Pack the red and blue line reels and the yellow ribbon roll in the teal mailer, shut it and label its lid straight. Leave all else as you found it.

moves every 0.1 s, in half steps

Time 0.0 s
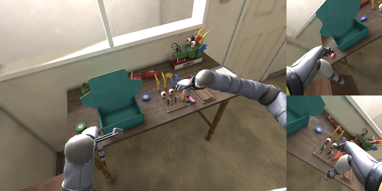C546 R536653387500600500459500591096t515488623i521606624m504606625r487607622l472604602e623632362 L442640315500600500541500409096t515512623i521394624m504394625r487393622l472396602e444646235

hold
R500496500 L500496500
R500488500e500488500 L500488500e500488500
R500478500e500476500 L500478500e501476498
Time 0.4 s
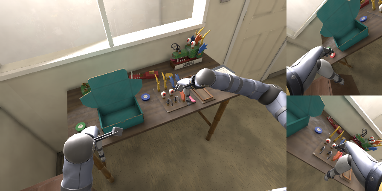C546 R536651387500600500459500591096t515488623i521606624m504606625r487607622l472604602e623631362 L442638315500600500541500409096t515512623i521394624m504394625r487393622l472396602e444645235

R501466498e500466500 L501466498e501466498
R501458498e500460500 L503458500e500458500
R500448500e500452500 L502450501e499452504
R500444500e499450502 L500444500e498450506
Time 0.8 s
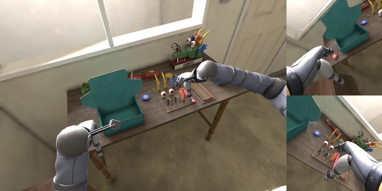C546 R536641387500600500459500591096t515488623i521606624m504606625r487607622l472604602e623622362 L443628315500600500541500409096t515512623i521394624m504394625r487393622l472396602e444636235

R500454500e500458500 L500454500e499458504
R500462500e500462500 L500460500e500462500
R500460500e500460500 L500460500e500460500
R500462500e500460500 L500460500e501460498
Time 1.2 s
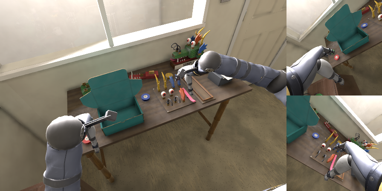C546 R536632387500600500459500591096t515488623i521606624m504606625r487607622l472604602e623613362 L442619315500600500541500409096t515512623i521394624m504394625r487393622l472396602e444626236

R501458498e500458500 L501458498e500458500
R501458498e500460500 L501458498e500460500
R500458500e500460500 L500460500e500460500
R500460500e500460500 L500460500e500460500
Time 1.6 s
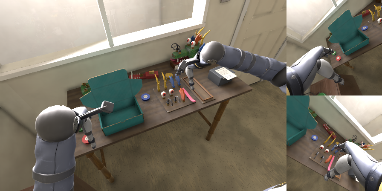C546 R536623387500600500459500591096t515488623i521606624m504606625r487607622l472604602e623604362 L443610315500600500541500409096t515512623i521394624m504394625r487393622l472396602e444618236

R500460500e500460500 L500460500e500460500
R500462500e500460500 L500460500e500460500
R500460500e500460500 L500460500e500460500
R500460500e500462500 L500460500e501460498
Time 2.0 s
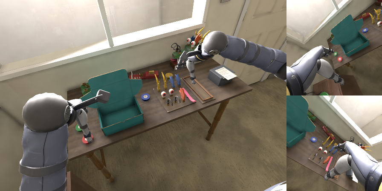C546 R536614387500600500459500591096t515488623i521606624m504606625r487607622l472604602e623595362 L442601315500600500541500409096t515512623i521394624m504394625r487393622l472396602e444609236

R501460498e500460500 L501460498e501460498
R501462498e503458500 L501460498e500460497
R500466500e503462500 L500466500e501462496
R500476500e501470498 L500476500e501470493
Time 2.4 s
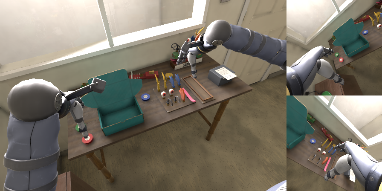C546 R536606387500600500459500591096t515488623i521606624m504606625r487607622l472604602e623586362 L442593315500600500541500409096t515512623i521394624m504394625r487393622l472396602e444600235

R500488500 L502488501e501484496
hold
hold
hold
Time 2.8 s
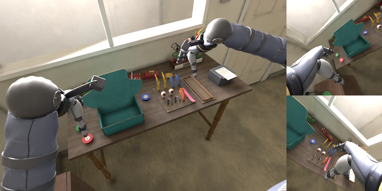C546 R536606387500600500459500591096t515488623i521606624m504606625r487607622l472604602e623584362 L443593315500600500541500409096t515512623i521394624m504394625r487393622l472396602e444598235

hold
hold
B504500503
B514500510
B528501521
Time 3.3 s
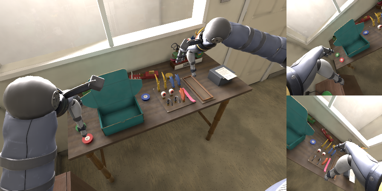C546 R534605388500600500458500591096t515488623i521606624m504606625r487607622l472604602e621584365 L441592315500600500542500409096t515512623i521394624m504394625r487393622l472396602e443598235

L492504506 B541501530
B550502535
R492506506 B556502540
B558502542
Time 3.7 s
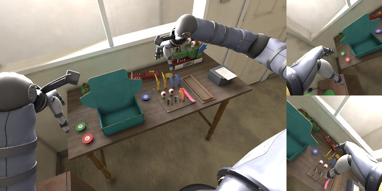C546 R508606401500600500448500586096t515488623i521606624m504606625r487607622l472604602e598584387 L424593319500600500551500414096t515512623i521394624m504394625r487393622l472396602e435598239

L501498496 B556502540
B550502537
B542501530
R503496497 B530501521
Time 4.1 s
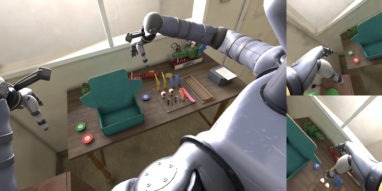C546 R480606412501600500439500579096t515488623i521606624m504606625r487607622l472604602e571584408 L405593321500600500561500420096t515512623i521394624m504394625r487393622l472396602e426598242

L505496497 B516500512
R510494495 L508494496
hold
hold
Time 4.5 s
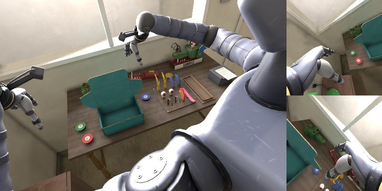C546 R476605413500600500437500578096t515488623i521606624m504606625r487607622l472604602e566584411 L403592321500600500562500422096t515512623i521394624m504394625r487393622l472396602e424598243

hold
hold
hold
hold
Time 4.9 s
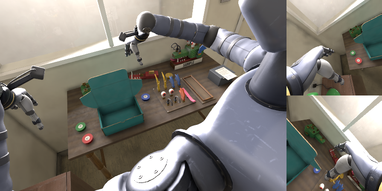C546 R476606414500600500438500578096t515488623i521606624m504606625r487607622l472604602e566584411 L402593321500600500562500422096t515512623i521394624m504394625r487393622l472396602e424598243

hold
hold
hold
R511514515500498500500t500508501i500492501m500492500r500492500l500494503 L499518507500502500500t500492501i500508501m500508500r500509500l500506503
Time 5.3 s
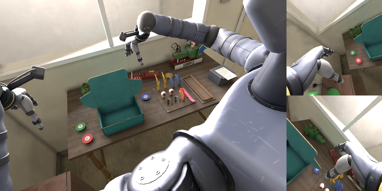C546 R476605413500600500437500578096t515488623i521606624m504606625r487607622l472604602e566584411 L403592321500600500562500422096t515512623i521394624m504394625r487393622l472396602e424598243

R526528528500494500500t500512501i500488501m500488500r500488500l500491505 L501538514500504500500t500489501i500512501m500512500r500512500l500509505
R545544543498490499500t500512501i500488501m500488500r500488500 L504554520500504500500t500488501i500512501m500512500r500512500
R553554555497486500500t500505500i500496500m500495500r500495500l501494503 L506564524500506500500t500495500i500504500m500505500r500505500l501506503
R556560564497484500500m500499500r500496500l501497501 L504572527500506500500t500499500m500501500r500504500
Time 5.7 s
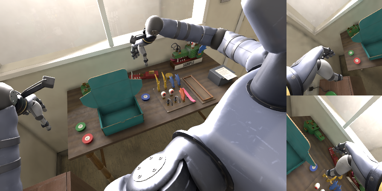C546 R484614422501600499432501573077t515501624i521593626m504594625r488594622l472595607e578589413 L403603324500600500559500420078t515500624i521407626m504406625r488406622l472405607e427603241

R555562568498484499500t500507501i500497500m500498500l500498501 L502578528500506500500t500492501i500504500m500502500
R554564569500484500500t500502500i500498500m500497500 L502584528500508500500t500497500i500502500m500503500
R551564570500484500500t500507500i500497500m500498500e564514496 L501584527500508500500t500492500i500503500m500502500
R553564571500484500500t500498500i500501500 L501584527500506500500t500502500i500499500
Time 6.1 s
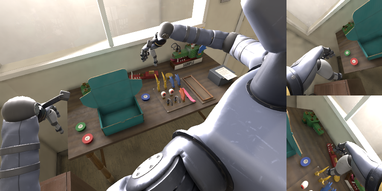C546 R496628437502600499423502564071t515505625i521591626m504591625r488592622l472593608e593594412 L404621331501600499555499416070t515495625i521410626m504409625r488408622l473407608e430610241

R551564572500484500500t500498500i500500499m500499500 L502584528502506501500t500503500
R551564572500484500500i500501500 L503584531502506501500i500499500
R551564570500484500500 L501584530500506500500m500501500
R554566567502484501500 L502584528500508500500
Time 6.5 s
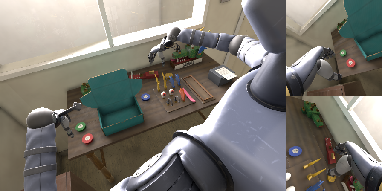C546 R507643453502600498416503554073t515503625i521591625m504591625r488592622l472593608e601598411 L404640337501600500551499414073t515497625i521409626m504409625r488408622l473407608e434618243

R555568565503486500500i500499500 L502582528500508500500
R556568558502488501500 L504576527502506501500
R557566551502488501500 L504570527502506501500
R553560540502490501500 L505562522
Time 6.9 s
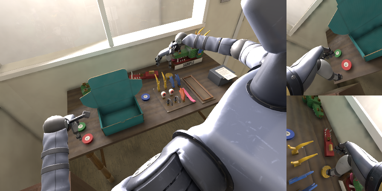C546 R520658466501600499411502545073t515503625i521590625m504591625r488592622l472593608e604602409 L405657343501600500546500411073t515497625i521409626m504409625r488408622l473407608e438625247

R545552530502492501500 L503552518500504500500
R534542521502494501500 L502544513
R525532514502496501500 L501534508502502501500
R513518506 L500518503
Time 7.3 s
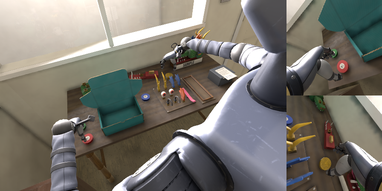C546 R528667471500600500409500541073t515503625i521590625m504591625r488592622l472593608e605606407 L405667347501600500544500410073t515497625i521409626m504409625r488408622l473407608e440628249

L500504500
hold
hold
R501520496 L500522500
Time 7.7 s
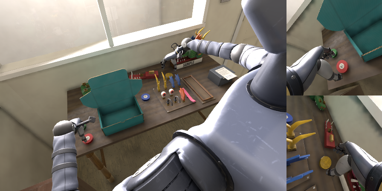C546 R528668471500600500409500541073t515503625i521590625m504591625r488592622l472593608e605606407 L405668347500600500544500410073t515497625i521409626m504409625r488408622l473407608e440629249

R504542493e495510496 L500544503
R504550493 L500550503
R503546497 L499548502499500502500
R500544497 L500544500
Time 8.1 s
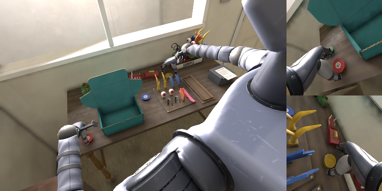C546 R529678470500600500409500541073t515503625i521590625m504591625r488592622l472593608e603609406 L405678347500600500544500410073t515497625i521409626m504409625r488408622l473407608e443631250

R500536500 L502534501
R502520501 L501520498
hold
hold
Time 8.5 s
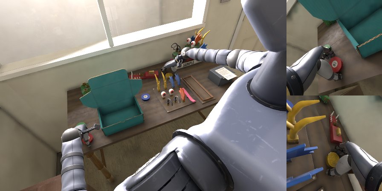C546 R529683470500600500409500541073t515503625i521590625m504591625r488592622l472593608e601612405 L405683347500600500544500410073t515497625i521409626m504409625r488408622l473407608e444633251

Rt500502500i500496500m500496500r500496500l501496501 Lt500498500i500503500m500504500r500504500l500504501
Rt500510500i500488500m500488500r500488500l501488501 Lt500490500i500511500m500512500r500512500l500512501
R500500500t500510500i500488500m500488500r500488500l500488501 Li500511500m500512500r500512500l500512501
Rt500510500i500495500m500494500r500494500l500495500 Lt500490500i500510500m500505500r500506500
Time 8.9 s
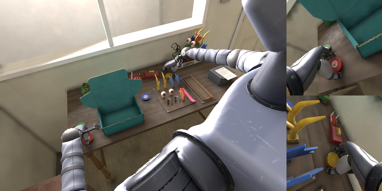C546 R529683470500600500409500541055t515510625i521580626m504581625r488581622l473582609e601612405 L405683347500600500544500410056t515490625i521418626m504419625r488419622l473419610e444633251

Rt500498500i500499500r500495500l500497500 Lt500493500m500504500r500505500
Rt500503500i500497500m500499500r500495500l500496500 Lt500499500i500501500m500501500r500505500l500503500
Rt500508499i500493499m500497499r500495500 Lt500494499i500503499m500503499
Rt501514498i500492499m500495499r500496500l500497500 Lt501488499i500506499m500504499
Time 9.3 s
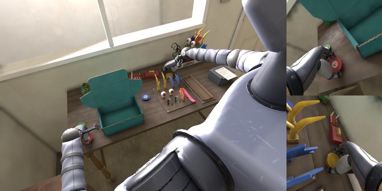C546 R529683470500600500409500541051t515512625i521578625m504579625r488576622l473577609e601612405 L405683347500600500544500410053t515489625i521420626m504420625r488424622l473423609e444633251

R500496500r500498500l500498500 L500496500t501487498
R501482498t501514498i500490499m500494499r500497500l500496500 L500482500t501485498i500509499m500507499r500503500l500503500
R500464500r500497500 L500464500t500486498
R500450500 L500450500i499510499m500508499r500503500
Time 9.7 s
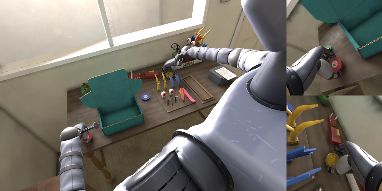C546 R529679470500600500409500541049t515513624i522578625m504578625r488572622l472574609e603610405 L405679347500600500544500410051t516487624i521421625m504421625r488427622l473425609e443632250

R501444498 L500444500
R500450500 L500450500
R500462500 L500462500
R498480499 L500480500
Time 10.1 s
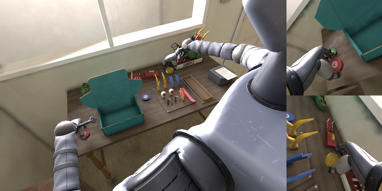C546 R529668470500600500409500541049t515513624i522578625m504578625r488571622l472573609e606606406 L405669347500600500544500410051t515488624i521422625m504422625r488428622l473426609e441629250

L500492500
hold
hold
R502478494 L512488510500502500500
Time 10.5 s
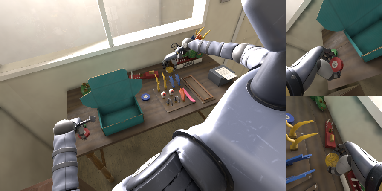C546 R529668470500600500409500541049t515513624i522578625m504578625r488571622l472573609e606606407 L405668347500600500544500410051t515488624i521422625m504422625r488428622l473426609e440628250

R500454484499502502500 L526474522500504500500
R500436466499506502500e543466502 L544460535499508502500
R498430443500508500500 L556454545499512502500
R495430425500510500500 L565460550500516500500
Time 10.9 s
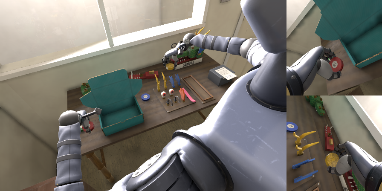C546 R528655463500600500410500544049t515513624i522578625m504578625r488571622l472573609e615599407 L414660354499600499539500408051t515488624i521422625m504422625r488429622l473426609e439629256

R489440412499512502500 L569474551501518498500
R479454404499512502500 L574490555501518498500
R472468400500510500500 L576502556501516498500
R468482399498508499500 L571510552501514498500
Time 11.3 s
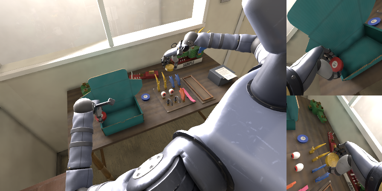C546 R524644442499600501414499552049t515513624i522578625m504578625r488571622l472573609e622596405 L430657366500600500526500403051t515488624i521422625m504422625r488429622l473426609e441631266

R465490396498508499500 L562510545501510498500
R462494397500508500500 L550508534500508500500
R461496398500510500500 L535506524500506500500
R460496395498510499500 L518504513
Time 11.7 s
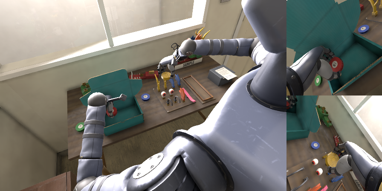C546 R516643420499600501418499557049t515513624i522578625m504578625r488571622l472573609e618600406 L441659374500600500520500402051t515488624i521422625m504422625r488429622l473426609e445634274

R463496398498510499500
R467494406498512499500e441524508
R472492419498510499500
R478492437497506500500
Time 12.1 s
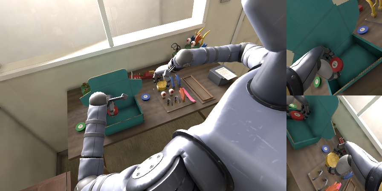C546 R509641399500600501423499564049t515513624i522578625m504578625r488571622l472573609e605605407 L442659375500600500520500402051t515488624i521422625m504422625r488429622l473426609e445634274

R484496455
R491498477
hold
hold
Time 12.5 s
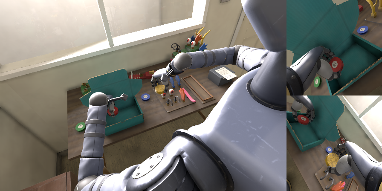C546 R507641393500600500424500565049t515513624i522578625m504578625r488571622l472573609e600608407 L442659375500600500520500402051t515488624i521422625m504422625r488429622l473426609e445634274

hold
L500522500
L503548500t499485498i500508499
L503564500500502500500
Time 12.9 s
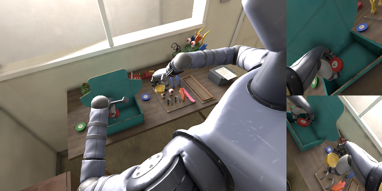C546 R507641393500600500424500565049t515513624i522578625m504578625r488571622l472573609e600608407 L442666375500600500519500402051t515488624i521422625m504422626r488429622l473426609e447635273

L503564500
L501558498
L500548500
L500540500
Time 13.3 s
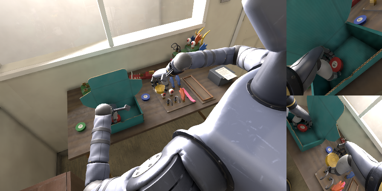C546 R507641393500600500424500565049t515513624i522578625m504578625r488571622l472573609e600608407 L442678375500600500519500402051t514488624i521422625m504422626r488429622l473426609e450638271

L501532498
L501518498
Lt501485498m501507498
hold
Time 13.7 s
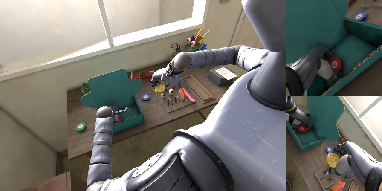C546 R507641393500600500424500565049t515513624i522578625m504578625r488571622l472573609e601608407 L442682375500600500519500402051t514488624i521422625m504422625r488429622l473426609e451639271

hold
Lt501492500i500504500m500503500
Lt499500500i499500500m499500500
Lt500501500i500499500m500499500r500498500l500498500
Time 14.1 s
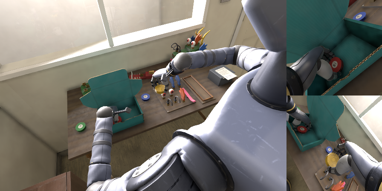C546 R507641393500600500424500565049t515513624i522578625m504578625r488571622l472573609e601608407 L442682375500600500519500402053t514490624i521421625m504421626r488428622l473426609e451639271

Lt500502500i500497500m500497500r500497500l500497500
Lt500503500i500496500m500496500r500495500l500495500
Lt500507500i500492500m500492500r500488500l500489500
Lt500505500m500493500r500486500l500489500
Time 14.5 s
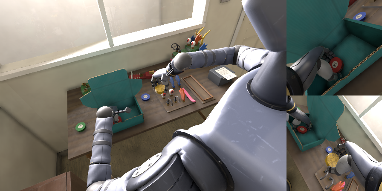C546 R507641393500600500424500565049t515513624i522578625m504578625r488571622l472573609e601608407 L442682375500600500519500402065t514494624i521414626m504414626r488419622l472416610e451639271

Lt501502500
hold
Ri498490498m501494499 Ll500497499
R488502495 L500490500
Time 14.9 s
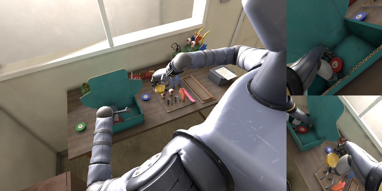C546 R507641393500600500424500565049t515513624i521577625m504578625r488571622l472573609e601608407 L442682374500600500519500402068t515495624i521412625m504412626r488412622l472410609e451639271

R471506488 L500470500
R446516480 L499454502
R423528476 L498448499
R411536475e408526485 L493444496501500498500
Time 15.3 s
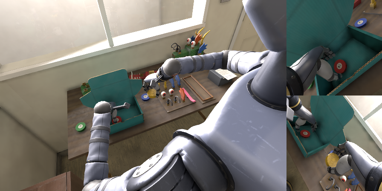C546 R493646389500600499424500565049t515513624i520577625m504577625r488571622l472573609e588612406 L442671374500600500519500402068t515495624i521412625m504412626r488412622l472409609e449637272

R408542472503502500500e407524479 L485438490504500493500
R405542469e408524472 L467438480507500485500t500508500i500492500m500492500r500492500l500494497
R404542468e410522463 L446446467514502478500t500515500i500485500m500484500r500487500l500489495
R404540468e413518460 L428458458516502472500t500516499m500484500r500484500l500488494
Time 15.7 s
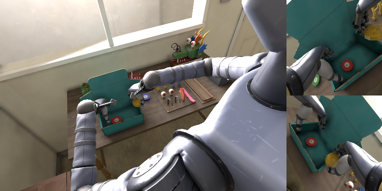C546 R473655383501600500424500565049t515513624i520577625m504577625r488571622l472573609e568617400 L434659369513599508519505402091t515506624i521399626m504400626r488401622l472401605e443633267

R404540465e414512456 L415468452517500467500i500492499
R405540469t500515498i500491499m500496499e418508451 L404474455517498467500i500496499
R410540473e423506448 L396480459514496468500r500498500
R420538477e432502450 L396482472512496471500
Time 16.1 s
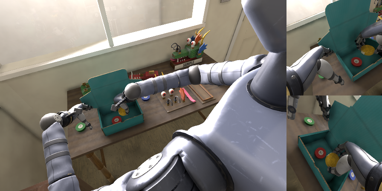C546 R452664376501600500424500565049t515513624i521577625m504578625r488571622l472573609e549619389 L413654360536591520522512403096t515512623i521395625m504394626r487393622l472396602e439628260

R431532483 L400484488509496477500
R447528489e455494467 L415488507507498480500
R465528491499502502500e467488480 L437490525507502482500
R481528497e480484493 L462494536509504487500
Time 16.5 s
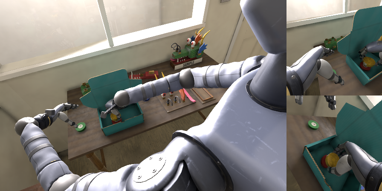C546 R442670373501600500425500566049t515513624i521577625m504578625r488571622l472573609e539617381 L396650363550583526524515404096t515513623i521395625m504394626r487393622l472396602e434621272

R494530500e489484501 L482496537508502491500
R502530501e496494502 L495498527504500495500
R501528498e498504496 L500498513501500498500
R501524498
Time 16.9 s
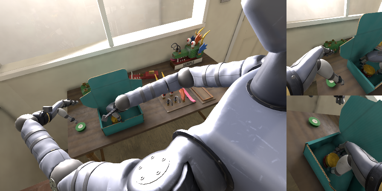C546 R441677373500600500425500566049t515513624i521577625m504578625r488571622l472573609e537616381 L395650368553580527524517404096t515513623i521395625m504394626r487393622l472396602e433617281

hold
hold
hold
hold
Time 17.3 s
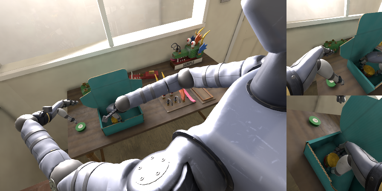C546 R441678373500600500425500566049t515513624i521577625m504578625r488571622l472573609e537616381 L395650368553580527524517404096t515513623i521395625m504394626r487393622l472396602e433617281

hold
hold
hold
R500500500
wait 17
Rt500513499i500492499
Rt500506500i500496500m500498500
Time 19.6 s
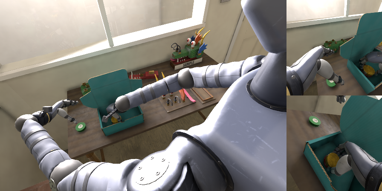C546 R441678373500600500425500566050t515513624i521577625m504578625r488571622l472573609e537616381 L395650368553580527524517404096t515513623i521395625m504394626r487393622l472396602e433617281

Rt500499500i500501500m500501500
Rt500499500i500502500m500502500r500502500l500502500
Rt500497500i500503500m500503500r500504500l500504500
Rt500496500i500504500m500504500r500505500l500505500
Rt500493500i500508500m500508500r500513500l500514500
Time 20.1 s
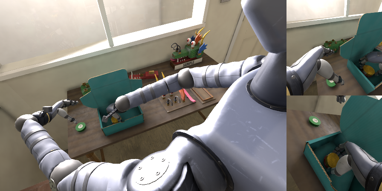C546 R441678373500600500425500566058t515509624i521582625m504582625r488575622l472578609e537616381 L395650368553580527524517404096t515513623i521395625m504394626r487393622l472396602e433617281

Rt500495500i500507500m500507500r500514500l500513500
Rr500511500
Rl500503499
hold
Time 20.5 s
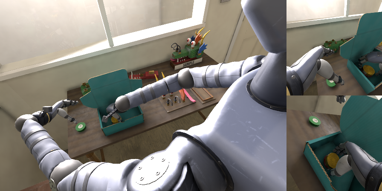C546 R441678373500600500425500566068t515504624i521588625m504588625r488588622l472589609e537616381 L395650368553580527524517404096t515513623i521395625m504394626r487393622l472396602e433617281

R500486500t500501500
R500468500
R504454501
R512448502
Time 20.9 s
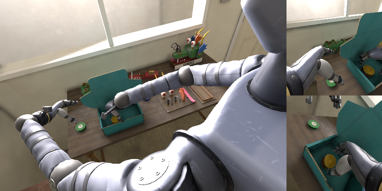C546 R442670373500600500425500566068t515505624i521588625m504588625r488589622l473588609e537614383 L395650368553580527524517404096t515513623i521395625m504394626r487393622l472396602e433617281

R532448509499504504500
R560448516498508509500e554492554
R584454524497510510500e577498560
R597462528497512510500e591504556
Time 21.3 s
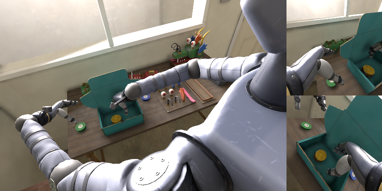C546 R456659377493600499429496570067t515505624i521588625m504588625r488589622l473588609e548613393 L395650368553580527524517404096t515513623i521395625m504394626r487393622l472396602e433617281

R605474531497512510500e599506550
R606484533497512510500e607506544
R605496537496510507500e609504535
R603508543496508505500e611500526
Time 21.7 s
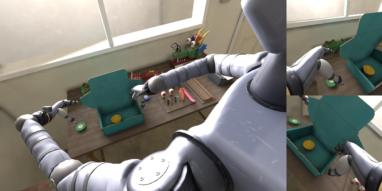C546 R478657385485599498436492576067t515505624i521588625m504588625r488589622l473588609e571614402 L395650368553580527524517404096t515513623i521395625m504394626r487393622l472396602e433617281

R596520550496506502500e609494519
R587528555496506499500e602488513
R567532560494504498500
R542534562494502495500
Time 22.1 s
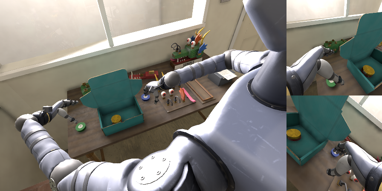C546 R495663397486599495438495579067t515505624i521588625m504588625r488589622l473588609e593612405 L395650368553580527524517404096t515513623i521395625m504394626r487393622l472396602e433617281

R511530567495502496500 L498502499
R483520572496502499500
R465510570496502499500
R454504561496504502500t500499500i500502500m500502500r500502500l500504499e459490508
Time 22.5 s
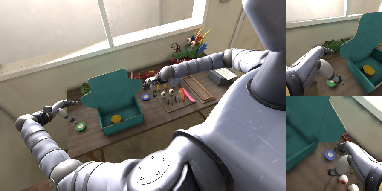C546 R491667412487599491439499580068t515505624i521588625m504588625r488589622l473588609e594611406 L395650368553580527524517404096t515513623i521395625m504394626r487393622l472396602e433617281

R456502546t500498500i500503500m500503500r500503500l500505498
R466504531499502502500
R480504517
R492502506
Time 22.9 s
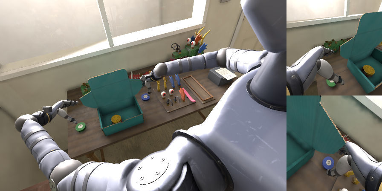C546 R484668418486599490441500580072t515504624i521591625m504591625r488591622l473593608e587610407 L395650368553580527524517404096t515513623i521395625m504394626r487393622l472396602e433617281

Rl500499501
hold
Rl500499500
Rl500501500
Rl500501500
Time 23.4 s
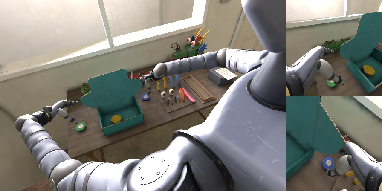C546 R484668418486599490441499580072t515503624i521591625m504591625r488591622l472593608e587610407 L395650368553580527524517404096t515513623i521395625m504394626r487393622l472396602e433617281

R500502500
R499520502
R497540503
R497550503498500499500
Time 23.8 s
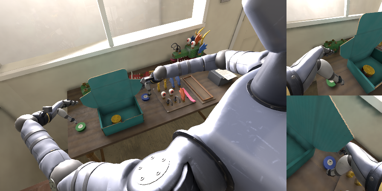C546 R484673419486599490441500580072t515503624i521591625m504591625r488591622l472593608e586612406 L395650368553580527524517404096t515513623i521395625m504394626r487393622l472396602e433617281

R499548502
R500544500
R500536500
R500522500
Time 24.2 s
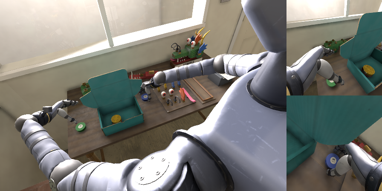C546 R484682419487599489441501580072t515503624i521591625m504591625r488591622l472593608e584616403 L395650368553580527524517404096t515513623i521395625m504394626r487393622l472396602e433617281

hold
hold
Rt500503500i500497500m500497500r500497500l500497501
Rt500512500i500489500m500488500r500489500l500489501
Ri500488500r500489500l500489501
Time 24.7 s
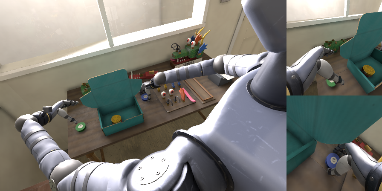C546 R483683419486599490441500580059t515510624i521584626m504584625r488584622l473584610e584617403 L395650368553580527524517404096t515513623i521395625m504394626r487393622l472396602e433617281

Rt500505500i500494500m500493500r500493500l500496500
Rt501504500m501500500r500495500l500497500
Rt501510499i500497500m500499500
R500498500t501515498i500495499m500498499
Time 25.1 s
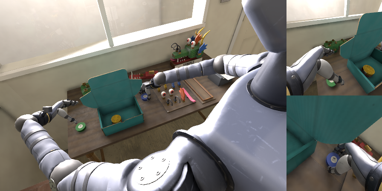C546 R484683419486599490441500580052t515514624i521581626m504582625r488578622l473580609e584617403 L395650368553580527524517404096t515513623i521395625m504394626r487393622l472396602e433617281

R500484500t500513498i500494499
R500466500t500513498i500491499m500493499r500497500l500497500e504482511
R502452501i499490499e505474515
R502446501e507474514
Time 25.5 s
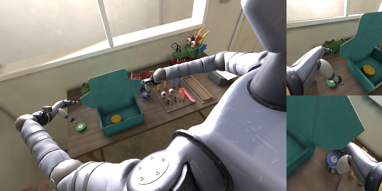C546 R484675419486599490441500580051t515515624i521580625m504581625r488575622l473577609e585613405 L395650368553580527524517404096t515513623i521395625m504394626r487393622l472396602e433617281

R500448500e504480511
R498460499e504484508
R500478500
hold
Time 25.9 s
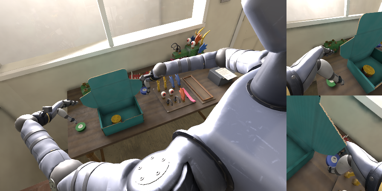C546 R484668419487599490441500580051t515515624i521580625m504581625r488575622l473577609e586610407 L395650368553580527524517404096t515513623i521395625m504394626r487393622l472396602e433617281

hold
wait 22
Rt499514498i500492499
hold
R508492491499500502500
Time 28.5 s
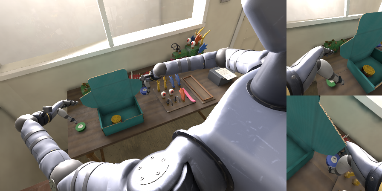C546 R484668419486599490441500580051t514515624i521580625m504581625r488575622l473577609e586610407 L395650368553580527524517404096t515513623i521395625m504394626r487393622l472396602e433617281

R522480477497500503500
R542472460496498505500
R562470445492496506500
R557472439492494506500e562486501
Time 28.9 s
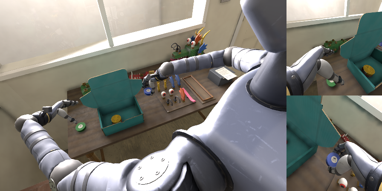C546 R492662411483598486440501580051t514515624i521580625m504581625r488575622l473577609e596609407 L395650368553580527524517404096t515513623i521395625m504394626r487393622l472396602e433617281

R534472435495492503500t501514498
R500474429500492497500
R467476425505492494500
R436482424508490494500
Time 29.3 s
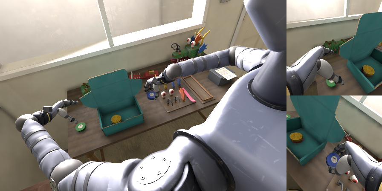C546 R494657395484598485435501576051t514515624i521580625m504581625r488575622l473577609e595609407 L395650368553580527524517404096t515513623i521395625m504394626r487393622l472396602e433617281

R415492433508488494500e387512494
R403502447507488495500e385508487
R399514461504490498500e394510476
R404528471500490500500
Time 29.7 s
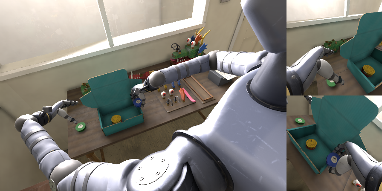C546 R473657384489599489429500570051t514515624i521580625m504581625r488575622l473577609e571611404 L395650368553580527524517404096t515513623i521395625m504394626r487393622l472396602e433617281

R412540480499490502500t502514498
R431548489499492502500
R451554493499494502500
R471552497
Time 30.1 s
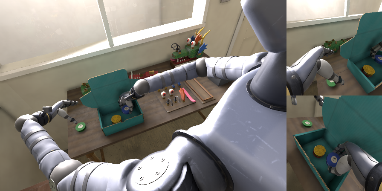C546 R457667380490599487425501566051t515515624i521580625m504581625r488575622l473577609e558615397 L395650368553580527524517404096t515513623i521395625m504394626r487393622l472396602e433617281

R490548499500500503500e493516486
R499542502500500503500
R502538501
R500534500
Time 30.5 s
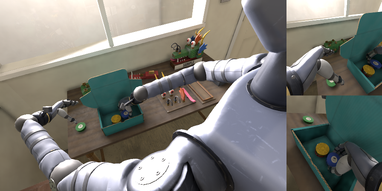C546 R456677380489598487424500565051t515515624i521580625m504581625r488575622l473577609e557619394 L395650368553580527524517404096t515513623i521395625m504394626r487393622l472396602e433617281

R500532500
R501524498
hold
hold
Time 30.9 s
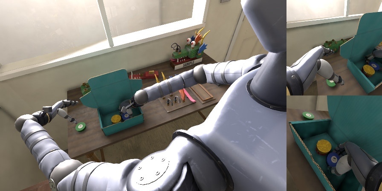C546 R456682380489598487424500566051t515515624i521580625m504581625r488575622l473577609e557621392 L395650368553580527524517404096t515513623i521395625m504394626r487393622l472396602e433617281

hold
R500502500
R500508500
R500512500
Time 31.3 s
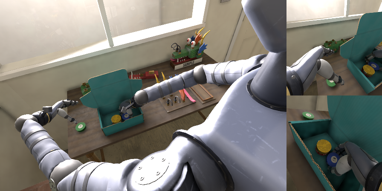C546 R456682380488598487424499565051t515514624i521580625m504581625r488575622l473577609e557621392 L395650368553580527524517404096t515513623i521395625m504394626r487393622l472396602e433617281

R501516498
R503518500
R503520500
hold
R503520500
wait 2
R503522500t499515499m501496500
R503524500
Rt501515499
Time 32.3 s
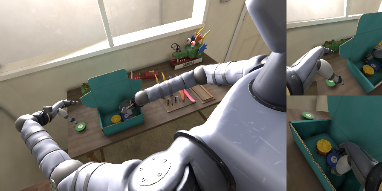C546 R456682380487598488424498565051t515514624i521579625m504580624r488574621l473577609e557622392 L395650368553580528524517404096t515513623i521395625m504394626r487393622l472396602e433617281

L500504503
L515512507
L529520512
L539522512
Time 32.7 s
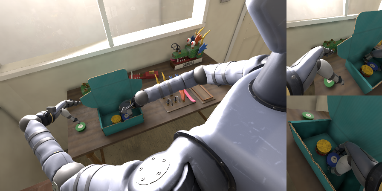C546 R456682380488599488424498565051t515514624i521580625m504580624r488574621l473577609e557622392 L399652369553581527524517404096t515513623i521395625m504394626r487393622l472396602e435620279

L540520508
L533516489501500498500
L527510471501498498500
L530508462501496498500
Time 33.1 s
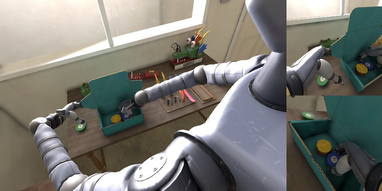C546 R456682380488599488424498565051t515514624i521579625m504580624r488574621l473577609e557622392 L407654366552580528525517405096t515513623i520395624m504394626r487393622l472396602e438627271

L535506464501494498500
L540504474503494500500
L544502482503496500500
L546502489503496500500
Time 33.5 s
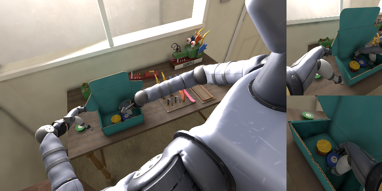C546 R456682380488599488424498565051t515514624i521579625m504580624r488574621l473577609e557622392 L416655360551580532530519406096t515513623i520394624m504394626r487393622l472396602e443632259

L548504499503496500500i502499500
L549504507503496500500i503499500
L547504516503494500500i503500500
L543504526503492500500
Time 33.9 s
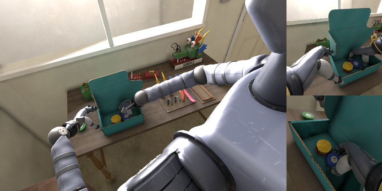C546 R456682380488599488424498565051t515514624i521579625m504580624r488574621l473577609e557622392 L426655360549579536534521408096t515513623i520392623m504394626r487393622l472396602e448636253

L540504534503490500500i503502501
L534504540503486500500i503502501
L529504543502484501500
L521504547502484501500
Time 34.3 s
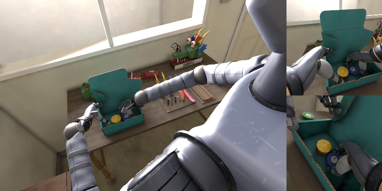C546 R456682380488599488424498565051t515514624i521579625m504580624r488574621l473577609e557622392 L434655368544579543544523413096t515513623i522395624m504394626r487393622l472396602e452640255

L512504547500484500500
L504504545500486500500
L497502537500490500500i500499499
L495502522
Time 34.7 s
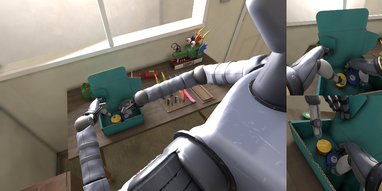C546 R456682380488599488424498565051t515514624i521580625m504580624r488574621l473577609e557622392 L436656377540578548552523418096t515513623i523396625m504394626r487393622l472396602e456643261

Li499498499
L497504503i499496499
L497504503500500500500m501497499
hold
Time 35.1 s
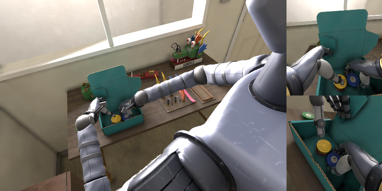C546 R456682380488599488424498565051t515514624i521580625m504580624r488574621l473577609e557622392 L436656378539578548553524418096t515512623i522396625m504395626r488393622l472396602e456643262

Li499497499
hold
Li499497499
hold
Li499497499
R503526500
Li499496498
hold
Lm499499500
Li501496498m499499500
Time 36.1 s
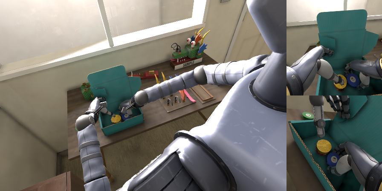C546 R456682380488599488424498565051t515514624i521579625m504580624r488574621l473577609e557622392 L436656378539578548553524418096t515513623i520396625m504394625r488393622l472396602e456643262

L497502497500502500500i501496499
L497500479497508500500i501498499
L494496461494516500500i501498499
L493492447493520499500m500501500
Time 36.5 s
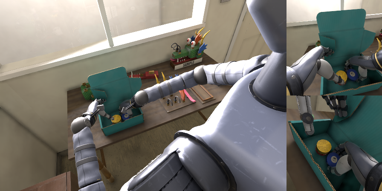C546 R455682380488598488424498565051t515514624i521579625m504580624r488574621l473577609e557622392 L436655371542580543546522414096t515513623i521394624m504393625r488393622l472396602e453641258

L494486442493520502500i500498500
L495478444492516506500
L497472448491510508500
L498472456492506509500i500501500
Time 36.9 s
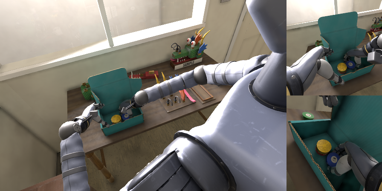C546 R455682380488599488424498565051t515514624i521579625m504580624r488574621l473577609e557622392 L436649358542584534536519409096t515513623i521393624m504394625r488393622l472396602e448636248

L497476466492502509500
L497488482
L497498497
hold
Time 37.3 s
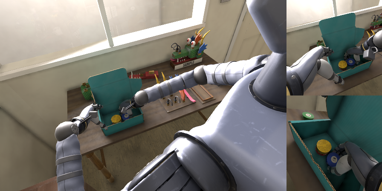C546 R455682380488599488424498565051t515514624i521579625m504580624r488574621l473577609e557622392 L436646354539586532535518408096t515513623i521394624m504394625r488393622l472396602e446633244

hold
hold
hold
L495504503
L493504505
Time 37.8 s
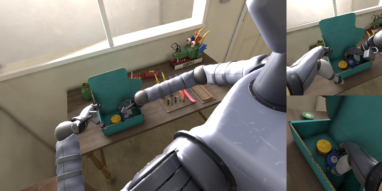C546 R455682380488599488424498565051t515514624i521579625m504580624r488574621l473577609e557622392 L435646355539586532535518408096t515513623i521394624m504394625r488393622l472396602e446633244

L493504505
hold
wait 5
R503518500t500510499i500495500m500497500
R503510500498500499500t500502500i500499500m500499500 L497504503499502502500
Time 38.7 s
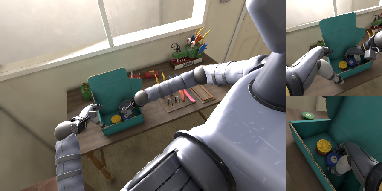C546 R456682380488599488424499565051t515514624i521580625m504581624r488574621l473577609e557622392 L435647355539586532535518408096t515513623i521394624m504394625r488393622l472396602e446633244

R500502500499500502500t500499500i500501500m500501500r500501500l500501500 L503508505493508505500
R500498500t500497500i500502500m500502500r500502500l500503500 L513510509485512511500
R500496500t500497500i500503500m500503500r500504500l500504500 L520510514480516514500
R502494501t500494500i500505500m500505500r500507500l500507500 L522514514479520516500
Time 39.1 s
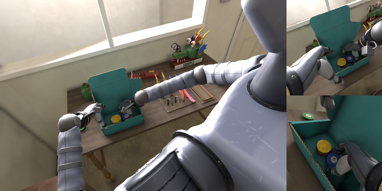C546 R455682380487598488424498565057t515511624i521583625m504583624r488577622l472580609e558622392 L438649357534592517524509403096t515513623i521394624m504394625r488393622l472396602e443631249

R502478501t500494500i500506500m500506501r500512500l500509500 L524518512477520517500
R500460500m500504501r500510500 L524522512477518517500
R507448501499502502500l501503500 L521536510480516520500
R520442501499504504500t500497500i500503500m500503500r500505500l500504499e519480524 L519552508486512520500
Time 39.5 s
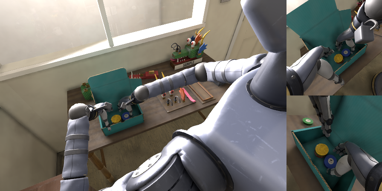C546 R457673380486598487425498566068t515505624i521588625m504588625r488588622l473589609e559620394 L442657358522598499510496401096t515513623i521394624m504394625r488393622l472396602e440630258

R541436504498508509500t500489500i500511500m500511500r500511500l500509496e542482531 L518560507493506518500
R563432506494514513500t500483499i500517499m500518500r500518500l500514494e568490531 L515562504497502516500
R581436516492516519500e592496531 L512558502500500513500
R593444524490518521500l499509496 L509552502499500510500
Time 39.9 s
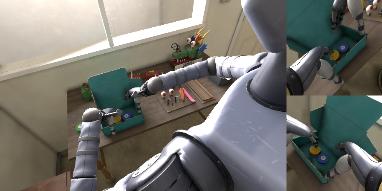C546 R471658383473595486433492574096t515489623i521605624m504606625r488606622l473601604e573617401 L444670359511599496509495401096t515513623i521394624m504394625r488393622l472396602e444633259

R599458534491518523500 L504538501
R600470546489518525500 L503526500
R594484556489518525500l500501499e635484499 L500514500
R580492560492516525500e620476492
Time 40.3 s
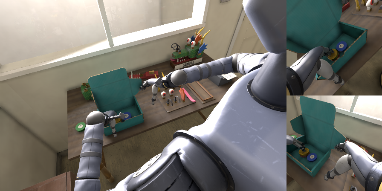C546 R491651393453587484446486583096t515488623i521605624m504606625r488607622l472604602e602615403 L445674359509599496509496401096t515513623i521394624m504394625r488393622l472396602e445635258

R555494562495512522500
R529496559494510516500
R507496551495508512500
R495496537498504509500 Lm501499501
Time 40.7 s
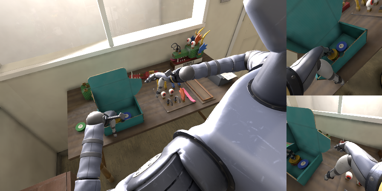C546 R496650405442580485453483587096t515488623i521605624m504606625r488607622l472604602e615612401 L444674359509600497509496401096t515513623i521394624m504394625r488393622l472396602e445635258

R493498520
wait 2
Lm500498500
hold
L501512498
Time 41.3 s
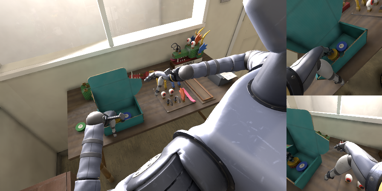C546 R495650406442580485454483587096t515488623i521605624m504606625r488607622l472604602e615612401 L444674359509600497509496401096t515513623i521394624m504393625r488393622l472396602e446635258

L501516498
L500520497
L500520497
R497502503 L500522497
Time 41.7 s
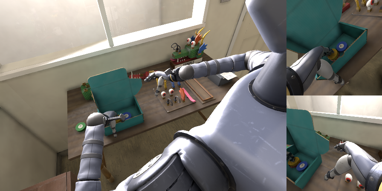C546 R496649406442580485454482587096t515488623i521605624m504606625r488607622l472604602e615612401 L444674360509600499509498400096t515513623i521394624m504392624r488393622l472396602e446635258

L500524497
Lm500501502
hold
hold
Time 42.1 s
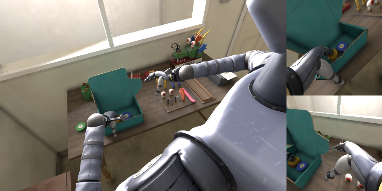C546 R496650406442580485454482587096t515488623i521605624m504606625r488607622l472604602e615612401 L444674360508600500509500400096t515513623i521394624m505393625r488393622l472396602e446635257

L500524497m499502502
L500526497
hold
R493504502 Lm499501502
R480512496
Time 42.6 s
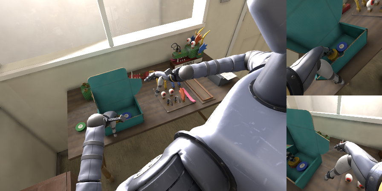C546 R495650406441580485454482587096t515488623i521605624m504607625r488607622l472604602e615612401 L444675360508600501509500400096t515513623i521394624m504393625r488393622l472396602e446636257

R465520489 Lm499501503
R456524484498500499500 L501528496
R460522479
R478516471501502498500e474520494 Lm499501502
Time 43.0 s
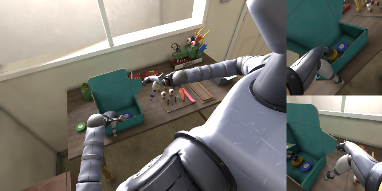C546 R487654401442580485454483587096t515488623i521606624m504607625r488607622l472604602e607618400 L444674360508600501509501400096t515513623i521394624m504393626r488393622l472396602e446636257

R492510459501504498500
R497508451500504500500
R493506449502504501500
R485504450502506501500
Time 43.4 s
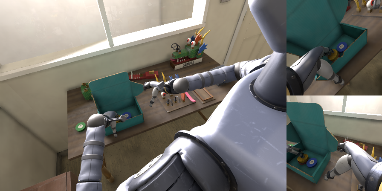C546 R487655391441580489458481589096t515488623i520606624m504607625r488607622l472604602e605623397 L445674360508600501509501400096t515513623i521394624m503394626r488393622l472396602e446636257

R475504452502506501500
R468502457502504501500e456530484
R461502462503504500500e449526486
R452504473503504500500i502498501e445524482 Lm500501501
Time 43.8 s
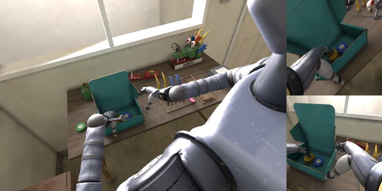C546 R481655382440579493462480590096t515488623i520607623m504607625r488607622l472604602e596630393 L445674360508600501509501400096t515513623i521394624m504393626r488393622l472396602e446636257

R447504479502506501500e443522481
R446504486502508501500i503497501
R444504495502510501500i503495501
R444504505503512500500 L498528496m500502502
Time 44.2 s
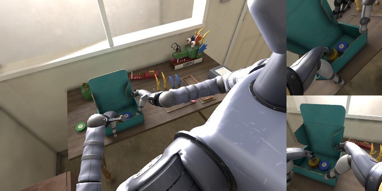C546 R470656379438579498469478593096t515488623i521603625m504607625r488607622l472604602e583635388 L445675360508600501509501400096t515513623i521394624m504393625r488393622l472396602e446636257

R447504513503516500500i502497501
R449502523502518501500i501495502
R454504526502518501500i500495502e449498486
R463504529501514498500i500497501 Lm499503502
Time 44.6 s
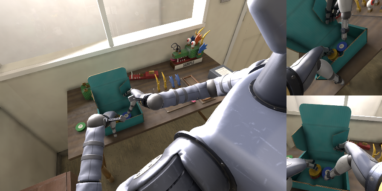C546 R460656384438578508482476595096t515488623i522597627m503606625r488607622l472604602e571636383 L444675360508600501509501400096t515513623i521394624m504392625r488393622l472396602e446636257

R473504529500510500500i499504499
R485504521500504500500i499508498
Ri499508498
Rm501502500 Lm499504503
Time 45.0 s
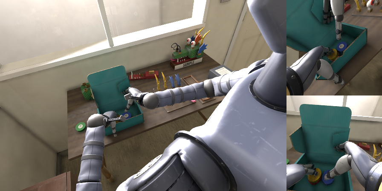C546 R458656387439578510485476596096t515488623i521603625m504605625r488607622l472604602e568636383 L444675360508600501509501400096t515513623i521394624m504392625r488393622l472396602e446636257

Ri500504499
Lm499505503
Ri500504499 L501530496
Ri500504499m500502500
Ri500504499
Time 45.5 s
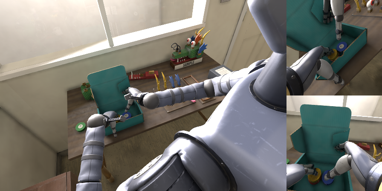C546 R458656387439578510485476596096t515488623i521604625m504606626r488607622l472604602e568636383 L444675360508600502509501400096t515513623i521394624m504393625r488393622l472396602e446636257

Ri500504498m500501499 L500530494m499505502
Ri500504498
Lm499506502
Ri500505498
Ri500506498
Rm500501500
Ri500506498
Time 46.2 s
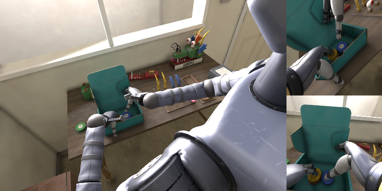C546 R458656387439578510485476596096t515488623i521606624m504607625r488607622l472604602e568636383 L444675360508600502509501400096t515513623i521394624m504393625r488393622l472396602e446636257

R500502500498498499500m500499501
R513498488497492497500
R528496474497484497500 Lm499507503
R537492463497480495500i499503499e537496518
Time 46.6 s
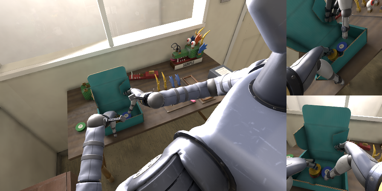C546 R463655382439579504477478595096t515488623i521608623m504606626r488607622l472604602e572636384 L444675360508600502509501400096t515513623i521394624m504393625r488393622l472396602e446636257

R538486459496480492500e531492519
R535478459496486489500i500501500e517492514 Lm500507503
R531474461499490486500e502492510
R526472467502494486500i501498501e490494505
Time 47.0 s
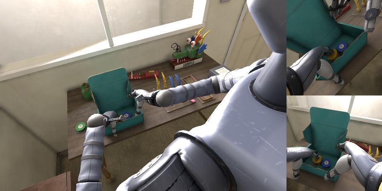C546 R472649373446584498466481592096t515488623i520608623m504606626r488607622l472604602e576634387 L444675360508600502509501400096t515513623i521394624m504393625r488393622l472396602e446636257

R521476476502498488500i501498501e486494504
R509486487501498493500i500498501e490496502
R500498497
hold
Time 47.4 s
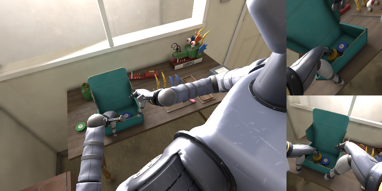C546 R474646370450586498464481591096t515488623i521606624m504606626r488607622l472604602e574634388 L444675360508600502509501400096t515513623i521394624m504393625r488393622l472396602e446636257

hold
hold
Lm499508503
R493504505
R492504506
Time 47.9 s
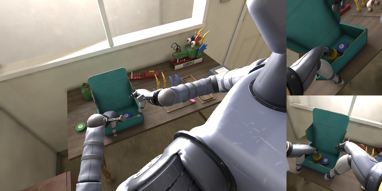C546 R474647370450586498464481592096t515488623i521606624m504606626r488607622l472604602e574634388 L444675360508600502509501400096t515513623i521394624m504393625r488393622l472396602e446636257

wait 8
R496504505
hold
Lm499508502
hold
hold
hold
hold
hold
hold
Lm500508503
hold
hold
hold
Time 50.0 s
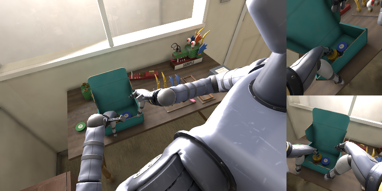C546 R474647370450586498464481592096t515488623i521606624m504606626r488607622l472604602e574634388 L444675360508600502509501400096t515513623i521394624m504393625r488393622l472396602e446636257

hold
Lm499509503
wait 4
R509514505501492498500 L500514497493500496500
R521528510504482495500 L497496500498500499500
R529536512506474492500 L497476503500500500500m499508503
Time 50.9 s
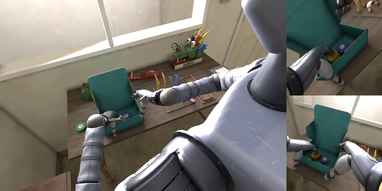C546 R477651372452588495456480587096t515488623i521606624m504606626r488607622l472604602e579633389 L444674360507600503509502400096t515513623i521394624m503400628r488393622l472396602e446636256

R533538510506470492500 L502456504500498500500m500504501
R535538511508472494500 L508438509506494502500m501495498
R533538510508474494500 L513426519515492504500m501493497
R526532509508476494500e540474521 L515414526520490507500m500493497
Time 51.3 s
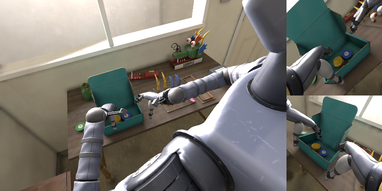C546 R484659373458590491437478575096t515488623i521606624m504606626r488607622l472604602e592629394 L446659364504599511513511401096t515513623i521394624m504396626r488393622l472396602e445635257

R519526508507482495500 L516404527525486508500m500496499
R510514506503490497500 L515398526529486509500
R504504501 L512396520531486510500
L506394518531488510500
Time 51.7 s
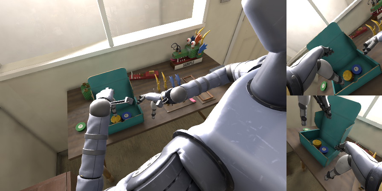C546 R486662374461591490432478570096t515488623i521606624m504606626r488607622l472604602e596626396 L448636370495594533522533408096t515513623i521394624m504393625r488393622l472396602e446636260

L500398518529488509500
L492410528526488509500
L486426538526490509500
L480448554523490509500
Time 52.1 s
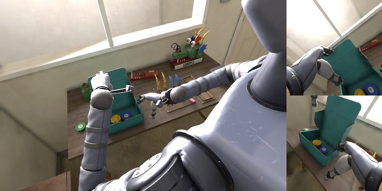C546 R486662374461591491432478570096t515488623i521606624m504606626r488607622l472604602e596626396 L445617378485585550526553419096t515513623i521394624m504393625r488393622l472396602e447636268

L476474569518490507500
L474502580513492506500
L474522583509496505500
L476534571505498504500
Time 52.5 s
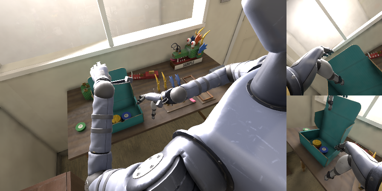C546 R486662374461591491432478570096t515488623i521606624m504606626r488607622l472604602e596626396 L440618395480580557528560425096t515512623i521394624m504393625r488393622l472396602e451637280

L480536554503498503500
L485534537
L489528525
L496516515502500501500
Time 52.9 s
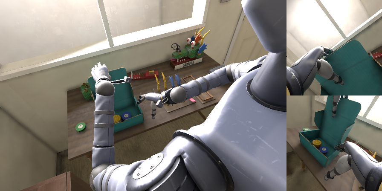C546 R486662374461591491432478570096t515488623i521606624m504606626r488607622l472604602e596626396 L437624403478579557528561426096t515513623i521394624m504393625r488393622l472396602e453637285

hold
hold
hold
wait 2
R501500498 L501500498
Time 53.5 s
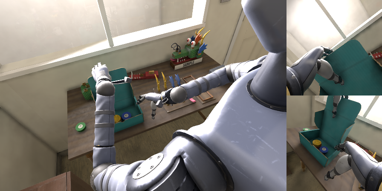C546 R486662374461591491432478570096t515488623i521606624m504606626r488607622l472604602e596626396 L437625403478579557528561426096t515513623i521394624m504393625r488393622l472396602e454638285

R503498497 L503498497
hold
hold
hold
Rl500497502
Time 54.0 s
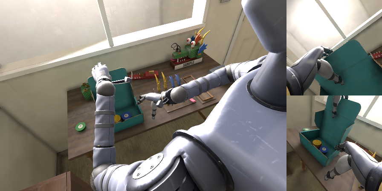C546 R486661374461591491432478570096t515488623i521606624m504606626r488607622l472604602e596626396 L437624403478579557528561426096t515513623i521394624m504393625r488393622l472396602e454638285

Rm500493500r500499500
Ri498500500m500470495r500480501l500492504
Ri496500500m501447475r501448487l503465504
Ri495500500m501449459r502438457l507441484
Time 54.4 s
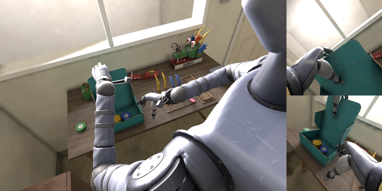C546 R486661374461591491432478570081t515488623i518606624m506561611r488567616l474578609e596626396 L437624403478579557528561426096t515513623i521394624m504393625r488393622l472396602e454638285

Rm501471457r502459447l506448457
Rm500491475r502487461l504475455
Rm501498492r501499485l501496476
Rm500499496r500500495l500500494
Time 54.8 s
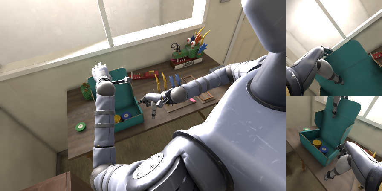C546 R486661374461591491432478570071t515488623i515604624m506544577r490540568l479538563e596626396 L437624403478579557528561426096t515513623i521394624m504393625r488393622l472396602e454638285

Rl500500498
hold
Rl501500498
Rl501500498
hold
Rl500501499
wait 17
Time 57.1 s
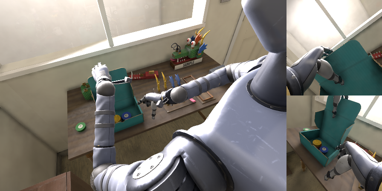C546 R486661374461591490432478570071t515488623i515604624m506543574r490540566l479539560e596626396 L437624403478579557528561426096t515513623i521394624m504393625r488393622l472396602e454638285

R502512501502500501500t500503501i500497501
R502524501t500504501i500495501
R502528501
R501522498t500503501i499500500
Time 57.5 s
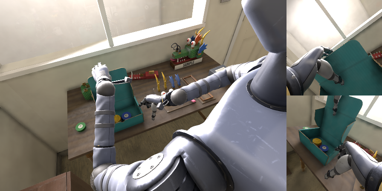C546 R487665374460591491432477570063t516492624i515597626m506543574r490540566l479539560e597627395 L437624403478579557528561426096t515513623i521394624m504393625r488393622l472396602e454638285

R500512500t500506501i500499500m500500499r500500499l500500499
Rt500511502i500494501m501500497r500500497l500500497
Rt500515502i500487502l501500497
Rt500512501m500500497r500500497
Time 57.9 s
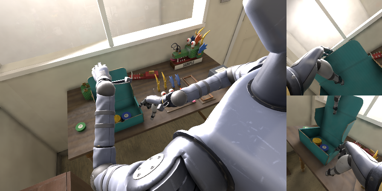C546 R486666374459591492432476570052t516502626i516596627m507543572r490540563l479539557e597628394 L437624403478579557528561426096t515513623i521394624m504393625r488393622l472396602e454638285

Rt499492499i499504499m500500503r500500502l500500502
R503510497i499506498r500500502l500500502
R503516497i499506498
R500518500498500499500i499503499r500500502l500500501
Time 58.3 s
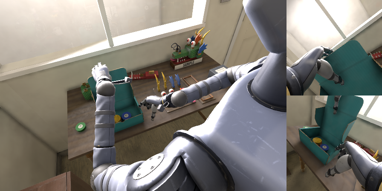C546 R487667374459591492432476570061t515495625i516600625m506543574r490540565l479539559e597628394 L437624403478579557528562426096t515513623i521394624m504393625r488393622l472396602e454638285

R499518502
R499520504
R499520504i499497500
R499520504i498495501
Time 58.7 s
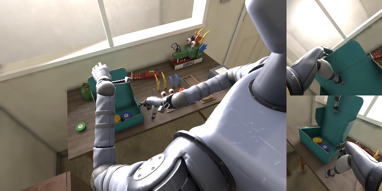C546 R487668374458590492433474569065t515494625i516606624m506543575r490540566l478539559e598629393 L437624402478579558528562426096t515513623i521394624m504393625r488393622l472396602e454638285

Ri498493502
Ri497492502
Ri497490502
R500518503i497489503
R500522503i497488503
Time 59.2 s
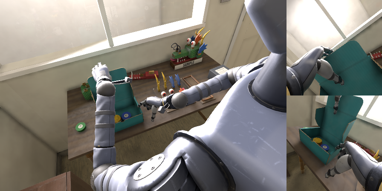C546 R486668374457590493433474569064t515494625i516605624m506543575r490540566l478539559e598629393 L437624402478579558528562426096t515513623i521394624m504393625r488393622l472396602e454638285

R502524501i498487503
R503526503i498487503
Ri498486503 L496510505
R500528503i498485503 L494524510501498498500
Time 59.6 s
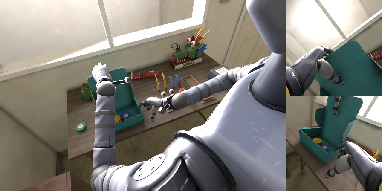C546 R486668374456590493433472569064t515494625i516605624m506543575r490540566l478539559e598630393 L437625402478579558528562426096t515513623i521394624m504393625r488393622l472396602e454638285

R500528503i498483503 L495532506507498501500
R503530503i498483503 L502528491518500507500
Ri497482503 L507518477525500511500
Ri497481503 L510514469531500510500l499499499
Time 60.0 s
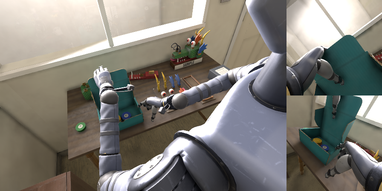C546 R486668374456589494433472569064t515494625i516604624m506543575r490540566l478539559e599630392 L438628400474570566525571434096t515513623i521394624m504393625r488393622l472395602e460644279

Ri497480504 L510516469535500511500l499499500
R502530501i497478504 L508522472535500511500l499498499
Ri497477504 L504532480531500510500i500501501l500503502
R500532503i497477503 L501550490525500505500i500500501l501504503
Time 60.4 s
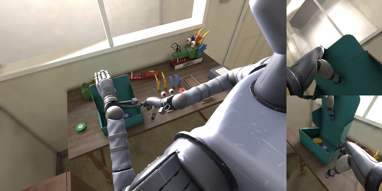C546 R486668374456589494433471569064t515494625i515604624m506543575r490540566l478539559e598630392 L441628394468548582516588455096t515513623i521394624m504393625r488393622l471392600e474652270

Ri498476503 L496570502523500504500l501506503
Ri498475503 L492582509527500505500l501505503
R502534504i498474504 L495568509533500507500l501505503
Ri498475503 L497556503533500507500
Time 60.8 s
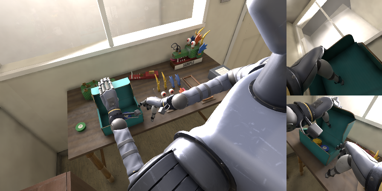C546 R486668374455589494433471569063t515494625i515602624m506543575r490540566l478539559e598630392 L441639393465529589509596472096t515513623i521396625m504393625r488393622l472397603e491655272

R504534501i498474503 L499540502526500506500l500501500
Ri499473503 L497522503
hold
Ri499473503 L495508506l499496498
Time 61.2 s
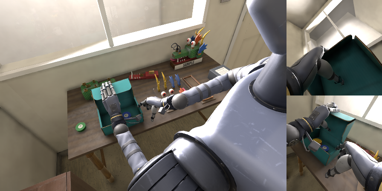C546 R486668374455589495433471569063t515494625i515602625m506543575r490540566l478539559e599630392 L441643393464517592506598484096t515512623i521394624m504393625r488393622l473400605e496655276

Ri499472503 L496504502497500497500
L499494492490500494500l499496498e489504470
Ri498471503 L503482479481500492500l499497498
L506470465473500488500
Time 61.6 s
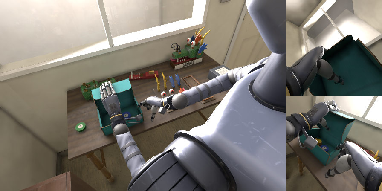C546 R486668375455589495433470569063t515494625i515601625m506543575r490540566l478539559e599630392 L442641390465526590509597476096t515512623i521396625m504393625r488393622l472396602e493656270

Ri498471503 L507462464468500486500
L507458470466500487500
Ri499470502 L507456477466500487500
L504454485465500486500
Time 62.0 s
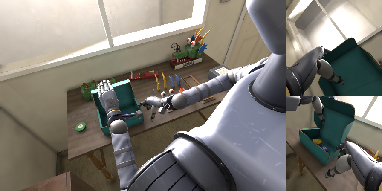C546 R486668375455589495433470569062t515494625i515601625m506543575r490540566l478539559e599630392 L444633382469550580518586453096t515512623i521396625m504393625r488393622l472397603e479654258

L502454491465500486500t500487502i500507501m500508500r500508500l500507504
L500456494465500486500t500483502i500512501m500512500r500512500l500511505
Ri499471502 L497456500465500486500t500485501m500512500r500511500l500511505
L495456509465500486500t500490500i500505499m500512500r500511500
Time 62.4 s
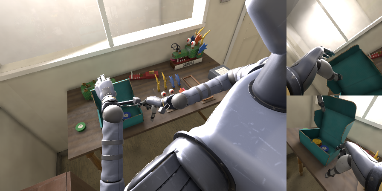C546 R486668375455589495434470569062t515494625i515600625m506543575r490540566l478539559e598630392 L445623379475572564527569433076t515497625i521408627m504404625r488404622l473409609e460646263

L493458518465500486500t500497500i500506499m500511500r500511500l500504501
L490460521464500487500t500496500i500507500m500505500r500504500l500503500
L492464525462500486500i500502500m500504500r500504500
L493470533463500485500t500501500i500498500m500501500
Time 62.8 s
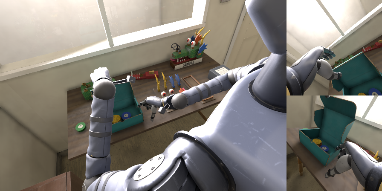C546 R486668375455589495434470569062t515494625i515600625m506543575r490540566l478539559e598630392 L445614382484589542533545417063t515492625i521414626m504414625r488412622l473414609e448635282

Ri499470502 L492478543465500486500t500498500i500501500m500502500
L494484550466500487500t500499500i500500499
L497494550471500488500i500503500
L501506543478500492500t500498500i500499500m500501500
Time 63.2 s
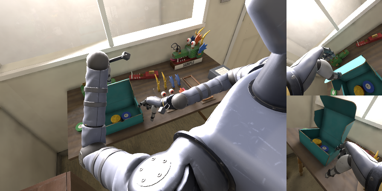C546 R486668375455589495434470569062t515494625i515600625m506543575r490540566l478539559e598630392 L444611391493598519536520409061t515491625i521414625m504415625r488415622l473413609e446622301

L503512531488500495500t500492499i500503500m500503499
L500508516496500499500t500499500i500501500m500501500
Lt500502500i500502500m500499500
hold
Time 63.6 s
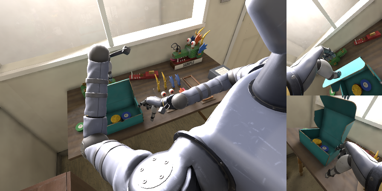C546 R486668375455589495434470569062t515494625i515600625m506543575r490540566l478539559e598630392 L445612394495599513536514408057t515488625i521415626m504417625r488415622l473413609e447619305

hold
hold
L496504505
Ri499469501 L494504508
L494506508
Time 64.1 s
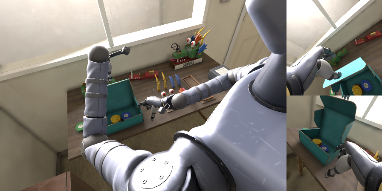C546 R486668375455589495434470569062t515494625i515600625m506543575r490540566l478539559e598630392 L445612394495599513536514408059t515490625i521416626m504416625r488415622l473413609e447619305

L496504507
hold
hold
hold
Ri499470502 L498516506498500499500
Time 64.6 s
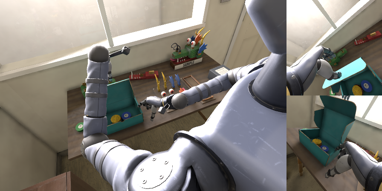C546 R486668375455589495434470569062t515494625i515599625m506543575r490540566l478539559e598630392 L445612395495599513536514408059t515490625i521416626m504416625r488415622l473413609e447619305

L496530507
L497538503
L501538496498500499500
L506536484
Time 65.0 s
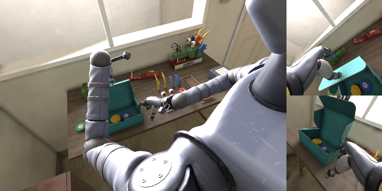C546 R486668375455589495434470569062t515494625i515600625m506543575r490540566l478539559e598630392 L445619394495599512536513408059t515490625i521416626m504416625r488415622l473413609e448623303

L508534475497500497500t500501500
L509534471496500499500
L510534469496500499500
Ri499469502 L510536469
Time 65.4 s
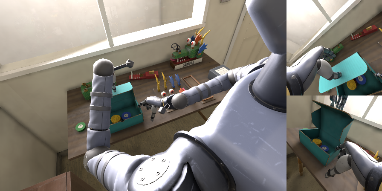C546 R486668375455589495434470569062t515494625i515600625m506543575r490540566l478539559e598630392 L448626387496599510536511407059t515490625i521416626m504416625r488415622l473413609e449628296

L509536471496500499500
L509536474494500498500t499502499
L508538475
L507538477497500497500
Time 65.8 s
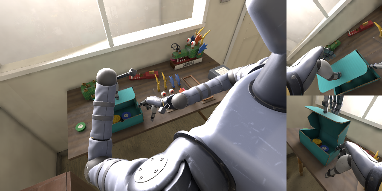C546 R486668375455589495434470569062t515494625i515600625m506543575r490540566l478539559e598630392 L450633380497600508536508407060t515491624i521416626m504416625r488415622l473413609e450633290

R505536497 L506538481496500499500
Ri499468501 L503538487496500499500
L501538493t499500501
L500538497498500499500
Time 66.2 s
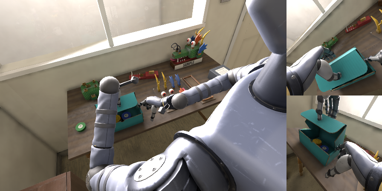C546 R486668375455589495434470569062t515494625i515599625m506543575r490540566l478539559e598630392 L452640376498600505536505407062t515493624i521416626m504416625r488415622l473413609e451636284

L498538499
L497540500t500497500
L496538505t500496500
L496540505504500501500t500495500
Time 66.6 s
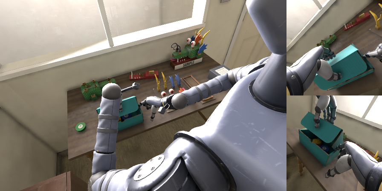C546 R486668375455589495434470569062t515494625i515599625m506543575r490540566l478539559e598630392 L452648375499600504537505407064t514495624i521416626m504416625r488415622l473413609e453638281

L497540503507500504500t500494500
L498538496512500505500t501493500
L501536493518500507500t501492500
L502534488520500507500t501492501
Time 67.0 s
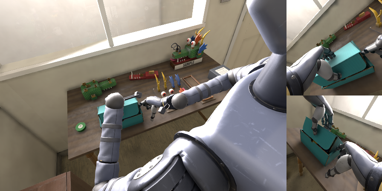C546 R486668375455589495434470569061t515494625i515599625m506543575r490540566l478539559e598630392 L453655374495599513536514408063t514494624i521416626m504415625r488415622l473413609e456642272

Ri499470502 L503530487520500507500t501494501r500503500l500502500
L501524493512500505500t501493500i500504500m500504500r500506500l500505500
L498520499t501493500i500507500m500507500r500500499l500505500
R506536500 Li500508500
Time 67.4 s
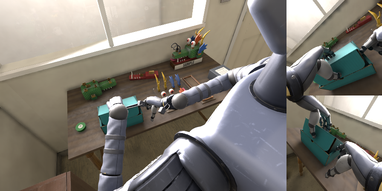C546 R486668375455589495434470569062t515494625i514599626m506543575r490540566l478539559e598630392 L453657372491597524535525410065t515492624i521412625m504411625r488415622l473418609e458645264

L499518502
L499516502r500501500
L497510503
Ri500470501 L496502505497502497500
L495498509501506498500
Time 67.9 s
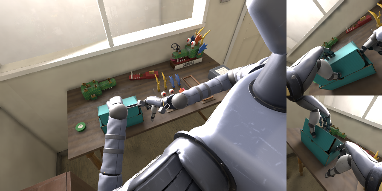C546 R486668375455589495433470569061t515494625i514599626m506543575r490540566l478539559e598630392 L453656373491597523535525409064t515492624i521413625m504412626r488415621l473419609e458644265

L494496510503506500500
R505536497 L495496509502504501500
Ri500471501 L496500507502502501500
L499508502509502502500t498493500i500503500m500501500r500501500
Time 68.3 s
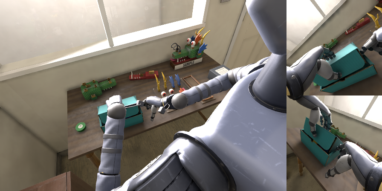C546 R486668375455589495434470569061t515494625i515598625m506543575r490540566l478539559e598630392 L453655374491596525531527409060t516492625i521417626m504417625r488415621l473419609e457644265

L500514494515500504500i500502500
Ri499472502 L501516490516500506500
L499516492515500504500t499493500i500504500m500503500r500501500l500501500
L498512496509500502500m500504499l500502500
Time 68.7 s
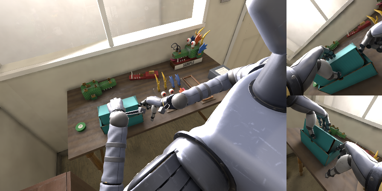C546 R486668375455589495434470569062t515494625i515599626m506543575r490540566l478539559e598630392 L454657372488593536530537412058t515489625i521417626m504416625r488416621l473419609e460646257

Lt499494499
Li500505499r500501500
hold
R505532497491500489500i499472502 L497504503496500499500t499496500i500503500m500502500
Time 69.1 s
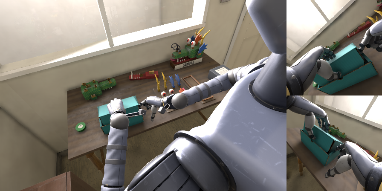C546 R486668375455589495434470569061t515494625i515599626m506543575r490540566l478539559e598630392 L454658372488592537530539413057t515489624i521418625m504417625r488417621l473421609e461646256

R504520498495500493500 L497502503484500494500t500498500i500501500m500501500
R503502500497500497500t501502500i500482501 L497498500472500489500t500501500i500499500m500499500r500499500l500499500
R509486502497500497500t500510499i500487499 L498496499465500489500t500502500i500497500m500498500r500497500l500497500
R517470504498502496500i501493499e508480515 L500496497464500490500t500504500i500496500m500497500r500495500l500496500
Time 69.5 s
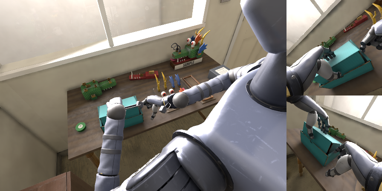C546 R487665375455589495434470568047t515501625i515584626m506543575r490540566l478539559e600630393 L454657371494598517532518407061t515491624i521415625m504414625r488415621l473419609e456644264

R519450511503504497500t500509499i500495499e503474521 L501498496468500488500t500505500i500495500m500496500r500495500l500495500
R520442514505506494500t500511500i500489500e500474521 L502506494474500491500t500505500i500495500m500496500r500496500l500491499
R520442517505508491500t500513500e497476519 L502512491481500494500
R520442520505508491500t500512500i500488500e497474519 L502516491488500495500m500499501l500496500
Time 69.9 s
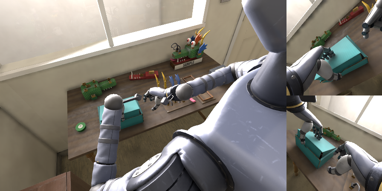C546 R492653379458591501436470571029t515514624i515574626m507543575r490540566l478539559e600624397 L454658369500600500532500405072t514496624i521410625m504408625r488411621l473409608e453641272

R525448524505508491500t500510500i500493500e499472520 L501518493493500496500m500501501
R528452532505510491500t500509500i500493500e504472520 L502518494494500498500i500501500l500499500
R530458536505512488500t500509500i500495500e504470520 L502518494496500499500m499503501
R530462539503512487500t501500500i501495499 L501520496496500499500m499504500
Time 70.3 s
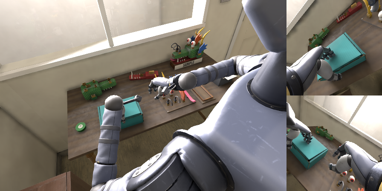C546 R498643386466594507439472575014t515525624i515566626m507543575r490540566l478539559e601618401 L455661367501600496532496405072t514496624i521410625m504408626r488411621l473408608e454641272

R532464543502512488500t501505499i501491498m500500498r500501498l501500499 L500520497m500505500
R532464543502512488500t500501500i500499500m499500500r500501500l501500500 L501518498498500499500
R532466543502512486500t500506499i500496499m500500499r500500499 L500512500498500499500m500503500
R530466542502512486500t499501501i499504501m500500501r500500501l500500501 L501506498
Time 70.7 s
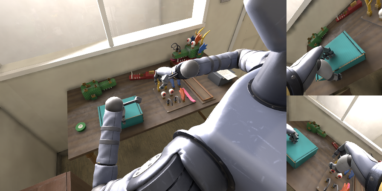C546 R506635395476596511444477580008t515528624i516561625m506543574r490540566l479539559e603611405 L455663367501600496532496405071t514496624i521411625m503410625r488411621l473408608e454641271

R527472539502510488500t500502500i500499500 L500486497
R521478528501508493500t501506499i501495499m500500498r500500498l500500498 L494464498t501495500i500505500m501506501r500505500l500504501
R513486516501506496500t500501500i500502500m500501500r500499500l501500500 L470450493503504497500t501488500i500513500m501512500r500512500l500512501
Rr500500501l500500501 L442452482504508495500t500488500i500513500m500512500r500512500l500513501
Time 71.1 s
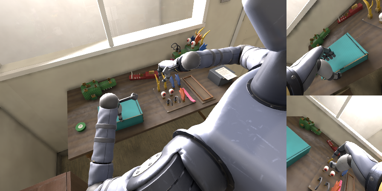C546 R510631401481597513447479582006t515531624i516561625m506544573r490540565l479539559e605607406 L451656366503600496530495405054t515489624i521419625m504419625r488419621l473417610e451639272

Rm500500501r500500501l500500501 L420462477507510495500t500489500i500512500m500512500r500512500l500511500
L407472474508512494500t500490500i500512500m500512500r500512500l500510500
L404476471509512492500t500491500i500511500m500511500r500511500l500510500
L406474472509512492500t500490500i500505500m500506500r500505500l500504500
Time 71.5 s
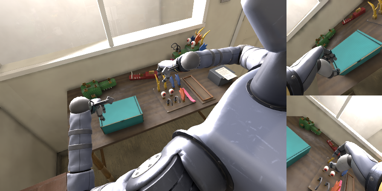C546 R510631401481597513447479582009t515530624i515564625m507544574r490540566l479539560e605607406 L431649360508600502521500402028t515477624i521434625m504434626r488433622l473430610e443633264

L407474474508512494500t500501500m500501500r500503500l500504500
L411476475508512494500t500496499i500504499m500503499
L429482479507510495500t500497500i500502500m500501500
L448488484504506495500t500496500i500501500m500501500r500501500
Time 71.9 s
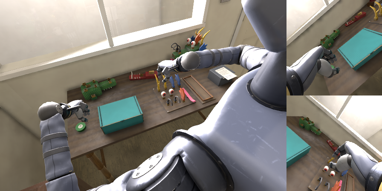C546 R510631401481597513447479582009t515530624i515564625m507544574r490540566l479539560e605607406 L414645355513599506513504401021t515472624i521436625m504436625r488435621l473432610e437626260

L472494492t501492498i500503499m500502499
Lt500499500i500501500m500501500
L503500500i500499500m500499500
Li500498501
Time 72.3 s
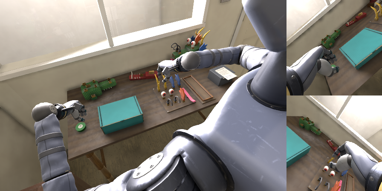C546 R510631401481597513447479582009t515530624i515564625m507544574r490540566l479539560e605607406 L412644355513599506513505401019t515470624i521436625m504436625r488435621l473433610e436625260

Lm500499500
hold
L501500498
L503500497
L503500497
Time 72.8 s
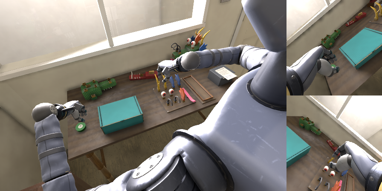C546 R510631401481597513447479582009t515530624i515564625m507544574r490540566l479539560e605607406 L412644354513599506513504401020t515471624i521436625m504436625r488435621l473433610e436625260

hold
hold
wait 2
R496498499500498503500
R487496500498498509500
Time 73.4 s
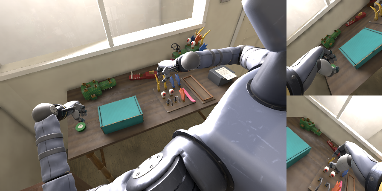C546 R509631401479597513447478582009t515530624i515564625m507544574r490540566l479539560e605607406 L412644354513599506513504401020t515471624i521436625m504436625r488435621l473433610e437625260

R479494500495498512500
R473490501494496516500e498520490
R467486501495496522500e501534483
R465482504496496526500e504538480
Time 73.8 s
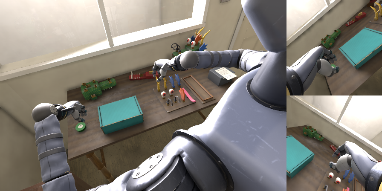C546 R502628401466594508448474582009t515530624i515564625m507544574r490540566l479539560e605611404 L412644354513599506513504401020t515471624i521436625m504436625r488435621l473433610e437625260

R464476509495496530500e504540477
R466472516494498535500e506546471 L501500498
R471470525496500536500e510550464
R477470533497502537500e512554458
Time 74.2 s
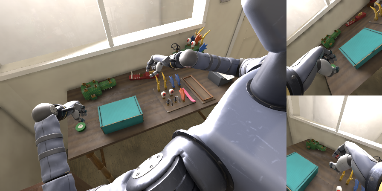C546 R494621405443582504455465582009t515530624i515564625m507544574r490540566l479539560e606621398 L412644354513599506513504401020t515471624i521436625m504436625r488435621l473433610e437625259

R489470543499504541500e517556449
R503472555502508541500e521556444
R521476568505512538500e525554437 L500498500
R540484576506516536500e528554430
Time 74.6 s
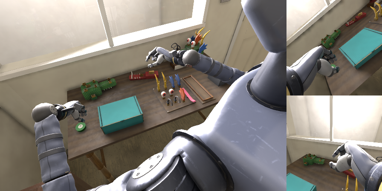C546 R495614418422562510473453584009t515530624i515564625m507544574r490540566l479539560e610633387 L412644354513599506513504401020t515471624i521436625m504436625r488435621l473433610e436625259

R562496582511520533500e532550422
R583506584515524529500e536546415
R603518582517528523500e537540410
R623528578518528516500e538534406
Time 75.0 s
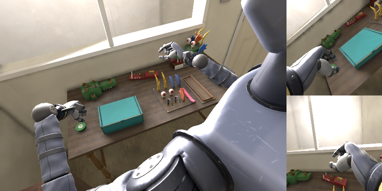C546 R515616437416544531498440580009t515530624i515564625m507544574r490540566l479539560e619642369 L412644354513599506513504401020t515471624i521436625m504436625r488435621l473433610e436625259

R639538568521528510500e539524402
R652546556523530501500
R662548538524530494500
R668548522523526488500
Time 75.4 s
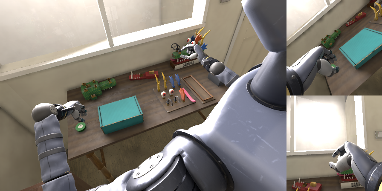C546 R549625449425538554513428568009t515530624i515564625m507544574r490540566l479539560e629645348 L412644354513599506513504401020t515471624i521436625m504436625r488435621l473433610e436625259

R669546508523524483500
R665540494521522478500
R659536480518518473500
R648528471516514472500e534472423
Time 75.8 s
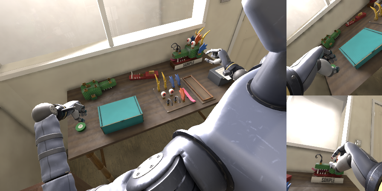C546 R586634447441541570507416554009t515530624i515564625m507544574r490540566l479539560e638640329 L412644354513599506513504401020t515471624i521436625m504436625r488435621l473433610e436625259

R636520463515512470500e524472429
R622516459512510471500e523468436
R607508460509506471500e523468446
R593504461506504474500
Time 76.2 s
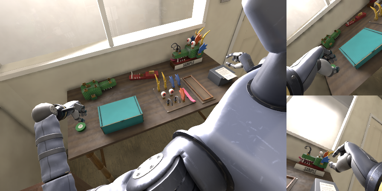C546 R613637438455546577491412547009t515530624i515564625m507544574r490540566l479539560e644633314 L412644354513599506513504401020t515471624i521436625m504436625r488435621l473433610e436625259

R578500464505502478500
R560498470504502483500
R545498478502502486500
R530498483501500490500
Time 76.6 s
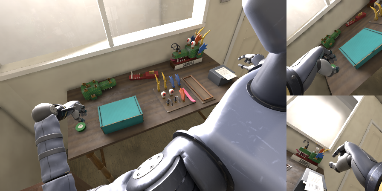C546 R625636432463550578480413545009t515530624i515564625m507544574r490540566l479539560e647627307 L412644354513599506513504401020t515471624i521436625m504436625r488435621l473433610e436625260

R515498492
hold
R500500500
hold
hold
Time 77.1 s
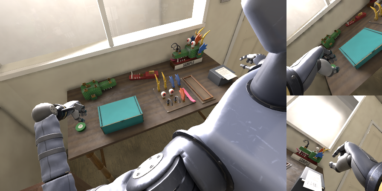C546 R626636432463550578479413545009t515530624i515564625m507544574r490540566l479539560e648626306 L412644354513599506513504401020t515471624i521436625m504436625r488435621l473433610e436625259

R503522497503502500500e477522499
R504544493506502502500e460538498
R503558490507500504500e455544501
R505564488507500504500
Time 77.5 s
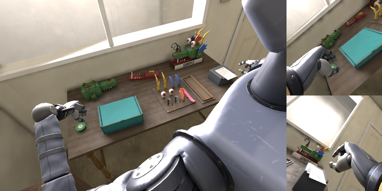C546 R627646430463546581481411541009t515530624i515564625m507544574r490540566l479539560e641633306 L412644354513599506513504401020t515471624i521436625m504436625r488435621l473433610e436625259

R505568488507500504500
R505566488509500502500
R505566491509500502500
R502562494507500504500
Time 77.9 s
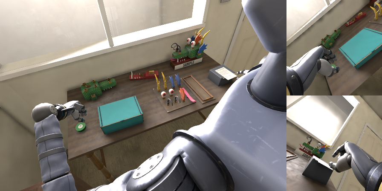C546 R628660428462539584483408535009t515530624i515564625m507544574r490540566l479539560e632640309 L412644354513599506513504401020t515471624i521436625m504436625r488435621l473433610e436625259

R496550507507500504500
R490534521506500502500
R487520528503498503500
R488514527502500501500
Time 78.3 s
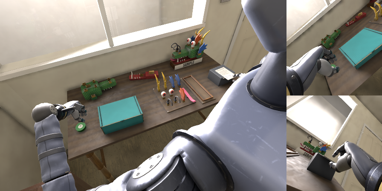C546 R626667432460535585485406531009t515530624i515564625m507544574r490540566l479539560e628645316 L412644354513599506513504401020t515471624i521436625m504436625r488435621l473433610e436625259

R491506523502500501500
R490500521
hold
R497500503
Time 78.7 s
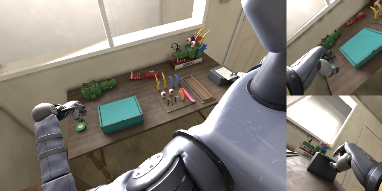C546 R624667436460534585485406531009t515530624i515564625m507544574r490540566l479539560e627646320 L412644354513599506513504401020t515471624i521436625m504436625r488435621l473433610e436625259

R500500500
Rt500505500i500496500
hold
Rt500505500i500496500
Rt500505500i501495500
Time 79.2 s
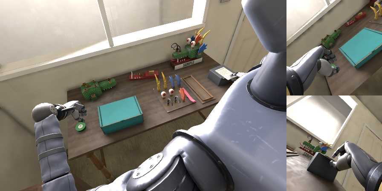C546 R624667436460534585485406531002t515535624i516560625m507543574r490540566l479539560e627646320 L412644354513599506513504401020t515471624i521436625m504436625r488435621l473433610e436625259

Rt500504500
Rt500504500i501495500
Rt500505500i500495500
Rt500505500i500495500
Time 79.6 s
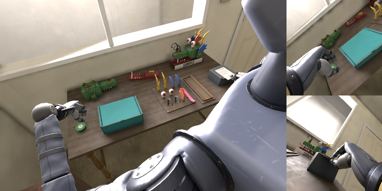C546 R624667436460534585485406531000t515540625i516555626m506543574r490540566l479539560e627646320 L412644354513599506513504401020t515471624i521436625m504436625r488435621l473433610e436625259

Rt500502500
Rt500505498i501495498r500500499l500500499
Rt501509496i502491496m500500497r500500497l500500497
Rt501512495i502489495l501500497
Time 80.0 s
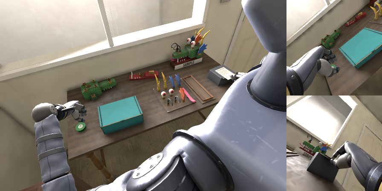C546 R624667436460534585485406531000t515541624i517553625m507543572r490540564l479539558e627646320 L412644354513599506513504401020t515471624i521436625m504436625r488435621l473433610e436625259

Rt501510496m500500497r500500497
R503494497i502489496m500500497r500500497l501501497
R504480493m500500497r500500497
R505462491497500497500m500500497r500500497l500500498
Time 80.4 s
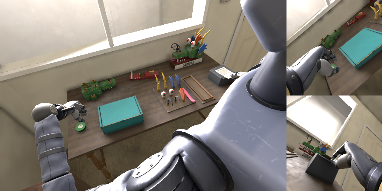C546 R624665435460535585485406531000t516542624i517553625m507544568r490540561l479540554e628646319 L412644354513599506513504401020t515471624i521436625m504436625r488435621l473433610e436625259

R503442490493500496500m500500497r500500497l500500498
R504430493493500496500
R503426497493500496500i501489496m500500497r500501498l500501498
R501424498491500495500
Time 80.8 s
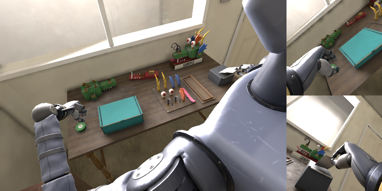C546 R625650434462541583482409537000t515542623i517553625m507544565r491540558l479540552e635639312 L412644354513599506513504401020t515471624i521436625m504436625r488435621l473433610e436625259

R500424500491500495500e544460479
R500430497493500496500m500501498r499501499l500501499e539462486
R500442497494500498500
R500464497496500499500
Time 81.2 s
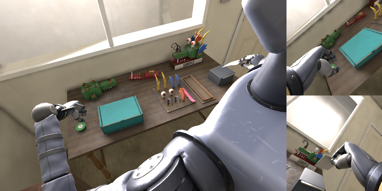C546 R625636433463547580480412543000t515542623i517552625m507545563r490541557l478541551e645630308 L412644354513599506513505401020t515471624i521436625m504436625r488435621l473433610e436625260

R500486500r500501499
R502498501
hold
R500500500
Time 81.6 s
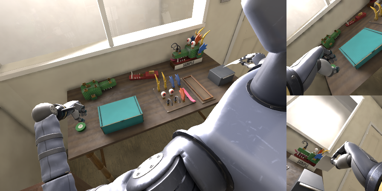C546 R625635433463547580480412543000t515542624i517552625m507545563r490542556l478541551e646629308 L412644354513599506513504401020t515471624i521436625m504436625r488435621l473433610e436625259

R487498500
R467492501
R442486503499502502500
R419482502
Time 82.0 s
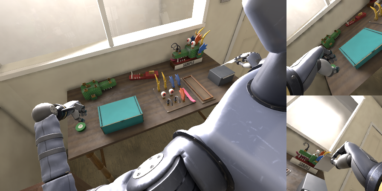C546 R616633434463547580481412543000t515542624i517552625m507545563r490542556l478541551e645630308 L412644354513599506513504401020t515471624i521436625m504436625r488435621l473433610e436625259

R407478502497504500500
R402476504496504502500
R401476502
R399478501499504502500
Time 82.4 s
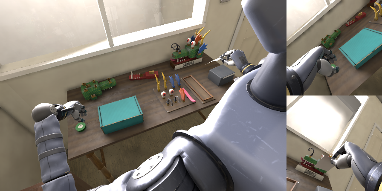C546 R595628435465549580483413546000t515542623i517552625m507545563r490542556l478541551e644632311 L412644354513599506513504401020t515471624i521436625m504436625r488435621l473433610e436625259

R399480498497506503500
R399482495497506503500
R399486493497506503500
R398488490497508503500e449544538
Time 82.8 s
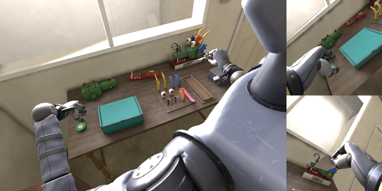C546 R572625434468549581487413548000t515542624i517552625m507545563r490542556l478541551e638640319 L412644354513599506513504401020t515471624i521436625m504436625r488435621l473433610e436625259

R398492487499508502500e433548532
R398494484499508502500t503509497r500501499e412552523
R396496483499510504500e405548519
R398496481499510504500e417536527
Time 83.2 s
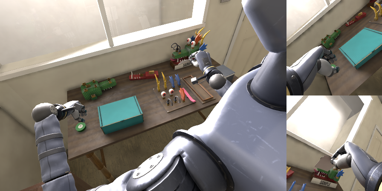C546 R550623430473549583493413550000t515542624i517552625m507545563r490543556l478541551e619651324 L412644354513599506513504401020t515471624i521436625m504436625r488435621l473433610e436625259

R400500478497510503500e428526536
R400502475497510503500e435520542
R400504473500512503500e436516548
R402506470500512503500e433510551
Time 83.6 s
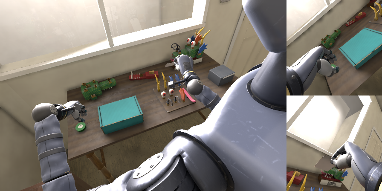C546 R528624425480549585500414550000t515542624i517552625m507545563r490543556l478541551e604655333 L412644354513599506513504401020t515471624i521436625m504436625r488435621l473433610e436625259

R402508467500512503500e433506554
R405512464499512502500e432500555
R409518462497512503500e431496554
R414522459497510503500e430492551
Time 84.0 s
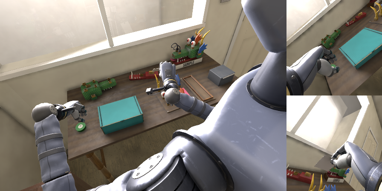C546 R508627417487549586507414551000t516542624i517552625m507545563r490543556l478541551e588656345 L412644354513599506513504401020t515471624i521436625m504436625r488435621l473433610e436625259

R418526457499510502500e431488547
R423532455500512503500e427486524
R425534455500510503500e423488492
R427534453499510502500e424486488
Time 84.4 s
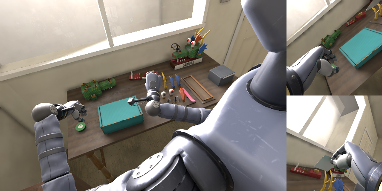C546 R491634407493549587513414549000t515542624i517552625m507545563r490543556l478541551e572653350 L412644354513599506513504401020t515471624i521436625m504436625r488435621l473433610e436625259

R436530458497508500500e431480504
R452522470499506502500e447480516
R473514482499504502500e467486511
R490506494
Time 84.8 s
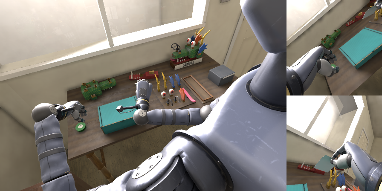C546 R482638401497549587516414549000t516542624i517552625m507545563r490543556l478541551e560649351 L412644354513599506513504401020t515471624i521436625m504436625r488435621l473433610e436625259

R498502499498500499500
hold
hold
B500500504
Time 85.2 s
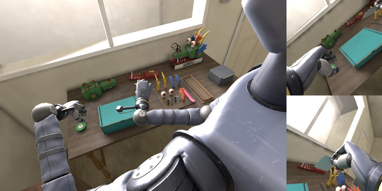C546 R482638401497549587515414549000t516542624i517552625m507545563r490543556l478541551e560649351 L412644354513599506513504401020t515471624i521436625m504436625r488435621l473433610e436625259

B500500517
B500500535
R498498496 L498500496 B500500551
L498500493 B500500560
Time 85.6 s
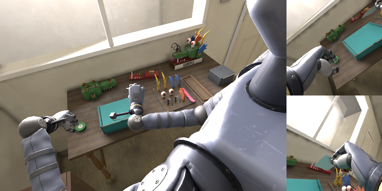C546 R468638391486549586509414551000t516542624i517552625m507545563r490543556l478541551e553649351 L405644337512599507525504403020t515471624i521436625m504436625r488435621l473433610e439625248

R498498496 B500500563
B500500560
L502498501 B500500551
B500500536
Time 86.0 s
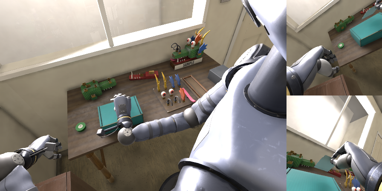C546 R452638374472549583500414551000t516542624i517552625m507545563r490543556l478541551e541649350 L398644310511599510541505409020t515471624i521436625m504436625r488435621l473433610e448625228

L500500503 B501500517
R502500504
L500500506
L502500504
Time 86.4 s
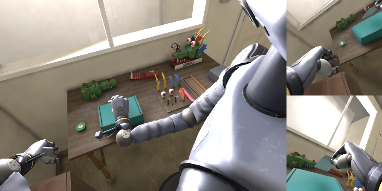C546 R450638373471549582500414552000t516542624i517552625m507545563r490543556l478541551e539649349 L397644308511599510542504409020t515471624i521436625m504436625r488435621l473433610e449625225

hold
hold
hold
hold
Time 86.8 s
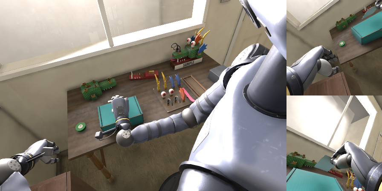C546 R450638373471549582500414551000t516542624i517552625m507545563r490543556l478541551e539649349 L397644308511599510542505409020t515471624i521436625m504436625r488435621l473433610e449625225

R498518509500498497500e500498516 L510500522499504502500
R496536515501498496500e497494531 L522502545499510502500
R496540515501498496500e495492530 L534504568497514503500
R498534509e497496516 L539504583496516505500
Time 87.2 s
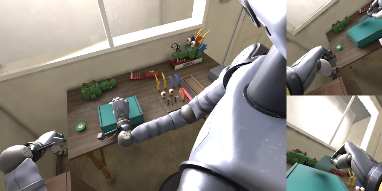C546 R449645376471549582497414551000t516542624i517552625m507545563r490543556l478541551e539648354 L403645319510599507534504406020t515471624i521436625m504436625r488435621l473433610e448626231

R500530500501500498500e499498507 L544504590496518505500
R502524494e498498506 L546502591498518506500
R503524487e496496505 L546502591498520506500
R507526482e497498500 L547504593497520503500
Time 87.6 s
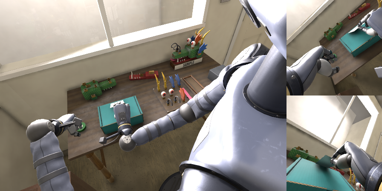C546 R450651374471549582496413550000t516542624i517552625m507545563r490543556l478541551e538647356 L412646339507600504520502402020t515471624i521436625m504436625r488435621l473433610e446627246

R507526480e496498499 L547504593497518503500
R507528480e493496502 L546504591498518506500
R506528484e490494505 L546504591498520506500
R505524488e489494507 L546504591498520506500
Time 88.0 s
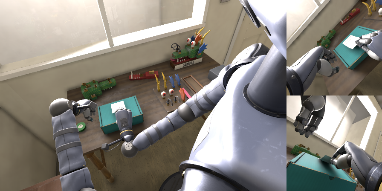C546 R451657370471549583496413550000t516542624i517552625m507545563r490543556l478541551e537647356 L423647359504600500506500400020t515471624i521436625m504436625r488435621l473433610e447625263

R504514493e493496505 L546504591499518504500
L546504591499518504500
R500500500 L548508585496518505500
L549516575497514503500
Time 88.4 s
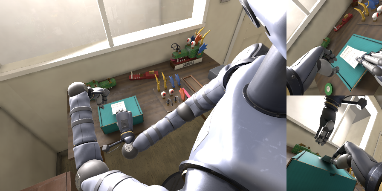C546 R451658369471549582496414550000t516542624i517552625m507545563r490543556l478541551e536646356 L433649378501600497492497400020t515471624i521436625m504436625r488435621l473433610e450620281

L547526556500508503500
L547536535500504503500
L544542519502502501500
L539542512
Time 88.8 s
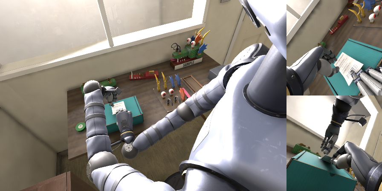C546 R451658369471549582496414550000t516542624i517552625m507545563r490543556l478541551e536646356 L443657386500600497489497401020t515471624i521436625m504436625r488435621l473433610e456621288

L531540510
L520536507500500500500
L510532503
L503524500e498502496
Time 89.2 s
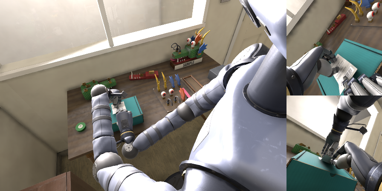C546 R451658369472549582496414550000t516541624i517552625m507545563r490543556l478541551e536646356 L446663387499600498489498401020t515471624i521436625m504436625r488435621l473433610e459624289

L500518497e494498495
hold
hold
R499502502
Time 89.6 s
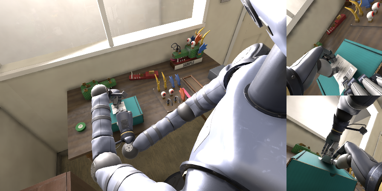C546 R452659369472549582496414550000t516541624i517552625m507545563r490543556l478541551e536646356 L447663387499600498489497401020t515471624i521436625m504436625r488435621l473433610e458623288

hold
hold
hold
R499502502 Li500499500
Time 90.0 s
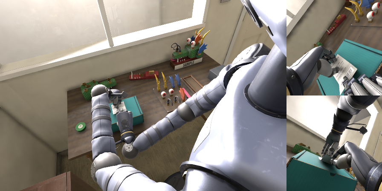C546 R452659369471549582496414550000t516541624i517552625m507545563r490543556l478541551e536646356 L447663387499600498489498401020t515471624i521436625m504436625r488435621l473433610e458624288

Lt501499501
hold
hold
Rt503508497i502490496
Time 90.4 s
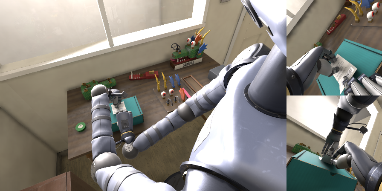C546 R452659370471549582496414550000t516541624i517552625m507545563r490543556l478541551e536646356 L447663387499600498489498401020t515470625i521436625m504436625r488435621l473433610e458623288

Rt501503498i501496498 Li500499501
Rt500499500i500501500
Rt500498500i500503501
Rt500497500i499505501
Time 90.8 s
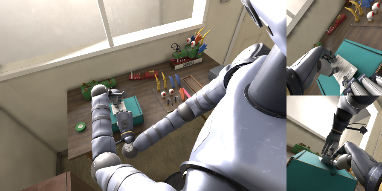C546 R452659370471549582496414550000t515538624i517554626m507545563r490543556l478541551e536646356 L447663387499600498489498401020t515471625i521437625m504436625r488435621l473433610e458624288

Rt500496500i499505500 Lt501499499
Rt500492500i498509500m500499503r500498502l500499501
Rt500492500i499508500m500500504r500499503l500499503 Li500497501
Rt500493500m500498506r500498507l501497504
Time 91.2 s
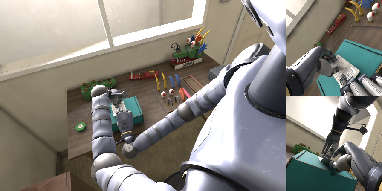C546 R452659369471549582496414550008t514530624i515563626m507544566r490541558l478540553e536646356 L447663388500600499489499401018t516470624i521437625m504436625r488435621l473433610e459624288

Rt501495500m500499507l501499505 Lt499501500
Rm500500504
R500500497m500501504r500500502l500500502 Li501496501
R501498490r500500502l500500502e495496503
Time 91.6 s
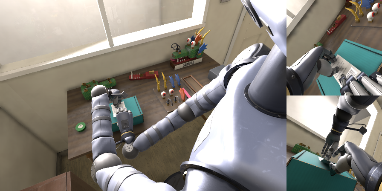C546 R452659369472549582496414550013t515526624i515564626m507543572r490540563l479539557e536646356 L447663388500600499489499401019t515471624i521437625m504436625r488435621l473433610e459624288

R502496486t501501500r500500502e492494504 Li501495501
R501496483t501503500m499500501r500500502l500500502e492496504
R504496480t501504500e492496501 Li500493502m500499501
R505498478t501505500m500500501e493496499 Li500492502m500498501
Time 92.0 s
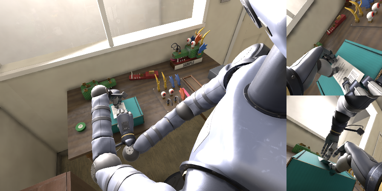C546 R453658366472549583496413550013t515526625i515564626m506543574r490540566l478539559e534645357 L447663387500600498489498401017t515471624i521439624m504438624r488435621l473433610e458624288

R508496472t501505500e495498493
R510496464t500502500i499502500 Li500490502
R523494464498498499500t499495500i499506500e514512483 Li500490503m500497502
R541490467498496496500e539522488
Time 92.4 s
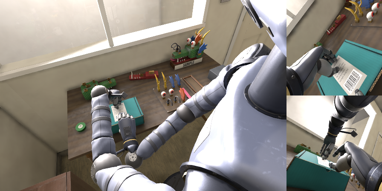C546 R457657358471550582495414551013t515527625i515568626m507544574r490540566l478539559e535646355 L447663387500600499488499401019t515471624i521438625m504436625r488435621l473433610e459624288

R558484475498496493500i500504500e557526498 Li500490503
R568478485498494493500e570528501
R573476488498492493500e581530498 Li500489502
R574476490498492490500e587528490 Lm499497501
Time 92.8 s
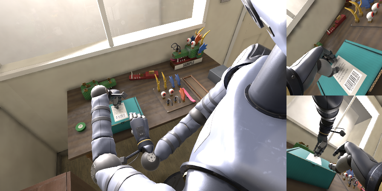C546 R472652353469553579487415552017t515525625i515570626m507544574r490540566l478539559e550652354 L447663387500600499488499401019t515471624i521438625m504436625r488435621l473433610e458624288

R573476488498492490500e589522481 Li500488502
R573476488499494492500e590516474
R563480491500494494500e581512472 Li500487502
R546486495501496496500e566506475
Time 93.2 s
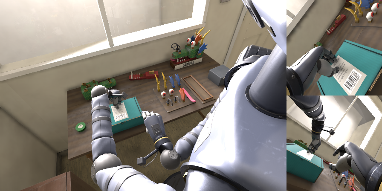C546 R487647350468556576480417552017t515525625i515570626m507544574r490540566l478539559e569656349 L447663387500600499488499401019t515471624i521437625m503436625r488435621l473433610e458624288

R527492499501498496500e542502481
R509498502 Li500487502m500498501
R500502503500500500500
Li501487502m501498501
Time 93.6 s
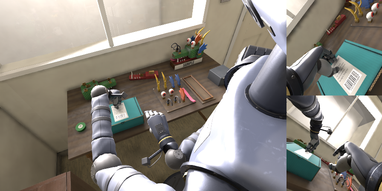C546 R490646350469556577479417552017t515525625i515570626m507544574r490540566l478539559e575656347 L447663387500600499488499401020t515471624i521436625m504436625r488435621l473433610e458624288

R497502503
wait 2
R496502505
R495502506
hold
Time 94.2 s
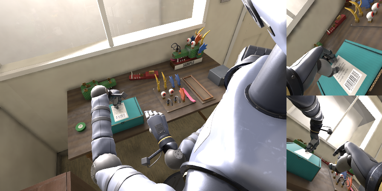C546 R490646350469556577479417552017t515525625i515570626m507544574r490540566l478539559e574656347 L447663387500600499488499401020t515471624i521436625m504436625r488435621l473433610e458624288

hold
L500514500
L500500500
L501486498500500500500
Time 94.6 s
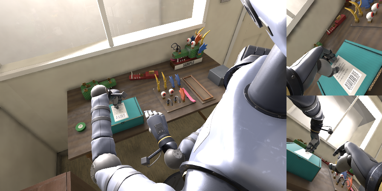C546 R489646351469556577479417552017t515525625i515570626m507544574r490540566l478539559e574656347 L447662387500600498489498401025t515471624i521427627m504434626r488435621l473433610e458624288

L506476484m499500500
L511474462503498500500i499507499m500501499
L517484443506498500500i499511498m500502499
L520498436506498500500
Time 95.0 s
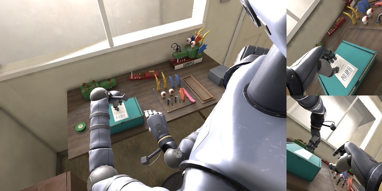C546 R489646351469556577479417552017t515525625i515570626m507544574r490540566l478539559e574656347 L450658378499600502490502401022t515471624i521433626m504435625r488435621l473433610e456628280

L519506437504498498500i500505499
L517510446504500498500
L512518468
L505524488
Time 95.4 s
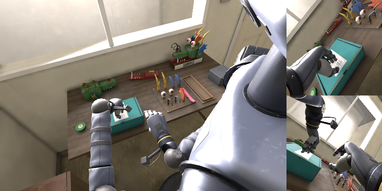C546 R489646351469556577479417552017t515525625i515570626m507544574r490540566l478539559e574656347 L453661369500600504490504401020t515471624i521436625m504436625r488435621l473433610e457634267

L501524498
L500522500
L500512500
hold
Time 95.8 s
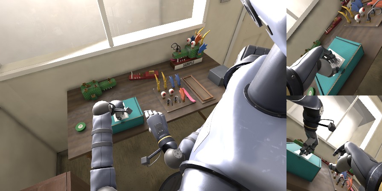C546 R489646351469556577479417552017t515525625i515570626m507544574r490540566l478539559e574656347 L453664368500600504490504401020t515471624i521436625m504436625r488435621l473433610e458635267

Lt501496499i500502500m500501500
Lt501491498i500504499m500502499
L499504502
L498488499t501495499
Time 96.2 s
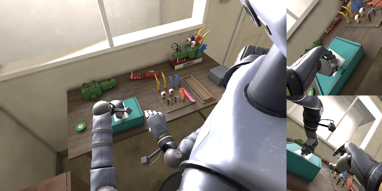C546 R489646351469556577479417552017t515525625i515570626m507544574r490540566l478539559e574656347 L453664369500600504490504401010t515463622i521438624m504437624r488435621l473433610e458635267

L497466497
L492446494500498500500t500506501i500496501m500496501r500496500l499497500
L485440484500496500500t499516502i500488501m500489501r500490500l499491500
L468446470500492500500t499521502i500483501m500484501r500486500l500487500
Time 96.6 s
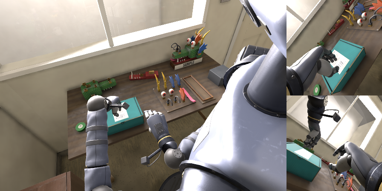C546 R489646351469556577479417552017t515525625i515570626m507544574r490540566l478539559e574656347 L450652366500600504492504400027t515473624i521431625m504430625r488428622l472426610e455632267

L451454456500490500500t500517501i500486500l500489499
L442458448500488500500
L439458445500488500500
L443460446498488499500t500501500
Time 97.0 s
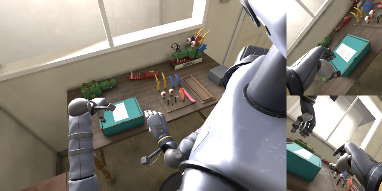C546 R489646351469556577479417552017t515525625i515570626m507544574r490540566l478539559e574656347 L437643355499600504501504400049t515485624i521421625m504421625r488421621l472418609e449629259

L445462451500488500500
L456472460500490500500
L469480471500494500500
L483488486
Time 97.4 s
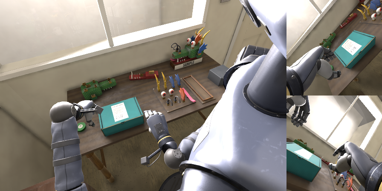C546 R489646351469556577479417552017t515525625i515570626m507544574r490540566l478539559e574656347 L429637347499600505508505400050t515486624i521421625m504421625r488421621l472418609e446626252

L495496496
hold
hold
hold
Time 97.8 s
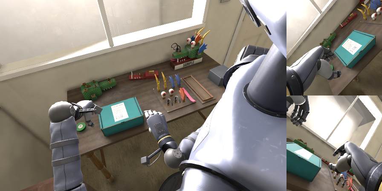C546 R489646351469556577479417552017t515525625i515570626m507544574r490540566l478539559e574656347 L428637347499600504507505400050t515486624i521421625m504421625r488421621l472418609e446625252

hold
hold
hold
hold
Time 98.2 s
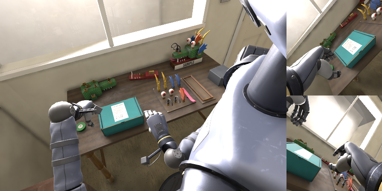C546 R489646351469556577479417552017t515525625i515570626m507544574r490540566l478539559e574656347 L428637347499600504507504400050t515486624i521421625m504421625r488421621l472418609e446625252

hold
hold
hold
hold
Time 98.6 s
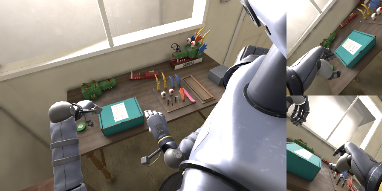C546 R489646351469556577479417552017t515525625i515570626m507544574r490540566l478539559e574656347 L428637347499600504507504400050t515486624i521421625m504421625r488421621l472418609e446625252

done
